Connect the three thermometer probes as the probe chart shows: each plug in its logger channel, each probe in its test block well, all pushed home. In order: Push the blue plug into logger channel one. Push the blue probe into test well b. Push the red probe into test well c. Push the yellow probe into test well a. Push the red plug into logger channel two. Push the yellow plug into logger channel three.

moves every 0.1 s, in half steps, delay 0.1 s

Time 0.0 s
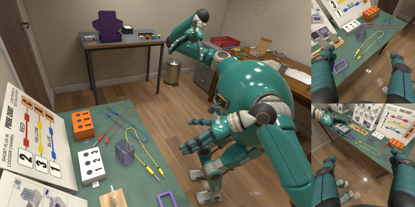C537 R536576449465556425408495539126t500425646i512574647m488574647e531593543 L532615360424562520531508595126t500575645i512426647m488426647e617629311

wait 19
R500494500 L500494500
R502482501e509476510 L502482501e502482501
R504466500499500502500e517456518 L502466501499500502500e506466500
R506454500e519446516 L502452501e506454500
R504446502e519442512 L503444499499500502500e505444498
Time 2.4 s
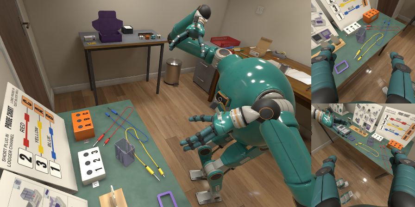C537 R537569449465555425408494539126t500425646i512574647m488574647e534585546 L532607361424561520531509595126t500575645i512426647m488426647e618622311

R502452501499500502500e518450509 L500450500e507450499
R502458501e518454509 L500458500e508454501
R502454501e521450511 L500452500e513448501
R502454501500500500500e523450512 L502454501502500501500e516446502
R502458501e526452511 L502456501e519448501
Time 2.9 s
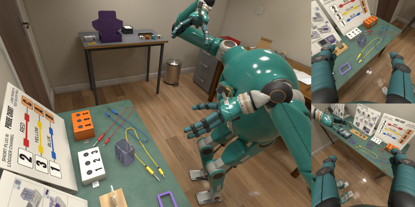C537 R538555450464555424408493539126t500425646i512574647m488574647e540570548 L533593360423560520531509595126t500575645i512426647m488426647e620606311

R500460500e528456511 L502460501500500500500e519446501
R498462499e530458510 L500462500e519444501
R496472500501500498500e532466511 L498472499e523446503
R494486500e532478511 L496488498500500496500e524452504
R490502498502500496500e519494508 L496504500e514470502
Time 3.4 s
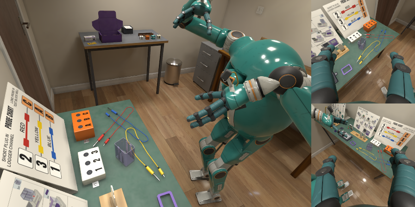C537 R537546449464555425408494539126t500425646i512574647m488574647e548560551 L533585360423561520531509595126t500575645i512426647m488426647e626592312

R492508499 L496510500501500498500e506490500
R494508500
hold
hold
L502496501500500500500
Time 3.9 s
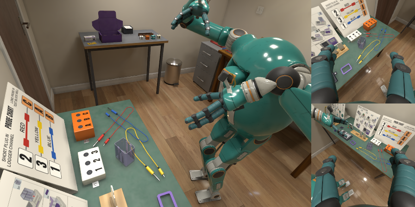C537 R536547449465556425408495539126t500425646i512574647m488574647e549561552 L532586360424562520531508595126t500575645i512426647m488426647e627591312

R502498501 B502498503
B505495509
B508490515
B512486521
B516482528
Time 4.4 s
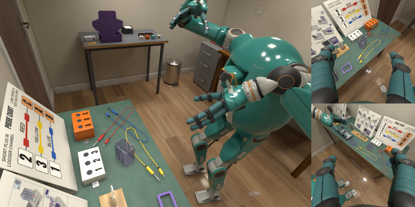C537 R533547449468556424406495535126t500425646i512574647m488574647e541561552 L532586359423562517527508596126t500575645i512426647m488426647e629590315

B519479534
B522476539
B525473543
B527470547
B529468551
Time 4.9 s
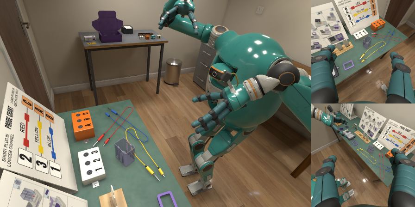C537 R519547445481556420402495520126t500425646i512574647m488574647e512561548 L533586357422562505512508599126t500575645i512426647m488426647e636590328

B531467554
B533466556
B533465557
B533465557
B533465557
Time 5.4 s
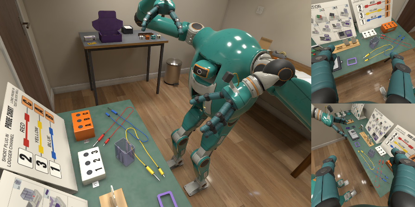C537 R502547436499556417400495498126t500425646i512574647m488574647e473561535 L535586353423562488490508599126t500575645i512426647m488426647e641590347

B533465557
B532466555
B531468553
B528470549
B525472545
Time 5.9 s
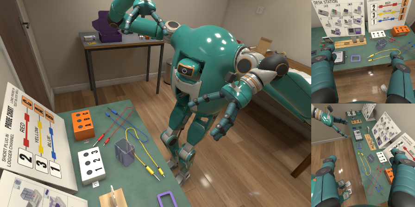C537 R488547425516556419403495478126t500425646i512574647m488574647e439561515 L537586350427562472470508595126t500575645i512426647m488426647e643590366

B523475541
B520478536
B517481530
B514484524
B510488518
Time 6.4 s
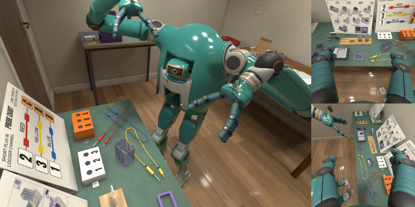C537 R480547416526556422406495465126t500425646i512574647m488574647e420561499 L539586349431562462458508590126t500575645i512426647m488426647e641590378

B506493512
B503497505
hold
hold
hold
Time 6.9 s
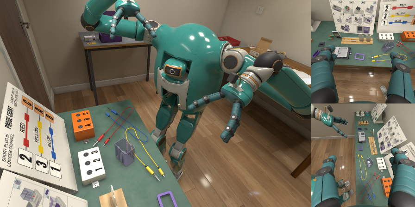C537 R480547415528556422407495463126t500425646i512574647m488574647e417561497 L539586348432562461456508589126t500575645i512426647m488426647e641590380

hold
hold
hold
R491516494503500503500t500502500i500498500m500498500
R482534491508502507500t500511500i500489500m500489500
R473554487513502512500t500512500i500488500m500488500
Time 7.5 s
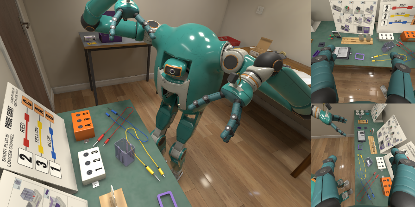C537 R478551414526559424407493463124t500428646i512570647m488570647e417562497 L539586348432562461456508589126t500575645i512426647m488426647e641590380

R465570486516500513500t500511499i500489499m500489499
R459586485519500516500t500508499i500490499m500490499
R457596489522500520500t500506500i500489500m500489500
R457598495525498519500t500506500i500488500m500488500
R458598502525496519500t500506500i500487499m500487499
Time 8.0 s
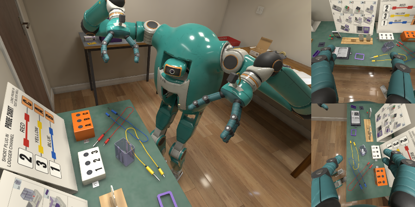C537 R466575411516576437409486461092t500443646i512552647m488552647e416568498 L539586348432562461456508589126t500575645i512426647m488426647e641590380

R460600508527496520500t500507500i500488494m500488494
R462600513527496518500t500508500i500488489m500488489
R465600518528494516500t500508500i500487486m500487486
R467598523528492516500t500509496i500489489m500489489
R469596528528490516500t500509492i500490494m500490494
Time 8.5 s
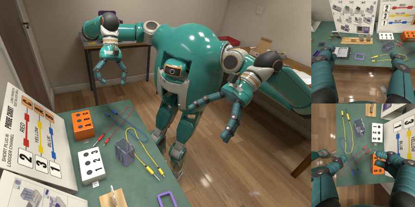C537 R456603415505591459414483451060t500454645i512531633m488531633e416576499 L539586348432562461456508589126t500575645i512426647m488426647e641590380

R470598535529488514500t500510489i500491498m500491498
R471598540529486514500t500512487i500495499m500495499
R474594543531486515500t500510491i500495500m500495500
R478592549531486513500t500508495i500495500m500495500
R481588553532484511500t500506498
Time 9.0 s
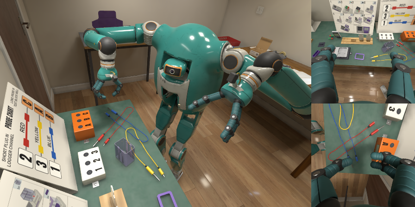C537 R448631427495599487424488436034t500471630i512522631m488522631e416583501 L539586348432562461456508589126t500575645i512426647m488426647e641590380

R484580554529484508500t500506500
R486568550527486507500t500505500i500500499m500500499e502514505
R490552539521490506500t500505499i500498499m500498499e502510501
R495536528514492503500t500502500i500499500m500499500
R500520517508496501500t500503499i500497500m500497500
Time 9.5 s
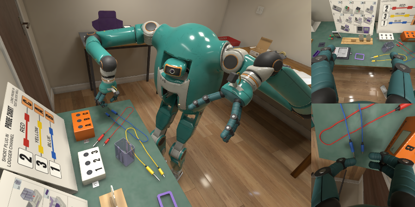C537 R444648440490599508433499426024t500478629i512519630m488519630e416588502 L539586348432562461456508589126t500575645i512426647m488426647e641590380

Rt500507497i500493498m500493498
Rt500502500i500499500m500499500
Rt500500501i500502501m500502501
R498504499
R497520497500502500500i500503501m500503501
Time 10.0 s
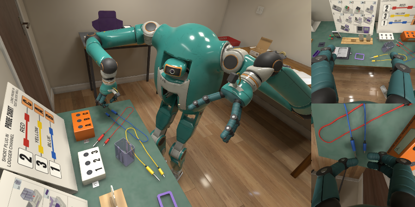C537 R444649440489599509433500426020t500480629i512517630m488517630e416588502 L539586348432562461456508589126t500575645i512426647m488426647e641590380

R493538495
R491554494500504500500
R491562494500506500500
R491558494500506500500
R493548495
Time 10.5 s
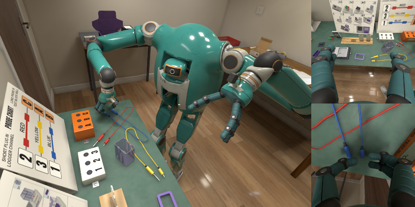C537 R442663439490599510430500429022t500480629i512519631m488519631e418596501 L539586348432562461456508589126t500575645i512426647m488426647e641590380

R495536496
R499526497
R497514497
R493506495
R492506493
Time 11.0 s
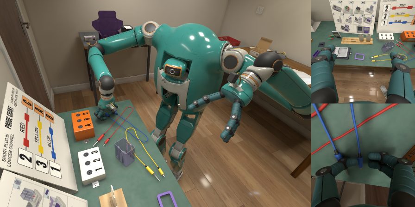C537 R441669438490599510430500429021t500480629i512519631m488519631e419599501 L539586348432562461456508589126t500575645i512426647m488426647e641590380

R492506493
R493506495500502500500
R497504497i500503502
hold
R500502500i500504503
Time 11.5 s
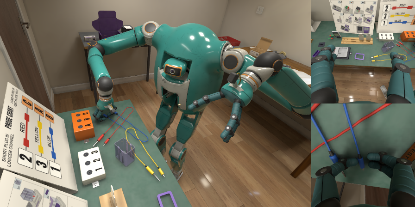C537 R440670437490599510429500430020t500480629i512516629m488519631e419599500 L539586348432562461456508589126t500575645i512426647m488426647e641590380

Rt500500501i500505503
Rt500505501i500498503m500495500
Ri500497502
Rt500505500m500495500
Rt500504500i500496501m500495500
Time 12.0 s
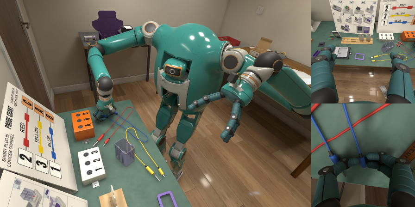C537 R440669436490599510429500430012t500485630i512514629m488514631e419599500 L539586348432562461456508589126t500575645i512426647m488426647e641590380

Rt500503500i500496501m500495500
Rt500503500m500499500
Rt500498500i500496501m500501500
Rt500501498i500499500m500497498
Rt500507495i500496498m500492496
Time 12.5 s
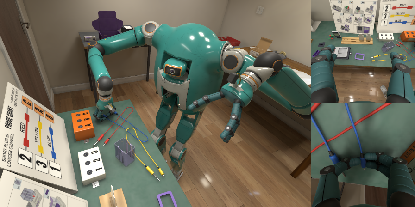C537 R440669436490599510429500430009t500485630i512510630m488513631e419599500 L539586348432562461456508589126t500575645i512426647m488426647e641590380

Rt500514491i500492495m500488493
Rt500514491i500491495m500489494
Rt500513492i500490495m500489495
R502500501
R502494501t500513492
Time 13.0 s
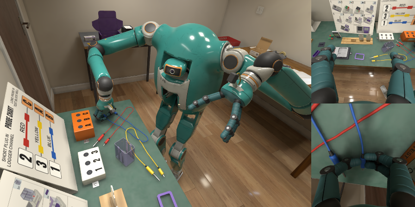C537 R440669436490599510429500430005t500488628i512510629m488510630e419599500 L539586348432562461456508589126t500575645i512426647m488426647e641590380

R502486501t500512493
R500478500t500509495i500493496m500492496
R500472500
R498466499
R500470500
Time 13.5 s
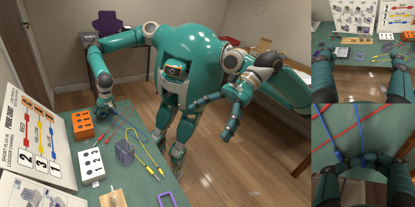C537 R440663436490599510429500430005t500488629i512510630m488510630e418596500 L539586348432562461456508589126t500575645i512426647m488426647e641590380

hold
R500498500
hold
hold
R500482494493504497500
R499462487483510495500e490476524
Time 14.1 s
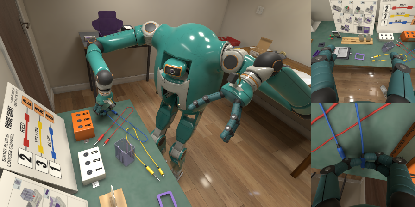C537 R440661436490599510429500430005t500488629i512510630m488510630e418595501 L539586348432562461456508589126t500575645i512426647m488426647e641590380

R499446480471516491500
R501440470464522487500
R500440457461524489500
R500440442461522489500
R503448430461522489500
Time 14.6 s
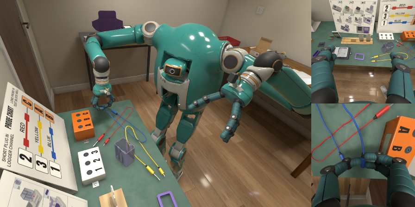C537 R440645427499598480417488446005t500488629i512510630m488510630e416589509 L539586349432562461456508589126t500575645i512426647m488426647e641590380

R502462421460522488500
R502472416460522488500i500491495
R502480415459522490500t500511494i500490494m500490495
R503488413459520490500t500512493i500489493m500489494
R504492411459520490500t500513492m500489493
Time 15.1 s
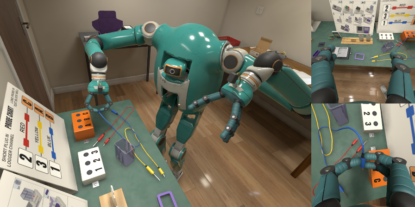C537 R441636403501584445406482471004t500488629i512510630m488510630e418597506 L539586348432562461456508589126t500575645i512426647m488426647e641590380

R504496411458520492500
R505500409455520493500
R505504409455520493500e535570467
R505508409456518491500
R505514409455518493500
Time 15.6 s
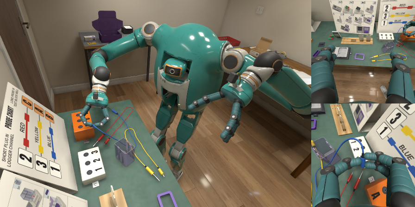C537 R442634378495556417401485495004t500488629i512510630m488510630e427615497 L539586348432562461456508589126t500575645i512426647m488426647e641590380

R503520408455518494500
R504534415455516494500
R504540422457516495500
R504546437464514498500t500514491i500489494m500487493
R504546452474510500500
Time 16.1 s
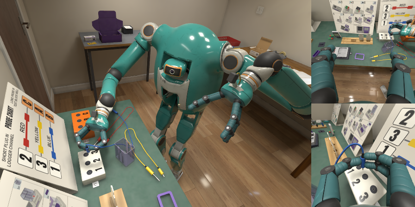C537 R442641354484520403401494515004t500489629i512510630m488510630e453637484 L539586348432562461456508589126t500575645i512426647m488426647e641590380

R505542467
R504532480496502500500
R502516490t500513492i500489495m500488494
Rt500510494i500492496m500490495
hold
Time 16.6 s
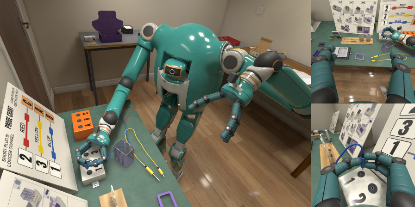C537 R443648347481511402402495518004t500488629i512509630m488510631e463640479 L539586348432562461456508589126t500575645i512426647m488426647e641590380

Rt500511493i500491495
hold
R503504499
R504508500
R504510500
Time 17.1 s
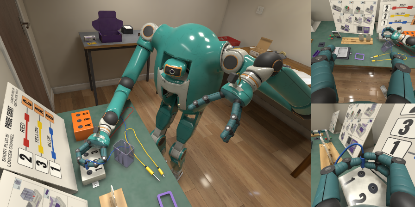C537 R443649347481511402402495518004t500488629i512509630m488510631e464641479 L539586348432562461456508589126t500575645i512426647m488426647e641590380

R504510500
hold
hold
hold
R499502502
R499506502
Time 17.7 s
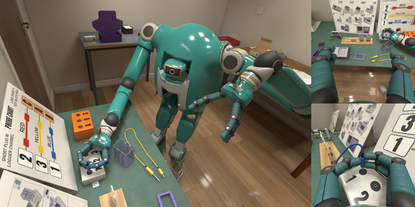C537 R444651347481511402402495519004t500488629i512509631m488510631e465641479 L539586348432562461456508589126t500575645i512426647m488426647e641590380

R499510502
R501512503
R502514501
R500518500
R499522502t500512492i500490494m500489494
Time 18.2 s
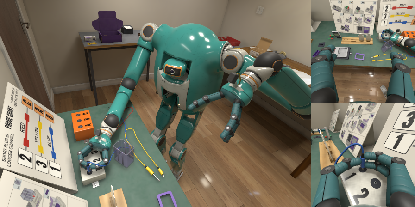C537 R444653348481510402402495518004t500488629i512509631m488510631e466642479 L539586349432562461456508589126t500575645i512426647m488426647e641590380

R500526504t500514491i500489494m500487493
R500524504t500515490i500488493m500486492
R498526504
R498528504
hold
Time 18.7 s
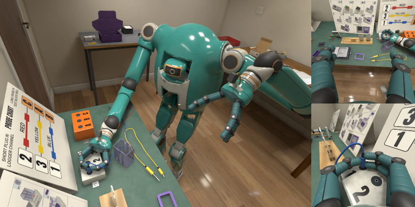C537 R444655348481509402402495518004t500489630i512510631m488510631e468642478 L539586349432562461456508589126t500575645i512426647m488426647e641590380

hold
hold
R498508504
R497500501
R498498499
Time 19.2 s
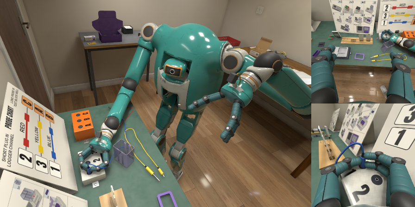C537 R444656348481511402402495518004t500489630i512510631m488510631e467642479 L539586348432562461456508589126t500575645i512426647m488426647e641591380

hold
R499498502
Rt500512492i500490494m500488494
Rm500489494
hold
R500500500t500508494i500494496m500493495
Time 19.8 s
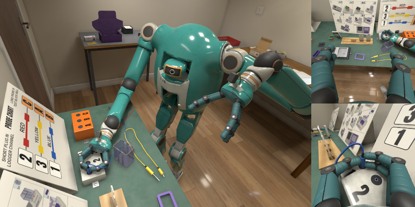C537 R444655348481511402402495519004t500488630i512510631m488510631e467642479 L539586348432562461456508589126t500575645i512426647m488426647e641590380

Rt500499498i500503499m500502498
Rt500492500i500509499m500509499
R499500502t500491501i500510500m500510500
R501498509t500491501
R504496517t500497500
R506492522i500501500m500501500
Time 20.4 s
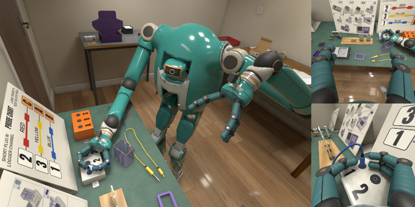C537 R444654350481511402402495519023t500479630i512519631m488519631e466643481 L539586348432562461456508589126t500575645i512426647m488426647e641590380

R506486526
R507474531
R506458533e468498537
R504442538508498501500e439482538
R505432545518494503500e416466537
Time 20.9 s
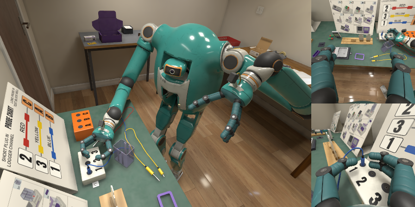C537 R446644358481513403402494518023t500480630i512519630m488519631e459643490 L539586348432562461456508589126t500575645i512426647m488426647e641590380

R507428552529490503500
R506424559535486505500
R508424566538484507500
R505430571540484508500e405392515
R504438575540484508500
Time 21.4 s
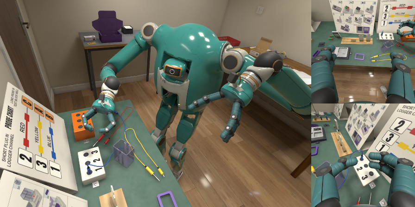C537 R448625376490542410401485503023t500480630i512519630m488519631e431622497 L539586348432562461456508589126t500575645i512426647m488426647e641590380

R505448582542482508500
R505460588539480510500
R505470593539480510500
R505484593539480510500
R505492593539480510500
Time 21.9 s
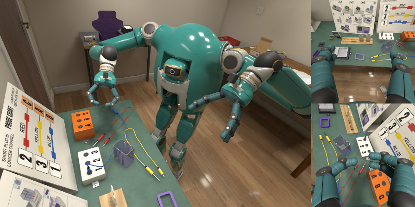C537 R450617401499572430405478479023t500480630i512519630m488519631e418599506 L539586348432562461456508589126t500575645i512426647m488426647e641590380

R505504593539480510500e483442532
R506516591539480510500
R505532584537478511500
R505546578537478511500
R504560569539478511500
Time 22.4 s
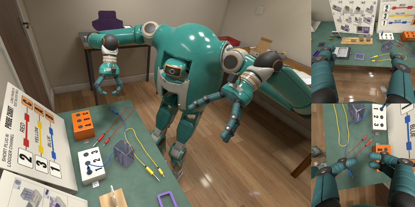C537 R451624427500591460414480454023t500480630i512519630m488519631e415589514 L539586348432562461456508589126t500575645i512426647m488426647e641590380

R504570560539478511500
R504576554537478511500
R503580546537478511500
R505578536539476511500
R504568528536476513500
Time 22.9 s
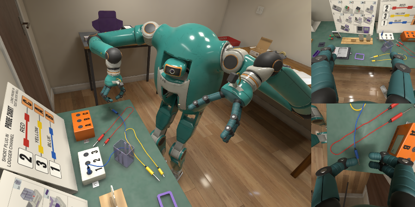C537 R452645442495600494428492431023t500480630i512519630m488519631e417594509 L539586349432562461456508589126t500575645i512426647m488426647e641590380

R503554519529482509500
R501542513519488506500
R501524509509492504500
hold
hold
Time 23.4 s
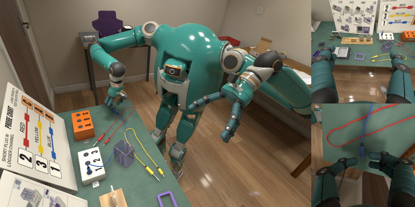C537 R452655446489599509437500423023t500480630i512519630m488519631e418598504 L539586348432562461456508589126t500575645i512426647m488426647e641590380

hold
R500522500500502500500
R501544503500504500500
R503552503
R504548502500502500500
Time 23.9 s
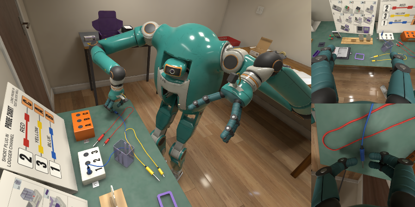C537 R453662446489599509435500424023t500480630i512519630m488519631e420602504 L539586348432562461456508589126t500575645i512426647m488426647e641590380

R504538502500502500500
R502526501
R500518500
R499514502
R500508500
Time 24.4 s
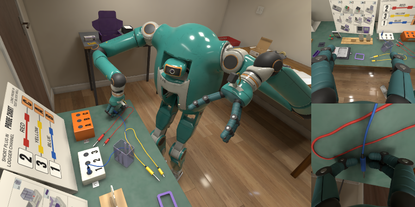C537 R453669446489599509435500424022t500480630i512519630m488519631e421605505 L539586348432562461456508589126t500575645i512426647m488426647e641590380

hold
Ri500500502
hold
Rt500504500i500498502m500496500
Rt500505500i500497502m500495500
Ri500497501m500495500
Rt500503500i500497501m500495500
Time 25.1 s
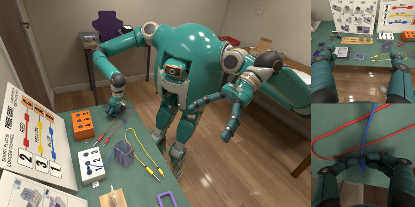C537 R453670446489599509435499424014t500484629i512516629m488515631e421606505 L539586348432562461456508589126t500575645i512426647m488426647e641590380

Rt500503500i500497502m500495500
R501504503i500497502m500495500
Rt500500501i500497502m500499500
Rt500498500i500497501
Ri500496501
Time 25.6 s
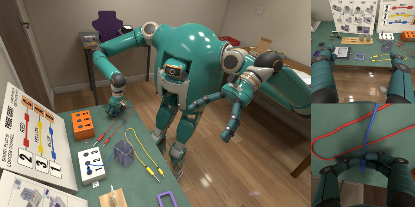C537 R453670446489599509435499424009t500485629i512511629m488512631e421605505 L539586348432562461456508589126t500575645i512426647m488426647e641590380

hold
Ri500497501
Rt500506498i500499500m500495498
Rt500512494i500495497m500491495
Rt500516491i500491495m500488493
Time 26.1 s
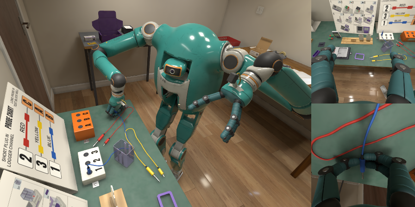C537 R453670446489599509435499424006t500486629i512509629m488510630e421606505 L539586348432562461456508589126t500575645i512426647m488426647e641590380

Ri500490495m500488493
hold
R501502503t500513492
R501496503
R501490503
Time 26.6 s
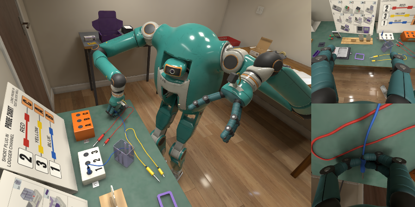C537 R453669446489599509435500424004t500488628i512509629m488510630e421605505 L539586348432562461456508589126t500575645i512426647m488426647e641590380

R500480500t500512493i500491496m500488494
R500474500t500509495i500493497m500491496
R500470500
R501468498t500510494m500490495e491478494
R498478499i500492496
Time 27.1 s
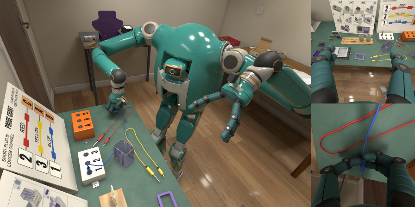C537 R453662446489599509435499424005t500488629i512509629m488510631e419602504 L539586348432562461456508589126t500575645i512426647m488426647e641590380

hold
hold
hold
R498480499489502495500
R496460498478502491500
R494444500465506486500
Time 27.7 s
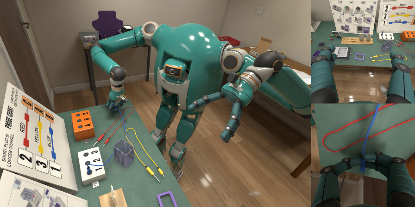C537 R453658446491600503434497425005t500488629i512509629m488510631e418598509 L539586348432562461456508589126t500575645i512426647m488426647e641590380

R492434499456510480500
R487426495453514478500t500511494
R486424492453516477500t500512492i500490495m500488493
R483424489453520477500t500514491i500489494m500487493
R479426483455522477500
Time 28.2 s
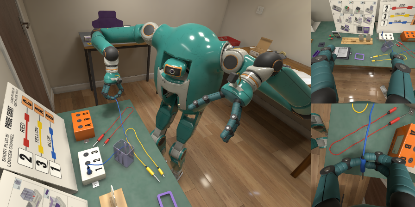C537 R450638443508592462423481439004t500488629i512509630m488510631e418584537 L539586348432562461456508589126t500575645i512426647m488426647e641590380

R473432476455524477500i500489494
R465438469455526477500
R458448461457528478500
R452460454458528481500
R447474450457530484500
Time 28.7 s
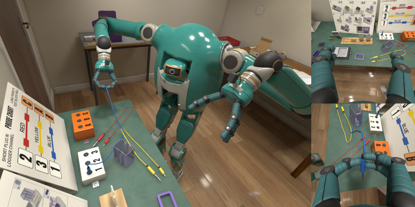C537 R440621434510567426407480469004t500488629i512508629m488510631e422577551 L539586348432562461456508589126t500575645i512426647m488426647e641590380

R446484448457532484500
R445496445458534487500
R445508443459534490500
R447524446458536492500e555680466
R451538452461536495500e578678456
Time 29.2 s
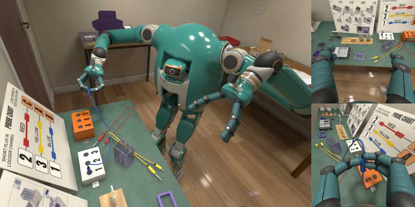C537 R425618419491532406401487505004t500488629i512508629m488510631e429611547 L539586348432562461456508589126t500575645i512426647m488426647e641590380

R462546461468532498500e590654455
R473550470477524499500e586618458
R482544480487514499500e560570470
R489536489i500490495e528530485
R496518494t500510494i500492496m500490495e509510493
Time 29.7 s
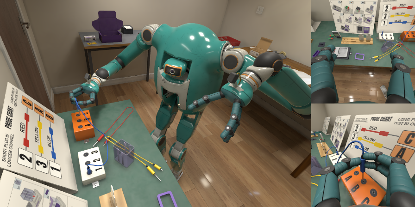C537 R416629411472512405404493528004t500488629i512508629m488510631e446636539 L539586348432562461456508589126t500575645i512426647m488426647e641590380

Re503504497
R501500498
Rt500511494
hold
R500504500497500501500
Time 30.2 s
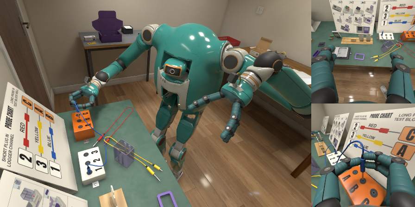C537 R415631410471512405404493528005t500488629i512509630m488510631e446637538 L539586348432562461456508589126t500575645i512426647m488426647e641590380

R498508499496500500500
R496510498496500498500
R496508498496500498500
hold
R500502500
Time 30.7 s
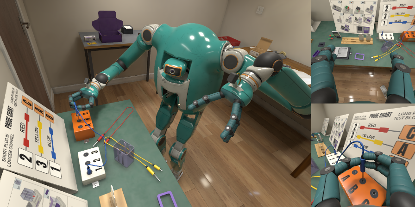C537 R415633410471509405404494528004t500488629i512509630m488510631e448638538 L539586348432562461456508589126t500575645i512426647m488426647e641590380

hold
hold
R500502500
R502504501503500499500
R502510501
R500512500
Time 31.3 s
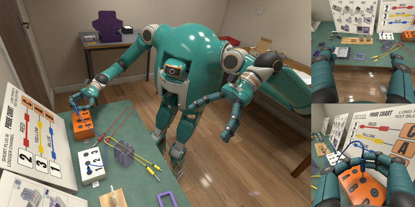C537 R415634410471510405404495528004t500488629i512509630m488510631e448638538 L539586348432562461456508589126t500575645i512426647m488426647e641590380

R499516502
R499520502
R500524500
R500526500
R502528501
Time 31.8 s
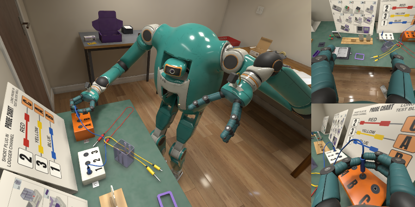C537 R415639410471510405404494528004t500488629i512509630m488510631e450640538 L539586348432562461456508589126t500575645i512426647m488426647e641590380

R501534503502500501500t500512492i500491495m500488493
R499532502t500514491i500489494m500487492
R499536502t500515490m500486492
R501534503i500488493
R501522503
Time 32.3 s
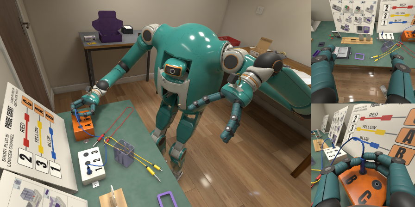C537 R415644410472510405404494528004t500488629i512509630m488510631e452641538 L539586348432562461456508589126t500575645i512426647m488426647e641590380

R501514503
hold
hold
R499504502
R499498502
R499496502
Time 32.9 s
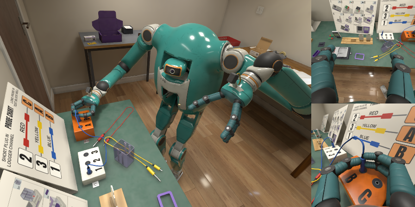C537 R415645410472510405404494528004t500488630i512509630m488510631e451641538 L539586348432562461456508589126t500575645i512426647m488426647e641590380

hold
Rt500514491i500489494m500487492
Rt500514490m500486492
R500498500t500515490i500488494
Rt500510493i500493496m500491494
R500500500t500500498i500503499m500501498
Rt500493500i500510500m500508499
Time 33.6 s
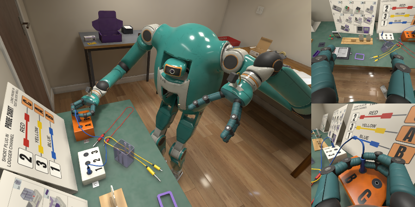C537 R415644410471510405404494528004t500488630i512509630m488510631e451641538 L539586348432562461456508589126t500575645i512426647m488426647e641590380

R501500503t500491501i500511501m500509500
R503498508t500491501i500509501m500509500
R505496515t500496500i500504500m500504500
R506490522t500500499i500501500
R509486530
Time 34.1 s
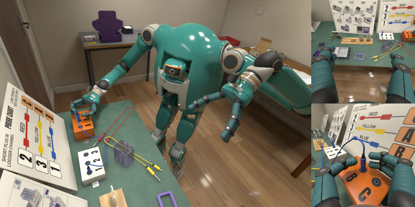C537 R416643412471510405404494528024t500479630i512520630m488520630e452641541 L539586348432562461456508589126t500575645i512426647m488426647e641590380

R515482537t500501500
R519478544502500501500e502482548
R525474549509494506500e480458559
R536472554519484512500e459428568
R546478551529474518500e431388563
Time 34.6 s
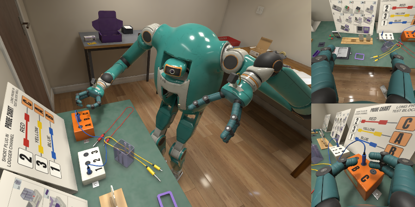C537 R421637424474514404404490525023t500480629i512520631m488520630e449631555 L539586348432562461456508589126t500575645i512426647m488426647e641590380

R553486545536466523500
R557494541538460524500
R557498536537456521500
R555504535536456519500
R550506536533458515500
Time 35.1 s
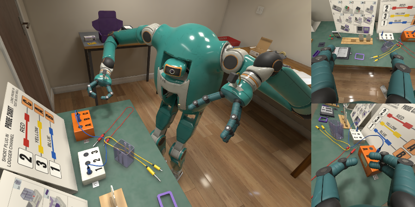C537 R437635436501543410407467483023t500480630i512519631m488520630e428587560 L539586348432562461456508589126t500575645i512426647m488426647e641590380

R545506533528462511500e475374462
R535504530522468509500e488412471 Le500502500
R534504527520470508500e493440475 Le500504500
R539506527522466509500
R551512529527458507500
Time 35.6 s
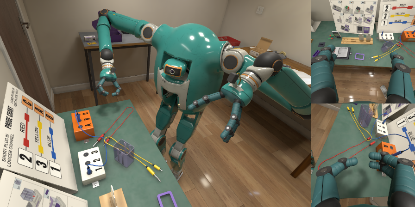C537 R448637445522564426422466447023t500480630i512519631m488520630e424565553 L539586348432562461456508589126t500575645i512426647m488426647e641590380

R556518532530454506500
R558524532531452504500
R554528531532454502500
R549536529532454500500
R545544527532454500500
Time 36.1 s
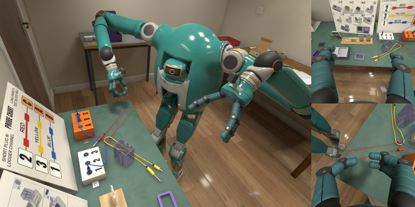C537 R464644454543582462455483413023t500480630i512519631m488520630e419573543 L539586348432562461456508589126t500575645i512426647m488426647e641590380

R541548526534456501500
R535548521532462500500
R528544516524470499500
R520532510516480498500
hold
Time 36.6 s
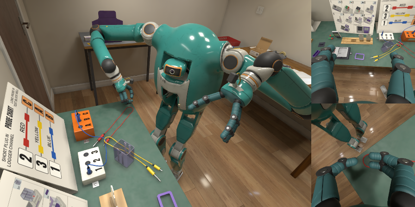C537 R474657461551586502488509401023t500480630i512519631m488520630e416587526 L539586348432562461456508589126t500575645i512426647m488426647e641590380

R502504501502498501500
hold
R500500500
R499508502
R497524503
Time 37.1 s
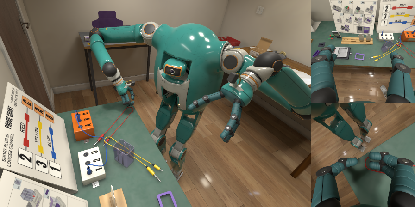C537 R475658461550586504491510401023t500480630i512519631m488520630e416588525 L539586348432562461456508589126t500575645i512426647m488426647e641590380

R495534502
R496534500
R499530502e502510496
R499524502
R498514506
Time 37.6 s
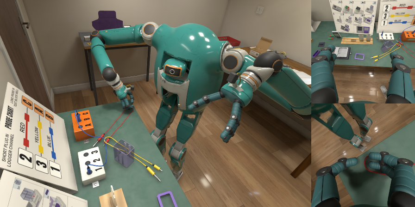C537 R474666462550586504491510401023t500480630i512519631m488520630e416592525 L539586348432562461456508589126t500575645i512426647m488426647e641591380

R498506516500498500500
R496504526500494500500m500500501
R494504536500492500500
R490502546503492499500
R490502550503490499500
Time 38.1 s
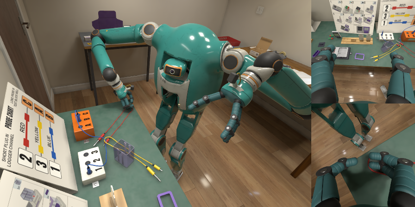C537 R473667468550586506495509401022t500480630i512519631m488519630e417589530 L539586348432562461456508589126t500575645i512426647m488426647e641591380

R489502554502488501500
R489502554502488501500
R490502550501490498500m500499502
R491502544501492498500
R493502534503494499500
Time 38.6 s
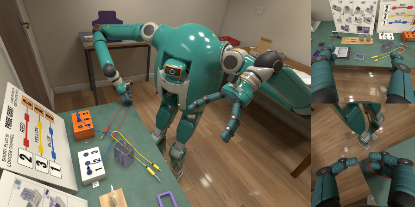C537 R470667481549586511505509401022t500480630i512519631m488519630e418583539 L539586348432562461456508589126t500575645i512426647m488426647e641591380

R497504523503496499500
R498504514m500500501
hold
R500504504502500501500
hold
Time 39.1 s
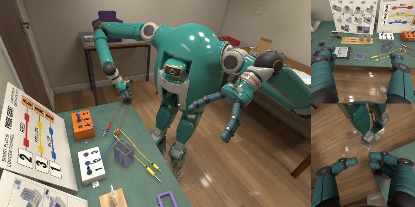C537 R469667485549586512507510401022t500480630i512519631m488519631e418582541 L539586348432562461456508589126t500575645i512426647m488426647e641591380

hold
hold
R500496500
R500486494
R499474487
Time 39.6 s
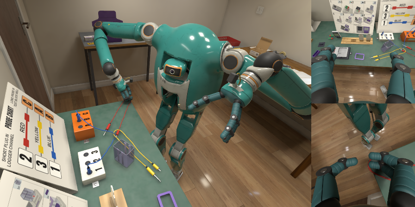C537 R469666485549586513507510401022t500480630i512519631m488519632e418582541 L539586348432562461456508589126t500575645i512426647m488426647e641591380

R498464480498498499500m500500499
R492460462488492502500
R485462446478484506500
R478472428464472513500
R471482413455464520500
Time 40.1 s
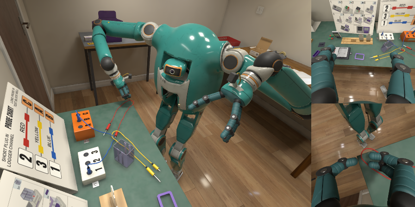C537 R465657472543590504520494402022t500480630i512519631m488519631e417579537 L539586348432562461456508589126t500575645i512426647m488426647e641590380

R468490405455460525500e491508459
R468494405460456529500e491512449
R468498403466454536500e491520438
R468498405471452538500
R470500404480446537500
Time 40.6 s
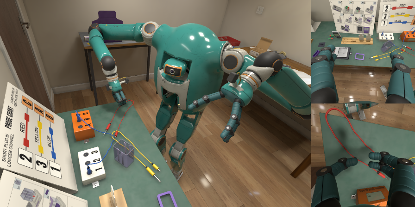C537 R456655445518597483564475427022t500480630i512519631m488519631e415583522 L539586348432562461456508589126t500575645i512426647m488426647e641590380

R470498404487442538500
R474500416495438535500
R478500428502436531500
R483500441506446522500
R486500455508460512500
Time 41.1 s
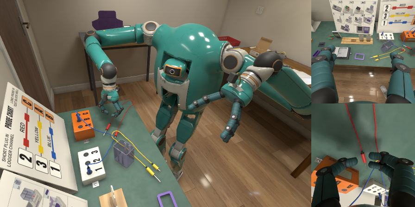C537 R449655423499599484597497475022t500480630i512519631m488519631e416586498 L539586348432562461456508589126t500575645i512426647m488426647e641590380

R492500477504480506500
R499498493501494503500
R500500500
hold
R500504500
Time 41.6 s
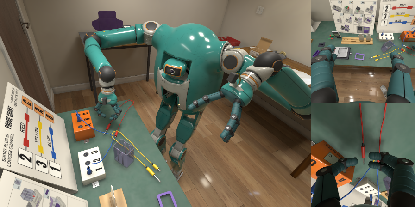C537 R448655420497599487599501484022t500480630i512519631m488519631e417585495 L539586348432562461456508589126t500575645i512426647m488426647e641590380

R500522500
R500544500
R498552499498502499500
R499548497e506520496
R500538500500502500500
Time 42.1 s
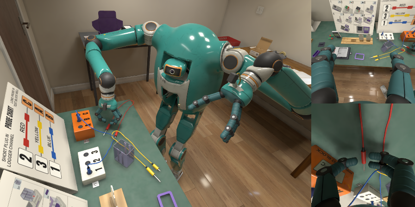C537 R448665420498599486599500483022t500480630i512519631m488519631e418591494 L539586348432562461456508589126t500575645i512426647m488426647e641590380

R500524500
R500518500
R500514500
hold
Ri500500501
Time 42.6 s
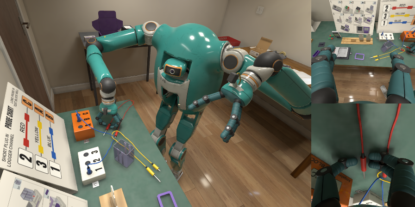C537 R448669419498599486599500483022t500480630i512519629m488519631e419593494 L539586348432562461456508589126t500575645i512426647m488426647e641590380

hold
Ri500501502
Rt500504500i500497502m500496500
Rt500505500m500495500
Ri500496501m500495500
Rt500504500i500496501m500495500
Rt500503500i500496501m500495500
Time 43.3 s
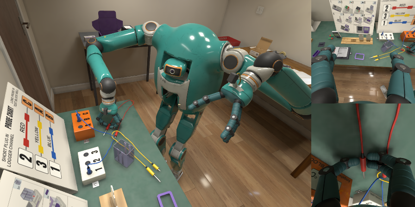C537 R448669419498599486599500483012t500485629i512514629m488514631e419593494 L539586348432562461456508589126t500575645i512426647m488426647e641590380

R497504501t500503500m500495500
Rt500498500i500497502m500500499
Rt500501498i500499500m500498498
Rt500507495i500496498m500493496
Rt500513492i500492496m500489494
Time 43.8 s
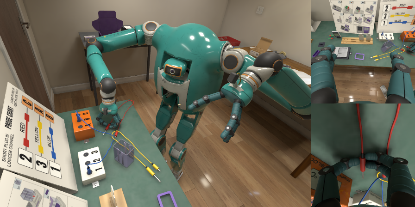C537 R448670419498599486599500483008t500486628i512511629m488511630e419593494 L539586348432562461456508589126t500575645i512426647m488426647e641590380

Rt500514492i500491495m500489494
Ri500490496m500489495
hold
R499496502
R499490502m500488494
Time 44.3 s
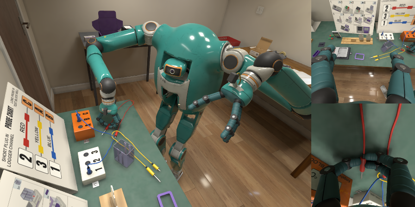C537 R448669420497599486599500483005t500488628i512511629m488510630e419593494 L539586348432562461456508589126t500575645i512426647m488426647e641590380

R500480500
R500474500
R500470500
R500468500
R500478500
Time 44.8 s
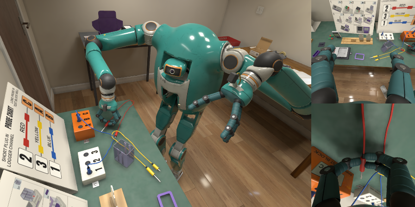C537 R448662420497599486599500483005t500488628i512511629m488510630e418589494 L539586348432562461456508589126t500575645i512426647m488426647e641590380

R500492500
hold
Ri500490494m500489494
R500498500
R498484499496510498500
R497470501491524496500
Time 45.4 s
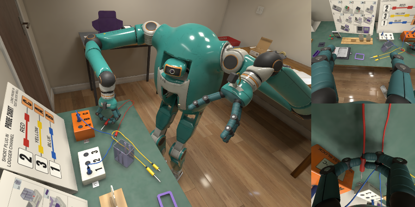C537 R448660420497599486598500482005t500488628i512510629m488510630e418588495 L539586348432562461456508589126t500575645i512426647m488426647e641590380

R497464501485536494500
R497462503481546492500
R495462502480550490500
R495464502481552488500
R495464502482552486500
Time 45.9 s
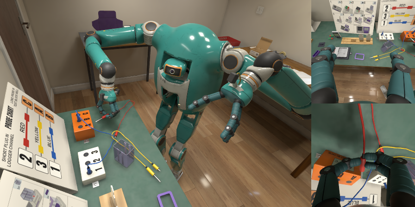C537 R446650420496596472583487446005t500488628i512510629m488510630e416586504 L539586348432562461456508589126t500575645i512426647m488426647e641590380

R496464500480550485500
R496464500479548483500
R493464501479548483500
R490464503480548481500e498490532
R491464501480548481500
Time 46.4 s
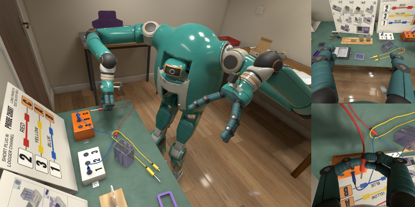C537 R445640420494590456546464419005t500488628i512510629m488510630e415584513 L539586348432562461456508589126t500575645i512426647m488426647e641591380

R491464501479546478500
R490466503477546478500t500514491m500487493
R486466503477544478500
R484466502476544475500
R482468501474544474500
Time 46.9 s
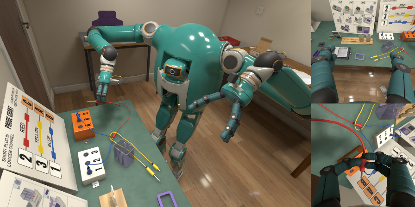C537 R442629420490581442499441419005t500488628i512511629m488510630e415584523 L539586348432562461456508589126t500575645i512426647m488426647e641591380

R480470501474542474500
R476474501474540474500
R471476501473540472500
R471480501471538471500
R470484501468536472500
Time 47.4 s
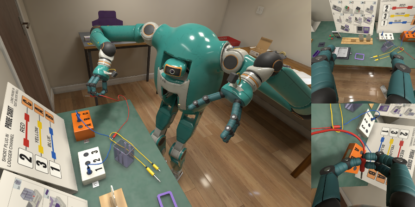C537 R435621420484567428453430446005t500488628i512511629m488510630e417587533 L539586348432562461456508589126t500575645i512426647m488426647e641591380

R467488502468534472500
R465490501467534469500
R463496500467534469500
R462500502465532470500
R463506500463530470500e530568527
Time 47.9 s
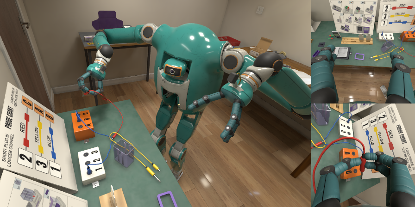C537 R425618420475549417422438487005t500488628i512510629m488510630e422598542 L539586348432562461456508589126t500575645i512426647m488426647e641591380

R463510500463528470500
R468516500460526471500
R470522501460526471500
R474528500460524471500
R477532499459522473500
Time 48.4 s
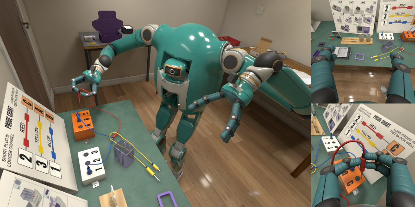C537 R415622420464526410409467526005t500488628i512510629m488510630e437624546 L539586348432562461456508589126t500575645i512426647m488426647e641591380

R480536501465518479500
R483536500474512485500
R487534499486506492500
R491528501
R496516500
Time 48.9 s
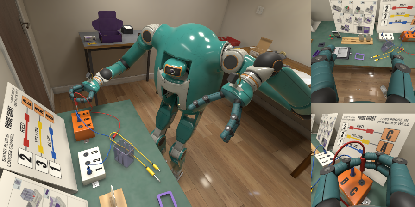C537 R410631420457511410410489542005t500488628i512510629m488510630e453640544 L539586348432562461456508589126t500575645i512426647m488426647e641590380

hold
hold
R503506499
R503514499
R502516501
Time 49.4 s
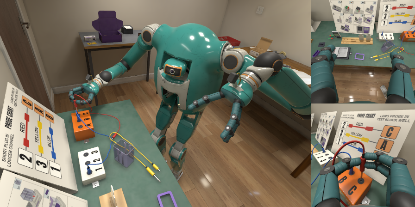C537 R410633420457511410410489542005t500488628i512510629m488510630e454641544 L539586348432562461456508589126t500575645i512426647m488426647e641590380

R500514500
R500516500
R500520500
R500524500e507504503
R500524500
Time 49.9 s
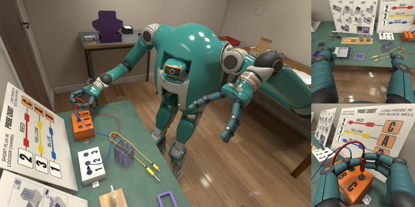C537 R410638420457511411410489542005t500488629i512510629m488510630e456643544 L539586348432562461456508589126t500575645i512426647m488426647e641590380

R499526502
R501536503
R499536502
R500536504
R500536504i500489494
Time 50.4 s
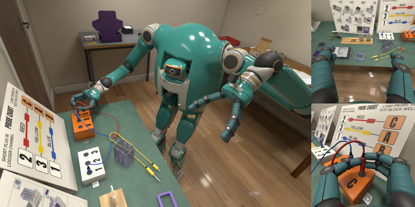C537 R410642420457509410410488542005t500488629i512511630m488510630e459644543 L539586348432562461456508589126t500575645i512426647m488426647e641591380

R500526504
hold
hold
hold
R499502502
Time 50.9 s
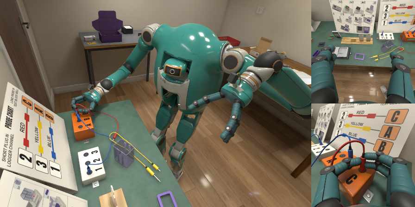C537 R410645420457510410410488542005t500488629i512511630m488510631e459645543 L539586348432562461456508589126t500575645i512426647m488426647e641590380

R499496502
R499496502
hold
hold
R500496500
Rt500514491i500489494 Lt500496500i500504500m500504500
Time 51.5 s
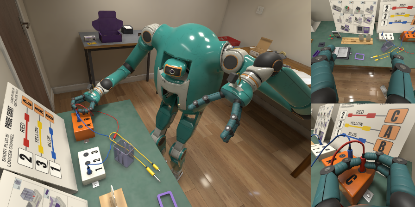C537 R410645420457511411410489542005t500488629i512510630m488510630e459644543 L539586348432562461456508589126t500575645i512426647m488426647e641590380

R500498500t500509494i500493496m500492495 Lt500488500i500512500m500512500
Rt500500498i500502499m500502498 Lt500488500i500512500m500512500
Rt500493501i500508501m500508500 Lt500490500i500511500m500511500
Rt500492501i500509501m500509500 L499502502502500501500t500493500i500511500m500511500
Rt500492501m500509501 L488502513509504506500t500494500i500511500m500511500
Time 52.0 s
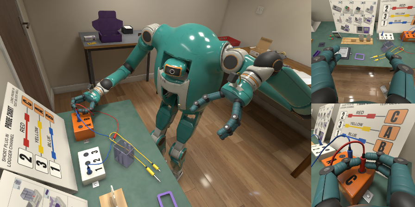C537 R410644419457510410410489542012t500485629i512514630m488514630e459644543 L539586349432562461456508589105t500562646i512440647m488440647e641590380

R501504503t500496500m500504500 L476502527519508512500t500494500i500511500m500511500
R503500508t500499500i500501500m500501500 L465498544532514517500t500494500i500511499m500511499
R507494514 L457492558540518523500t500493500i500511495m500511495
R511490522 L453484567550520527500t500492500i500512490m500512490
R513486527 L451474573555520529500t500491499i500513485m500513485
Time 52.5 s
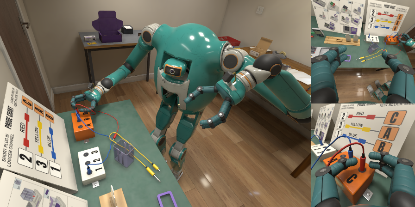C537 R411644422457511411410489542023t500479629i512519631m488519630e460644546 L530585360419558486467477592077t500552646i512458644m488458644e635597378

R515478532 L455462574559522531500t500491495i500511488m500511488
R517466537 L462452573561522529500t500491492i500510493m500510493
R515450543503498497500e474458552 L468444567563522526500t500491489i500510498m500510498
R512434546509494493500e446430558 L474438563564524524500t500488488i500505500m500505500
R507422542515492489500e423402555 L479430556566526523500t500490491i500505500m500505500
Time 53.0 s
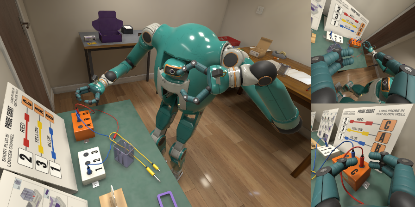C537 R415634432458513410409489541023t500480629i512519631m488519630e455634558 L519571381409529530497424565045t500537637i512475631m488475631e622609374

R505412536518490488500e411372548 L485424548567526521500t500492495i500505500m500505500
R502408533521490487500e412346542 L491420537569526517500t500494499
R497412533521490487500e430326538 L496420531569528515500t500495500
R495420539520490489500e461320538 L501422520568530513500t500495500i500500499m500500499
R495426543520490489500e492350536 L503424508565530509500t500494498i500502499m500502499
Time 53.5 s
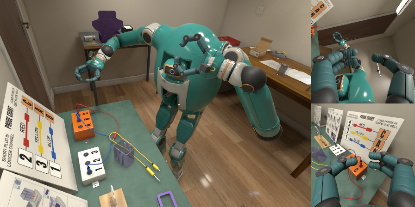C537 R416610443469534411405494531022t500480629i512519631m488519630e436592570 L516548393419484557521402503028t500525630i512481631m488481631e606617373

R496444552520490489500e519406538 L501428498565530505500t500496500i500501500m500501500e472512499
R495466565519490490500e535460542 L501430487566530503500t500497498i500504499m500504499e447520502
R492478572519492490500e540498540 L498430478568534502500t500499501i500500501m500500501e432526507
R491488574522492489500 L492434467574538500500
R492492568521490491500 L485438457577540497500
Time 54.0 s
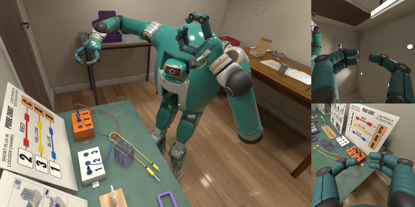C537 R414599460480553417403498522022t500480629i512519631m488519630e444580581 L516527390438444555514423438021t500520629i512482630m488482630e592621374

R494498556516492493500 L478448443579542491500i500499500m500499500
R496500537510496496500 L467458437578542489500
R497502518 L454472432580542485500
L441488428580542483500
R500500500 L428506427577538480500
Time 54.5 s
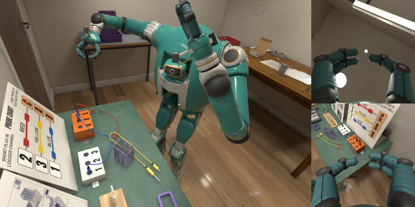C537 R413599471486562423402500517022t500480629i512519631m488519630e447582583 L507515373446419523475489404022t500521630i512481631m488481631e582621374

L416524431577536475500
L408544434577534471500
L403562441576532466500
L398582448576528462500
L398602458574522457500
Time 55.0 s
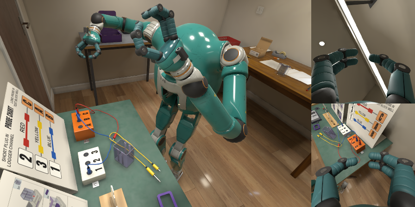C537 R413599471486562423402500518022t500480629i512519631m488519630e447582583 L482526354427433486455562436022t500521630i512481631m488481631e578616371

L403622467571516453500
L415638476566512449500
L428654486564508444500
L446668495560502438500
L467676506555500434500
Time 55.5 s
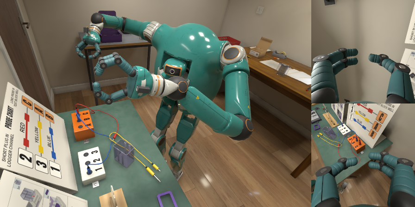C537 R413599471486562423402500518022t500480629i512519631m488519630e447582583 L458566346406490468491599496022t500521630i512481631m488481631e578607367

L490680513550498430500
L513680521543496427500e492468488
L537672526537496425500
L561660531533498420500
L582646531527498418500
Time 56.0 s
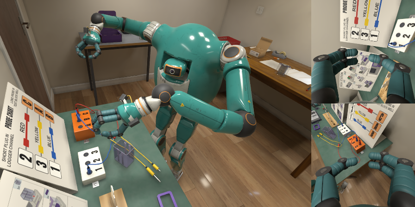C537 R413599471486562423402500518022t500480629i512519631m488519630e447582583 L462616351426563475552577537022t500521630i512481631m488481631e576601365

L599624527521498418500
L609602523514500419500
L608574516508502428500
L596550509506500438500
L574528504504500452500
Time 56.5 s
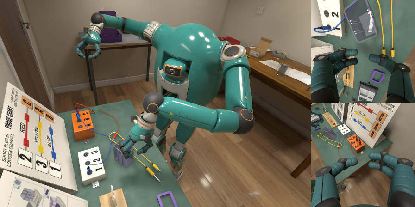C537 R413599471486562423402500518022t500480629i512519631m488519630e447582583 L491646358487598487587518546022t500521630i512481631m488481631e572597364

L547514502502502468500
L520506499
hold
L500500500
hold
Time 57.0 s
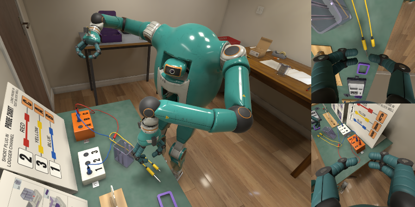C537 R413599471486562423402500518022t500480629i512519631m488519630e447582583 L501649358506599488589500545022t500521630i512481631m488481631e571596364

L498508499
L498528499
L498548499
L496560498
L499562497
L499556497
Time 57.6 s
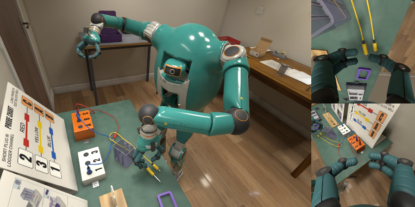C537 R413599471486562423402500518022t500480629i512519631m488519630e447582583 L500660358506599488589500545022t500521630i512481631m488481631e571602366

L498544499
L500530500498504499500
L496518498498512499500
L491510496500518500500
L486510492502522501500
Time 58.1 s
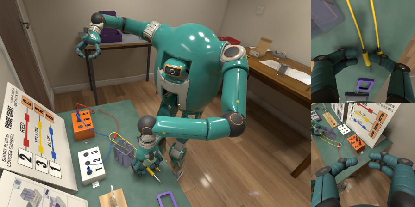C537 R413599471486562423402500518022t500480629i512519631m488519630e447582583 L499668357506599487592500540022t500520630i512481631m488481631e570605368

L486512492500522500500e492494499
L490514494499518502500
hold
L503510499
hold
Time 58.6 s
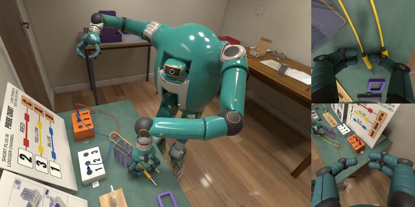C537 R413599471486562423402500518022t500480629i512519631m488519630e447582583 L496670356504599487596499526021t500519629i512481631m488481631e568604367

hold
hold
L503502497i500499502
L507502494
hold
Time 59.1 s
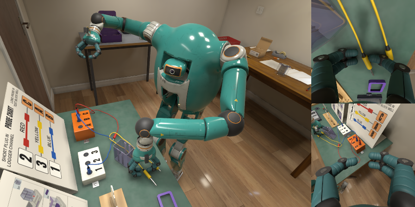C537 R413599471486562423402500518022t500480629i512519631m488519630e447582583 L497670355503599487596500526022t500520630i512482630m488481631e569604367

L503504497
Li500498502
hold
hold
Lt500495500i500504501m500505500
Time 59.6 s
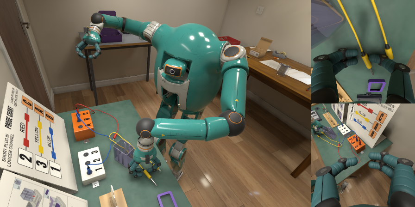C537 R413599471486562423402500518022t500480629i512519631m488519630e447582583 L497670355503599487596501526022t500520630i512482630m488481631e569604367

hold
Lt500495500i500504501m500505500
Lt500496500i500504501m500505500
Li500504501m500505500
Lt500497500i500504501m500505500
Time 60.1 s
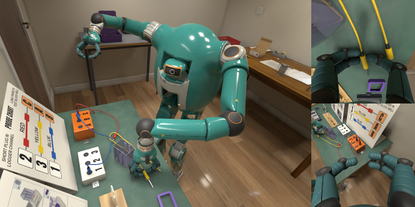C537 R413599471486562423402500518022t500480629i512519631m488519630e447582583 L497670355503599487596501526009t500514630i512487630m488488631e569604367

Lt500502500i500499501m500505500
Lt500495497i500503499m500504498
Lt500489493i500508496m500509494
Lt500484490i500512494m500512492
hold
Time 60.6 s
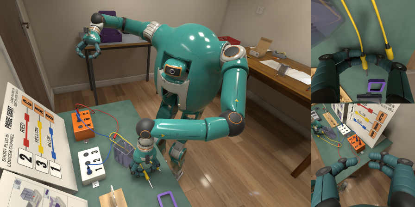C537 R413599471486562423402500518022t500480629i512519631m488519630e447582583 L497670355503599487596500526005t500512629i512490629m488491630e569604367

hold
L502498501
L502492501i500511495
L500484500m500512493
L498476499
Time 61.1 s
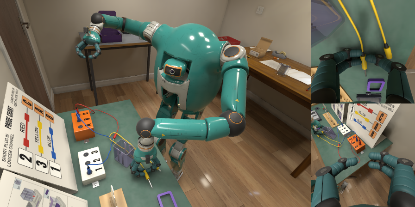C537 R413599471486562423402500518022t500480629i512519631m488519630e447583583 L497668355503599487596500526005t500512629i512490629m488491630e569604367

L500472500
L500466500
L500472500
L500486500
L500498500501502498500
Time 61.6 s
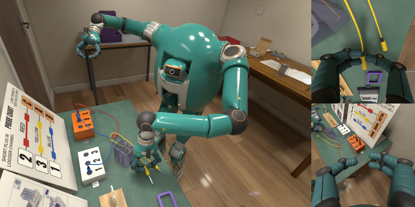C537 R413599471486562423402500518022t500480629i512519631m488519630e447583583 L497662355503599487596500527005t500512629i512490629m488491630e570601366

hold
L500502500500500500500
hold
L500498500
L500482506501494507500
L499462513502486516500
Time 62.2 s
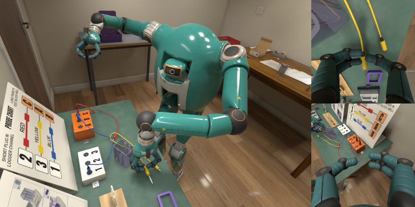C537 R413599471486562423402500518022t500480629i512519631m488519630e447583583 L497660355502599487596502528005t500512629i512490629m488491630e571600365

L501446518504480523500
L502434527508474529500
L499426539509472532500
L499420551509474532500e542488493
L496422563511474532500
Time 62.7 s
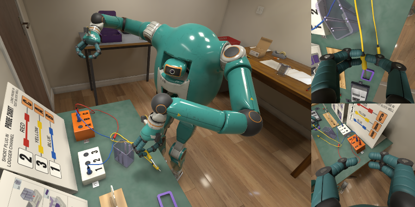C537 R413599471486562423402500518022t500480629i512519631m488519630e447582583 L496641365477597490583525550005t500512629i512490629m488491630e583598363

L494426573512474533500
L495438582512474533500
L492446588514476534500
L484454593515478532500
L475460593517478533500
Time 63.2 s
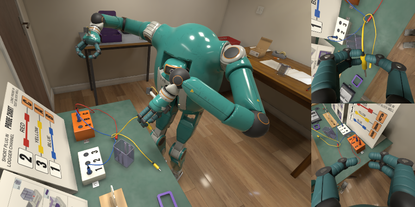C537 R413599471486562423402500518022t500480629i512519631m488519630e447582583 L493624388449586492558541571005t500512629i512490629m488491630e585602364

L455466583516478535500
L433472568516478535500
L416480548518480535500
L404488530518480535500
L399494510518482535500
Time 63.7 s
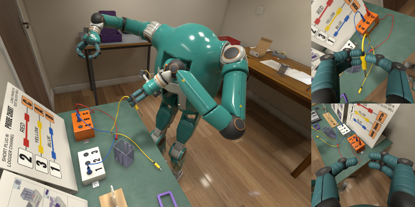C537 R413599471486562423402500518022t500480629i512519631m488519630e447582583 L473617405425566492528542586005t500512629i512490629m488491630e570614372

L395498498517484537500
L394506489519484538500e470552548
L396510485519484538500e471552551
L396518484518486540500e471554561
L398526484518488540500e469554570
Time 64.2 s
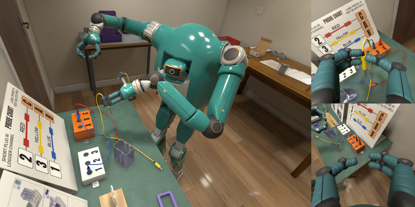C537 R413599471486562423402500518022t500480629i512519631m488519630e447582583 L443617403408538489501530595005t500512629i512491629m488491630e560628386

L407534486518488540500e472554579
L419542486517488537500
L434542488513492531500
L449542492508496523500
L465538495505496513500
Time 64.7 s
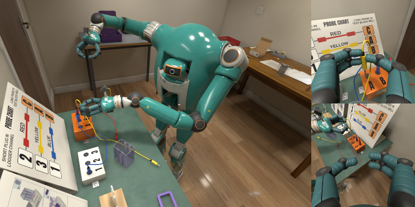C537 R413599471486562423402500518022t500480629i512519631m488519630e447582583 L422626401402510486487514598005t500512629i512491629m488491630e552639406

L478530495
L488516497500500500500
hold
hold
hold
L502510501497500501500
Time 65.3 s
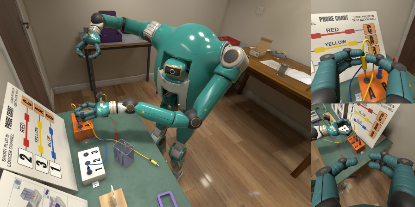C537 R413599471486562423402500518022t500480629i512519631m488519630e447582583 L419630400401509485486513598005t500512629i512491629m488491630e550639409

L501520503
L500520504499500502500
L498514504498500504500
L499510502
hold
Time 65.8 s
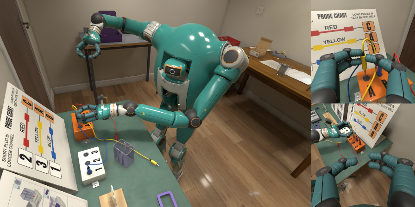C537 R413599471486562423402500518022t500480629i512519631m488519630e447582583 L419634401401506485486515598005t500512629i512491629m488491630e550641412

hold
L500506500
L500512500
L500516500
L500520500
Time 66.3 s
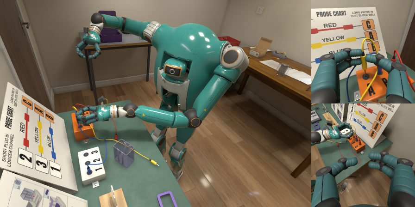C537 R413599471486562423402500518022t500480629i512519631m488519630e447582583 L419636401401506485486515598005t500512629i512490629m488491630e551642413

L500524500
L500526500
L500530500
L503536499
L503532497
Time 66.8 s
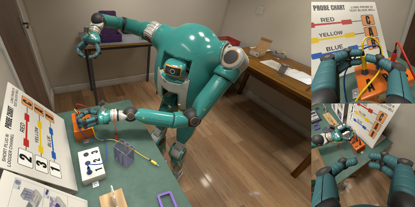C537 R413599471486562423402500518022t500480629i512519631m488519630e447582583 L419641402401505486486515598005t500512629i512491630m488490630e551642416

L503538497
L504540495500498496500
L504538495
hold
hold
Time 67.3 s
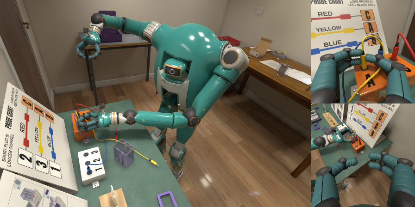C537 R413599471486562423402500518022t500480629i512519631m488519630e447582583 L418645402401506485486515598005t500512629i512490630m488490631e551643417

hold
hold
L501504498
L500498500
L500498500
hold
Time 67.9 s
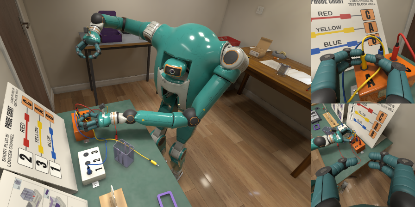C537 R413599471486562423402500518022t500480629i512519631m488519630e447582583 L418645402401506485486515598005t500512629i512490630m488490630e551643418

hold
R495524496504486512500 Lt500487492i500510495m500511494
R490550492506472526500 L500500500t500495496i500502498m500503497
R490568487509456542500 Lt500504499i500494500m500494499
R492576482512446555500 Lt500508501i500491501m500491500
R497582471514442560500e474496479 L508498501t500509501i500490501m500490501
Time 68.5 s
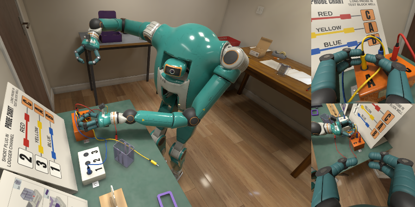C537 R411611469490563423404475492022t500480629i512519631m488519630e445585581 L418645402401506485486515598009t500514629i512488630m488488630e550643418

R505584461516440561500e463480470 L517494500i500494501m500494501
R517576453517438559500 L523492501t500502500i500498500
R526566446515440558500 L528488505
R531552446516444552500e448464438 L535486505e533510488
R534536449516450545500e457506441 L539482501e535508482
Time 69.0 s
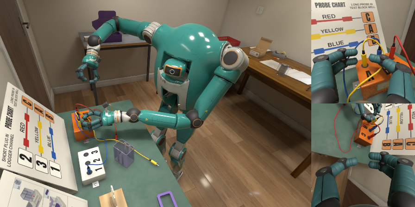C537 R416632456495570429451436440022t500480629i512519631m488519630e432577568 L424643402401506485486515598023t500521629i512481631m488481631e557646415

R540528445514450545500e466570445 L545476497500500496500e540504466
R550526436517442548500e467594428 L561474493500502485500e550492436
R555522428519436549500e461574406 L574470483499506471500e553470401
R557518424520434547500e462552392 L581470471496508457500e547436374
R558520427521432543500e467544385 L586480464495510448500
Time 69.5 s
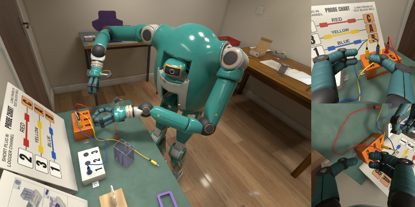C537 R429639439497579439521441422022t500480629i512519631m488519630e422595546 L441636400403522486490518598023t500520629i512481630m488481631e570640395

R556520426521430543500e475536377 L586484459494512446500
R558524427523430540500 L587494456493514443500
R555522428522430535500 L585494455493516443500
R555528428524428531500 L586500453493516443500
R555530428525428528500 L586504453493516443500
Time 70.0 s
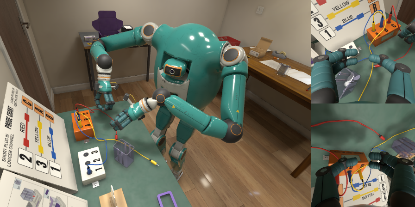C537 R445646419500590456583476450022t500480629i512519631m488519630e419602510 L466635387425566493512524596023t500520629i512481630m488481631e579614370

R554528431528428522500 L584508454495516444500
R550526436529428518500 L581514455494516446500
R542524446526436515500 L579524455494518446500
R533520457521452511500 L576536457492518445500
R522512472513468505500 L568542461492518445500
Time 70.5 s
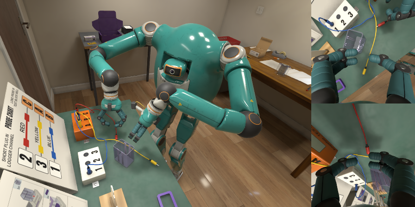C537 R458654402502598482600499509022t500480629i512519631m488519630e427599479 L490640375467594496537517591023t500520629i512481630m488481631e581598363

R510504487506486502500 L556544469494518446500
R501502498 L541542478496516451500
L531540482496514462500
L520528489497510475500
L509512495
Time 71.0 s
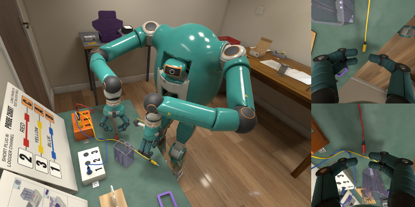C537 R460655400502599487598500519022t500480629i512519631m488519630e428599476 L504652368509599493555501584023t500520629i512481630m488481631e572596364

L502502501499500497500
hold
R500500500
R500510500
R500530504500502500500
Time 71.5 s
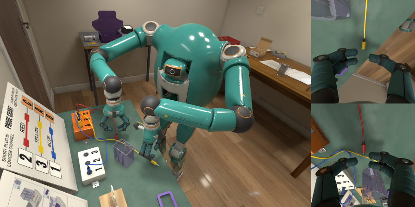C537 R460655399502599486598500519022t500480629i512519631m488519630e428599476 L505652368512599493556500583023t500520629i512481630m488481631e572596364

R500544506500504500500
R500548506
R500542504500502500500
R501532503
R500522500
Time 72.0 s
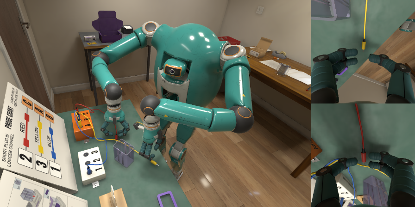C537 R460666401502599487599500516022t500480629i512519631m488519630e430605478 L505652368512599493555500583023t500520629i512481630m488481631e572596364

R500516500
R499512502
hold
hold
Rt500504500i500498501m500497500
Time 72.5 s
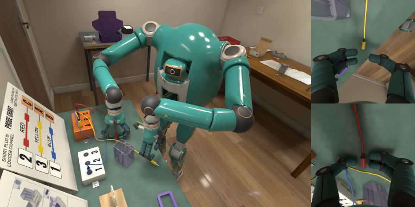C537 R460669401502599486599500517022t500480629i512519630m488519630e430606478 L505652368512599493555500583023t500520629i512481630m488481631e572596364

Rt500506500i500496501m500495500
hold
Rt500504500i500496501m500495500
Rt500503500i500496501m500495500
Rt500503500i500496501
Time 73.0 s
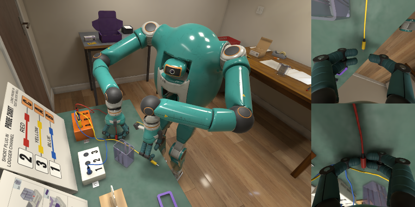C537 R460669401502599486599500516010t500486630i512513630m488513630e430606478 L505652368512599493555500583023t500520629i512481630m488481631e572596364

Rt500503500i500496501m500495500
Rt500498500i500496501m500501500
Rt500501498i500499500m500498499
R498504499t500507495i500496498m500494497
Rt500514491i500492495m500490494
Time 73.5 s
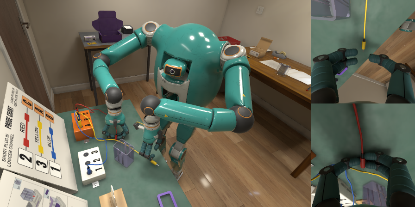C537 R460669401502599487599500516006t500487629i512510630m488511630e430606478 L505652368512599493555500583023t500520629i512481630m488481631e572596364

Rt500514491i500491495m500489494
Rt500514492i500490495m500489494
Ri500489495m500488494
hold
R500496500m500488493
R500490500
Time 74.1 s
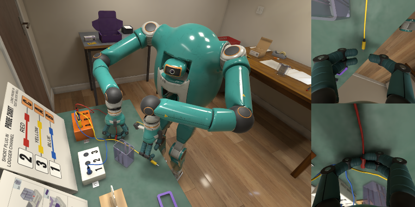C537 R460669401502599487599500516004t500489629i512510630m488510630e430606478 L505652368512599493555500583023t500520629i512481630m488481631e572596364

R498480499
R500474500t500514491i500488494m500487493 L500500500
R500470500
R500466500
R500476500
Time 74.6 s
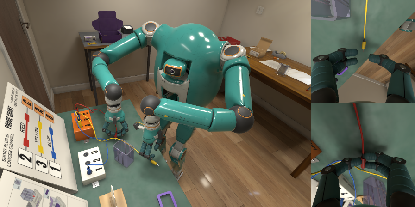C537 R460663401502599486599501516004t500489629i512510630m488510630e429603478 L505652368512599493555500583023t500520629i512481630m488481631e572596364

hold
hold
hold
R498494514
R497488529498502499500
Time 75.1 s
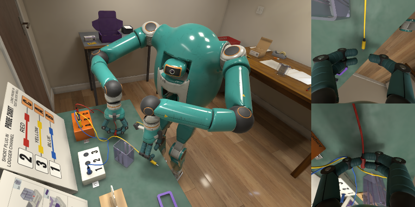C537 R460660402502599486599500517004t500489629i512510631m488510631e428602478 L505652367512599493555500583023t500520629i512481630m488481631e572596364

R497480533493514497500 L500500500
R498472532487526495500
R497462523483540489500
R498458514479552483500
R500456506478556480500
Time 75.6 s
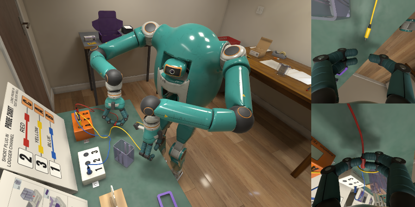C537 R459651409504596472599492487004t500489629i512510631m488510631e423602491 L505652367512599493555500583023t500520629i512481630m488481631e572596364

R498454499478558476500
R495454491479558472500
R495458487482556471500
R491464479483554467500
R488472471482554465500
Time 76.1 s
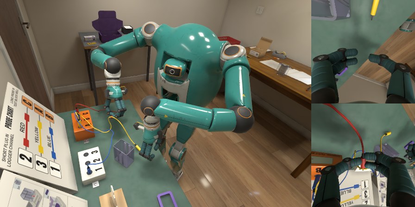C537 R458639406508587452572462443004t500489629i512510631m488510631e422606500 L505652367512599493555500583023t500520629i512481630m488481631e572596364

R484478465483552463500
R482484460484550461500
R484490459484550459500
R482494460484550459500
R482496458484548459500
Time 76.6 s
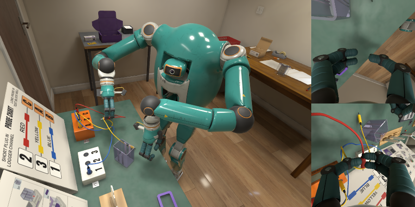C537 R454635395511575434518434427004t500489629i512510631m488510631e427616501 L505652367512599493555500583023t500520629i512481630m488481631e572596364

R482498458483546456500
R482500458481544456500
R484500459481544456500
R485500457480544453500
R483502456480542453500
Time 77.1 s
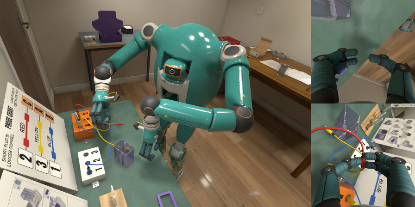C537 R449634382509558419458428444004t500489629i512509631m488510631e437629499 L505652368512599493555500583023t500520629i512481630m488481631e572596364

R484504459478540454500
R485506457476540453500
R485508457476538453500
R485512457473538454500
R485520462472536456500
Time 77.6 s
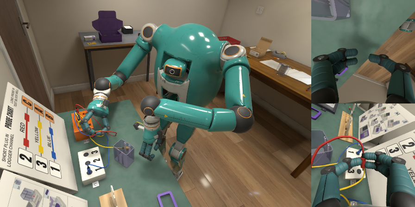C537 R444635370498536407415450482004t500489629i512509631m488510631e455642493 L505652367512599493555500583023t500520629i512481630m488481631e572596364

R487524462471536456500
R488528465468534457500
R490534466467532459500
R492538471472526467500
R493538475479518476500
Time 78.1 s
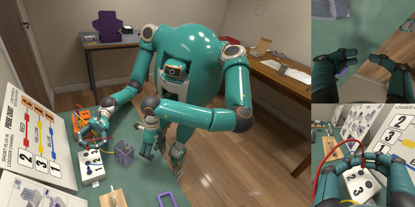C537 R440643361480513403402488518004t500489629i512509631m488510631e478649486 L505652367512599493555500583023t500520629i512481630m488481631e572596364

R492536482489510489500
R495528487
R499516493500500500500
hold
hold
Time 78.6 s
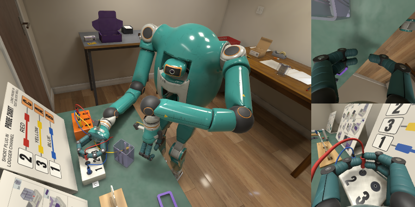C537 R439649358477510403403494523004t500489629i512509631m488510631e479649484 L505652367512599493555500583023t500520629i512481630m488481631e572596364

hold
R501506498498500499500
R501510498496500498500
R498512499496500498500
R500514500
R500516500
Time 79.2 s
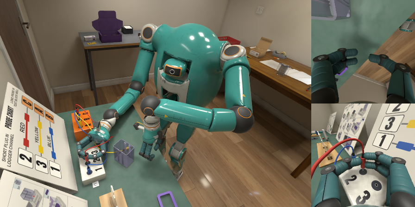C537 R439652357477508403403496523004t500489629i512509631m488510631e477649485 L505652367512599493555500583023t500520629i512481630m488481631e572596364

R499518502
R501520503
R501524503
R501524503
R500524504
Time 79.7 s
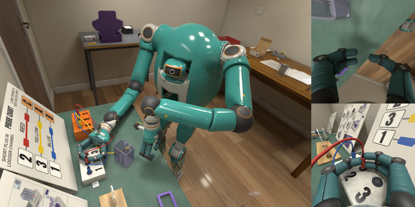C537 R439654357477507403403496523004t500489629i512509631m488510631e476648486 L505652368512599493555500583023t500520629i512481630m488481631e572596364

R500524504
R501524503
hold
hold
R500516504
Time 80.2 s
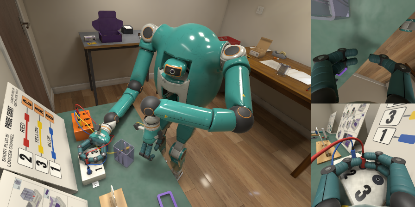C537 R439655358477507403403496523004t500489629i512509631m488510631e475648486 L505653368512599493555500583023t500520629i512481630m488481631e572596364

hold
hold
R499506502
R497498501
R497496501
hold
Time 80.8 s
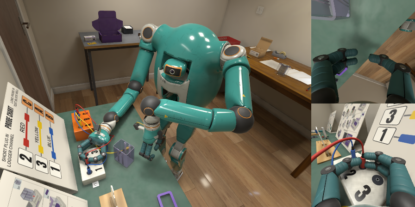C537 R439655357477508403403496523004t500489629i512509631m488510631e476649486 L505653367512599493555500583023t500520629i512481630m488481631e572596364

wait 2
R500498500t500515490i500488493
R500500500t500510493i500493495m500492495
Rt500499498i500502498m500501498
R499500502t500491502i500509500m500508500
R501496507t500491500i500510500m500510500 L500502500
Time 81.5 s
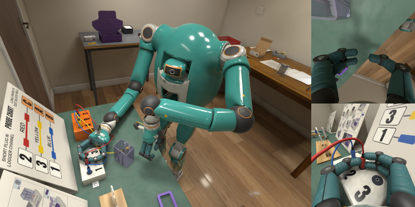C537 R439655358477508403403496523008t500486629i512512630m488512630e476648486 L505652367512599493555500583023t500520629i512481630m488481631e572596364

R504494517t500491501m500509501
R507494525t500497499i500504500m500504500
R508490527503500499500i500501500m500501500
R508488527509498499500t500501500
R505484524520494499500
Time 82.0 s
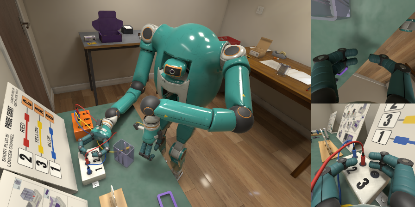C537 R440652364477511403403495522023t500479629i512519630m488519631e481652490 L505652367512599493555500583023t500520629i512481630m488481631e572596364

R506482522533490498500
R504482521542490498500
R502480520546488497500
R502480520546486497500
R502478520546486499500
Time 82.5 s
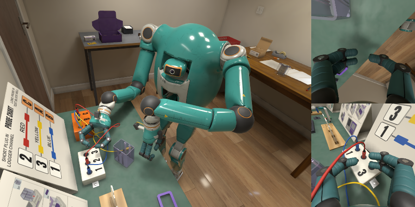C537 R442647370488547412401491509022t500480630i512519630m488519631e476648485 L505652367512599493555500583023t500520629i512481630m488481631e572596364

R503478519548486500500
R504476517547484502500
R503476514547484502500 L498500504500498500500
R503476514547484502500 L493500523501484503500
R503476514545484501500 L484500543503468508500
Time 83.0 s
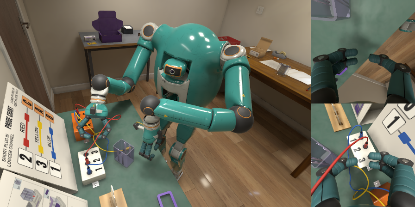C537 R443642375497579439401489490022t500480630i512519630m488519631e462635472 L504652370511599493551500586023t500520629i512481630m488481631e571597364

R503474514536488502500 L480502554506452511500
R503472514525492502500 L476500559507436516500e494522510
R503470525509498499500 L472500558504430517500
R498462536494504498500 L465498555502430516500
R494464552486510497500 L455500542500428517500
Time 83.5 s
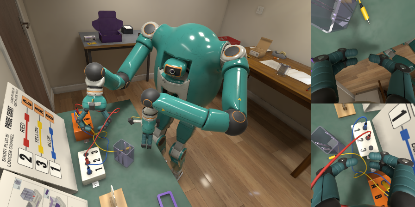C537 R444634382500588453402491484022t500480630i512519630m488519631e458628467 L496653385498600500496500600023t500520629i512481630m488481631e569604367

R495462560483512495500 L447500524497428518500
R494468567481512494500e499538549 L441508508495428517500
R494478569479512494500e490538561 L439512497494432515500
R492488572481512494500e481536579 L446514495494446510500
R491492574481512494500e476532590 L456512497493462508500
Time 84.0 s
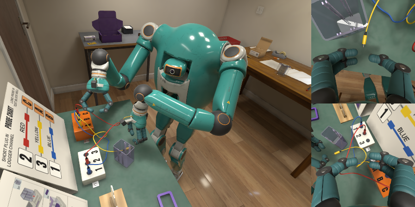C537 R441626400497578437400494497022t500480630i512519630m488519631e456638483 L480655387487599490437500578023t500520629i512481630m488481631e559610374

R494498573479512494500e481530600 L475506498496480505500
R497506572479512494500e499534599
R497506561483508495500
R496506546489506495500
R496506524
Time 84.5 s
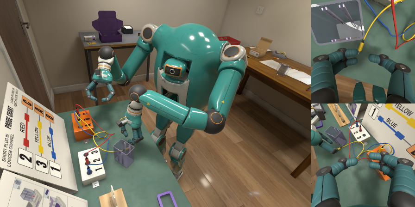C537 R440626418494566425400499507022t500480630i512519630m488519631e456646505 L477655387486598487431500572023t500520629i512481630m488481631e556611375

hold
R500500500
hold
L501506498
L505528493501502498500
L509550489501504498500
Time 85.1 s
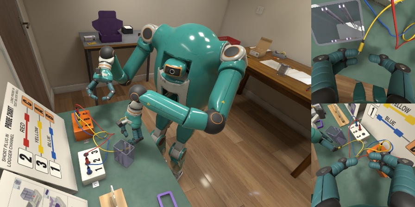C537 R440626419494566425400500508022t500480630i512519630m488519631e457647506 L477657387486598487431500572023t500520629i512481630m488481631e557612375

L506554490501504498500
L500546494
L496534498500502500500
L499524502
L500512500
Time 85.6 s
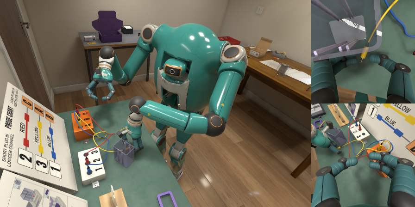C537 R440626418494566425400500508022t500480630i512519630m488519631e457647506 L478669385487598488433500574023t500520629i512481630m488481631e559616377

hold
hold
Lm500500501
Lt500495500i500504500m500504501
Lt500494500i500505500
Li500505500m500505500
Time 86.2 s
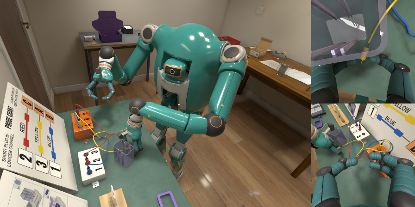C537 R440626418494566425400500508022t500480630i512519630m488519631e457647506 L478670385487598488433500574017t500517629i512483630m488484630e559616377

Lt500497500i500505500m500505500
Lt500498500i500505500m500505500
Lt500497500i500505500m500504500
Lt500497500i500505500m500504501
Lt500502500i500505500m500499500
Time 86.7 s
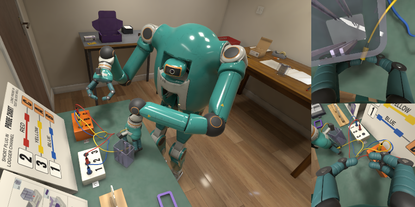C537 R440626419494566425400500508022t500480630i512519630m488519631e457647506 L478670385487598488433500574007t500513630i512490631m488489630e559616377

Li500505500
Lt500497498i500502499m500502499
Lt500489494i500505496m500507497
Lt500484490i500508493m500512494
Lt500485490i500511492
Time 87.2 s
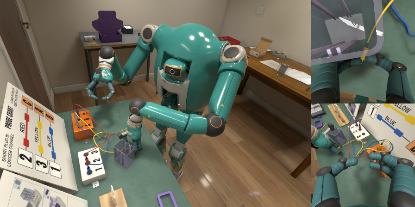C537 R440626418494566425400500508022t500480630i512519630m488519631e457647506 L478670385487598488433500574004t500513629i512491631m488492629e559616377

Lt500485490i500514491m500510495
L501500503t500487492i500513493m500507498
L503500508
L509502515t500487491m500506497
L514502523500504500500i500513492e510500497
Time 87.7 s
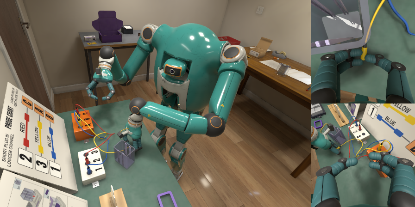C537 R440626418494566425400500508022t500480630i512519630m488519631e457647506 L479670386487598488433500574003t500512630i512491631m488493629e559617377

L516502530500508500500t500486490i500514491m500507496
L516502530500510500500
L518500531500512500500
L518500531500512500500
L517500528500510500500
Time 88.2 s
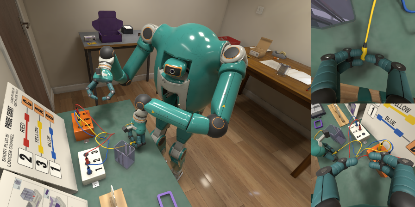C537 R440626418494566425400500508022t500480630i512519630m488519631e457646506 L483670395485598489441500580003t500512630i512491631m488493629e562618377

L510500517
hold
hold
Lt500489493i500511493m500505498
Lt500496498i500504498m500502499
Lt500501500i500499500m500499500
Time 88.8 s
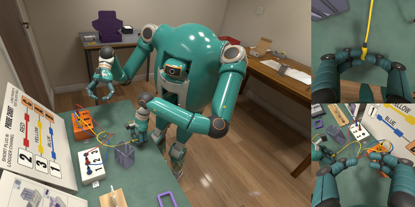C537 R440626418494566425400500508022t500480630i512519630m488519631e457646506 L485670397485598489442500582003t500512630i512491631m488493629e563618377

Lt500502500i500498500m500498500
Lt500504500i500496500m500497500
Lt500504500i500496500m500495500
Lt500508500i500492500m500489501
Lt500505499m500491501
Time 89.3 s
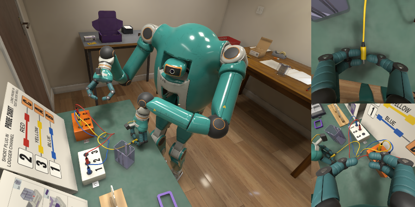C537 R440626418494566425400500508022t500480630i512519630m488519631e457646506 L485670397485598489442500582014t500517630i512486631m488488629e563619377

hold
Lm500497501
hold
Lt500500501
hold
L500498500
L500498500503502499500
L494498498506504490500
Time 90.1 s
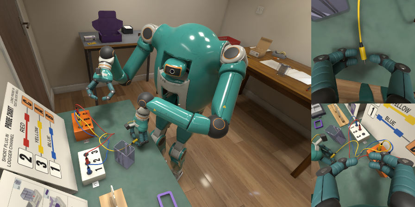C537 R440626418494566425400500508022t500480630i512519630m488519631e457646506 L485669397485598490442500582023t500521630i512481631m488481631e563618377

L491498494512504481500
L489498495515506478500
L489498495516508476500
L489498495514508476500
L491500496514506477500
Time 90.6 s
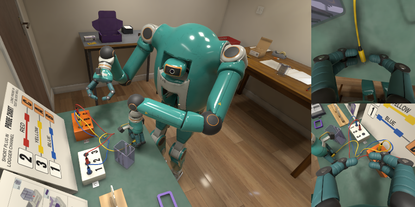C537 R440626418494566425400500508022t500480630i512519630m488519631e457646506 L483669396504600502447500585023t500521630i512481631m488481631e552614380

L494506498509502489500
L498510499503500497500
L500508500
hold
hold
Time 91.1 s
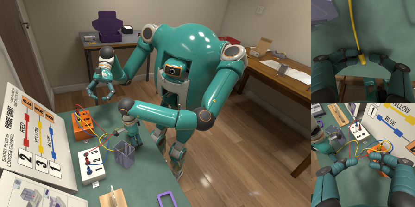C537 R440626418494566425400500508022t500480630i512519630m488519631e457646506 L482670396512599508448500586022t500521630i512481630m488481631e549613381

Lt500495500i500503501m500504500
Lt500494500i500504501m500505500
Li500504501m500505500
Lt500496500i500504501m500505500
Li500504501m500505500
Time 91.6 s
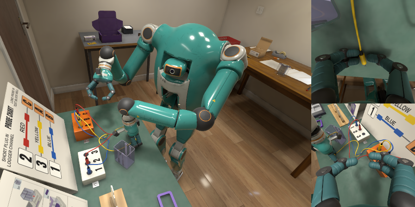C537 R440626418494566425400500508022t500480630i512519630m488519631e457646506 L482670396512599507448500586013t500515630i512485630m488486631e549613381

Lt500497500i500504501m500505500
Lt500497499i500504501m500505500
Lt500501499i500499501m500502500
Lt500496496i500503498m500504497
Lt500490493i500507496m500508495
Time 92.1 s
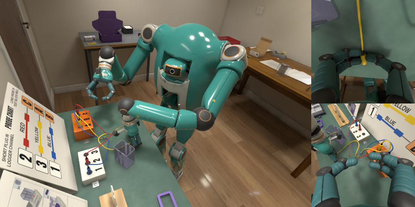C537 R440626418494566425400500508022t500480630i512519630m488519631e457646506 L482670396512599507448500586008t500514630i512489630m488490631e549613381

Lt500485491i500510495m500511493
Li500510495m500511493
L500500500i500510495m500512493
L500494500i500509496m500511494
L500486500t500490495i500507498m500509496
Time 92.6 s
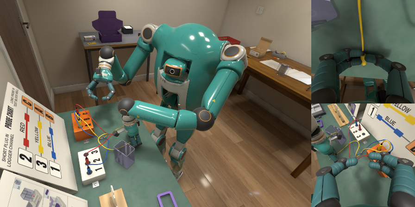C537 R440626418494566425400500508022t500480630i512519630m488519631e457646506 L482670396512599507448500586004t500512629i512490629m488491630e549613381

L500480500t500490494
L500476500
L500470500i500508496m500510495
L501468498e496480488
L501478498e497484490
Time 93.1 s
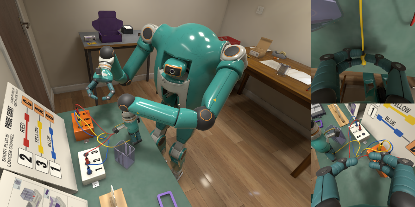C537 R440626418494566425400500508022t500480630i512519630m488519631e457646506 L482663396512599507448500586004t500512629i512490630m488491631e548610379

hold
hold
hold
L498482499501506509500
L495460496500514522500
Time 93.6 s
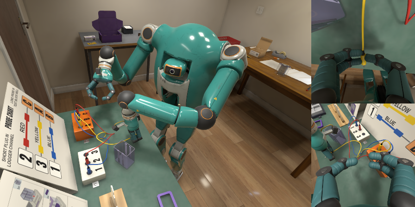C537 R440626418494566425400500508022t500480630i512519630m488519631e457647506 L482660396509599507450498587004t500512629i512490630m488491631e549609378

L490444492499518534500
L487440488498520542500t500489493i500508496
L481440484496518548500t500487492i500510495m500512494
L473442480494516552500t500486491i500511494m500513493
L464450477494510552500t500485490m500513492
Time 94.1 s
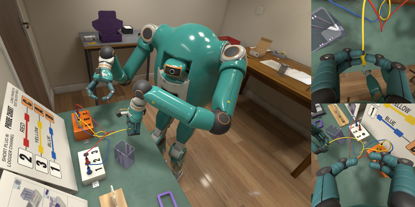C537 R440626418494566425400500508022t500480630i512519630m488519631e457647506 L476644392470595505470485594004t500512629i512491630m488491631e563608371

L457460474491506553500i500511494
L452470470487502553500
L448478468484496550500
L446486467482490549500
L444492468478486547500e516546524
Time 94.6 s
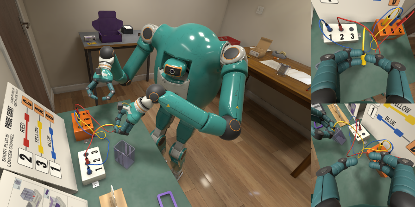C537 R440626418494566425400500508022t500480630i512519630m488519631e457647506 L461636384429571494477485596004t500511629i512491630m488491631e572616373

L442498468475482546500e501552535
L440504467474478543500e488562549
L442514468473474539500
L441520469470472535500
L446530474470470531500
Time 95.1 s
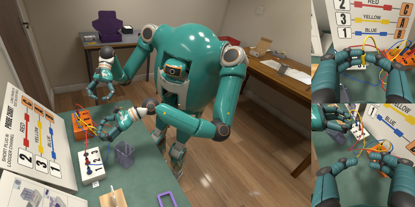C537 R440626418494566425400500508022t500480630i512519630m488519631e457647506 L445636374413534464462499592003t500511629i512491630m488491631e568633387

L453538477470470527500e451574625
L463546480474472522500
L469556485479476515500
L476550490488486508500
L484542498
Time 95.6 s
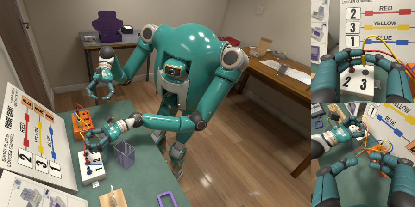C537 R440626419494566425400500508022t500480630i512519630m488519631e457647506 L434647368419509442443509582003t500511629i512491630m488491631e556645414

L492524499t500487491i500509495m500512493
L496510498t500489493i500508496m500510495
hold
hold
L501508503498498499500e496504520
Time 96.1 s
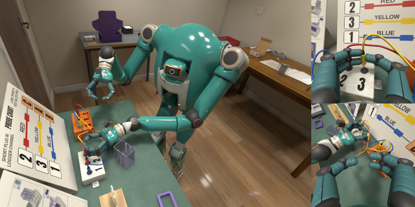C537 R440626418494566425400500508022t500480630i512519630m488519631e457647506 L433650368419509442443509581004t500512630i512491630m488491631e554645416

L502514505e496508531
L503514503e498506525
L502512501e496504520
L500516500
L500520500
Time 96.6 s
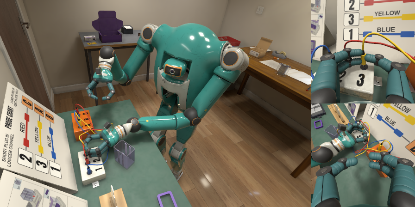C537 R440626418494566425400500508022t500480630i512519630m488519631e457646506 L434653369420508441442510581004t500512630i512491630m488491631e553646423

L502522501500500500500m500511494
L504524502t500487491i500510495m500512493
L504524502t500485490i500511494m500513492
L504526502m500514492
L504526500
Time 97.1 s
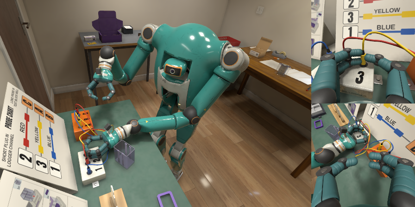C537 R440626419494566425400500508022t500480630i512519630m488519631e457647506 L434656369419507441442510581004t500511630i512490630m488490631e552646424

L506520500t500485489i500512493
hold
hold
L503508499
L500500500
L500498500
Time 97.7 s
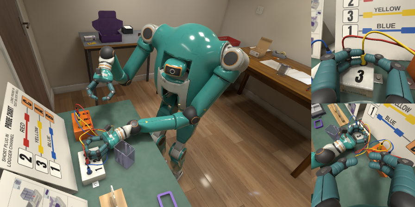C537 R440627419494567426400500508022t500480630i512519630m488519631e457647506 L433656369419508441442510581004t500511630i512491630m488490632e552646424

hold
L500498500
Lt500488492i500509495m500512493
Lt500489493m500511494
hold
Lt500490493i500507496m500509494
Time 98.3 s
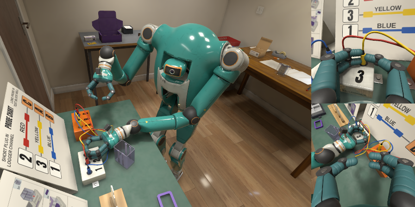C537 R440626418494566425400500508022t500480630i512519630m488519631e456647506 L433656369420509441442510581004t500511630i512491630m488491632e552646424

L500500500t500498497i500500498m500502497
Lt500506499i500493500m500494499
Lt500509501i500491501m500491500
L503500503t500509501i500490501m500490500
L510498506t500505500i500495500m500494500
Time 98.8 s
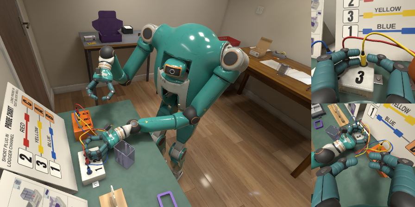C537 R440626418494566425400500508022t500480630i512519630m488519631e457646506 L434655369419508441442510581019t500519630i512483631m488483631e552646424

L517494511i500498500
L524492516
L527482518
L529468518t500499500
L530452521501500498500e534510481
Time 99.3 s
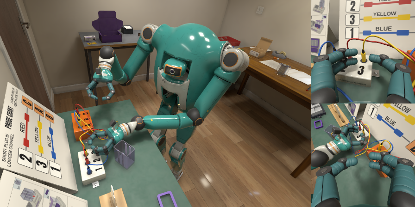C537 R440626418494566425400500508022t500480630i512519630m488519631e457647506 L440650374419508441442510581023t500521629i512481631m488481631e560650425

L534438523507502494500e535504462
L536426523514506486500e525494450
L533418524519508480500e506482444
L533416524521508476500e486474445
L533414524523508475500e466468451
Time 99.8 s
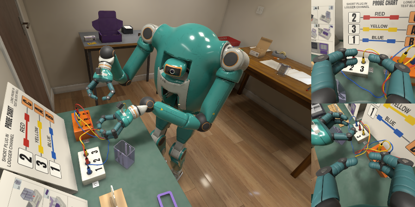C537 R440626418494566425400500508022t500480630i512519630m488519631e457646506 L450630380420527447447507584022t500520629i512481631m488481631e564647412

L543430528524508473500e464470466
L556456538522506472500e475480481
L564486539520506473500e485490494
L559514535520504472500e493500501
L549528529519504475500e498502506
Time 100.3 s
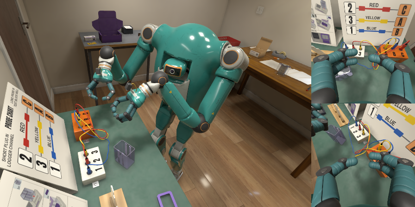C537 R440626419494566425400500508022t500480630i512519630m488519631e457647506 L465622390427556461454502589022t500520629i512481631m488481631e559643408

L535528521515502480500e501504507
L521524513510500487500
L509510506
hold
hold
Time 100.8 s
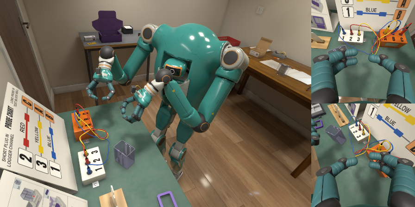C537 R440626418494566425400500508022t500480630i512519630m488519631e457647506 L471627394433566466455500589022t500520629i512481631m488481631e560644409

hold
hold
hold
hold
hold
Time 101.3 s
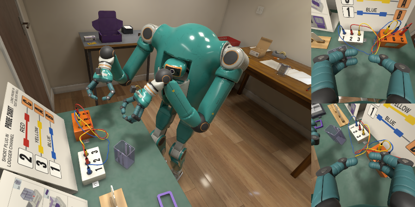C537 R440626418494566425400500508022t500480630i512519630m488519631e457647506 L470627394433566466455500589022t500520629i512481631m488481631e559644409

hold
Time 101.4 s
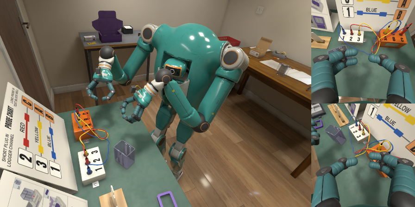C537 R440626418494566425400500508022t500480630i512519630m488519631e457647506 L470627394433566466455500589022t500520629i512481631m488481631e559644409

hold
hold
hold
hold
hold
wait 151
done
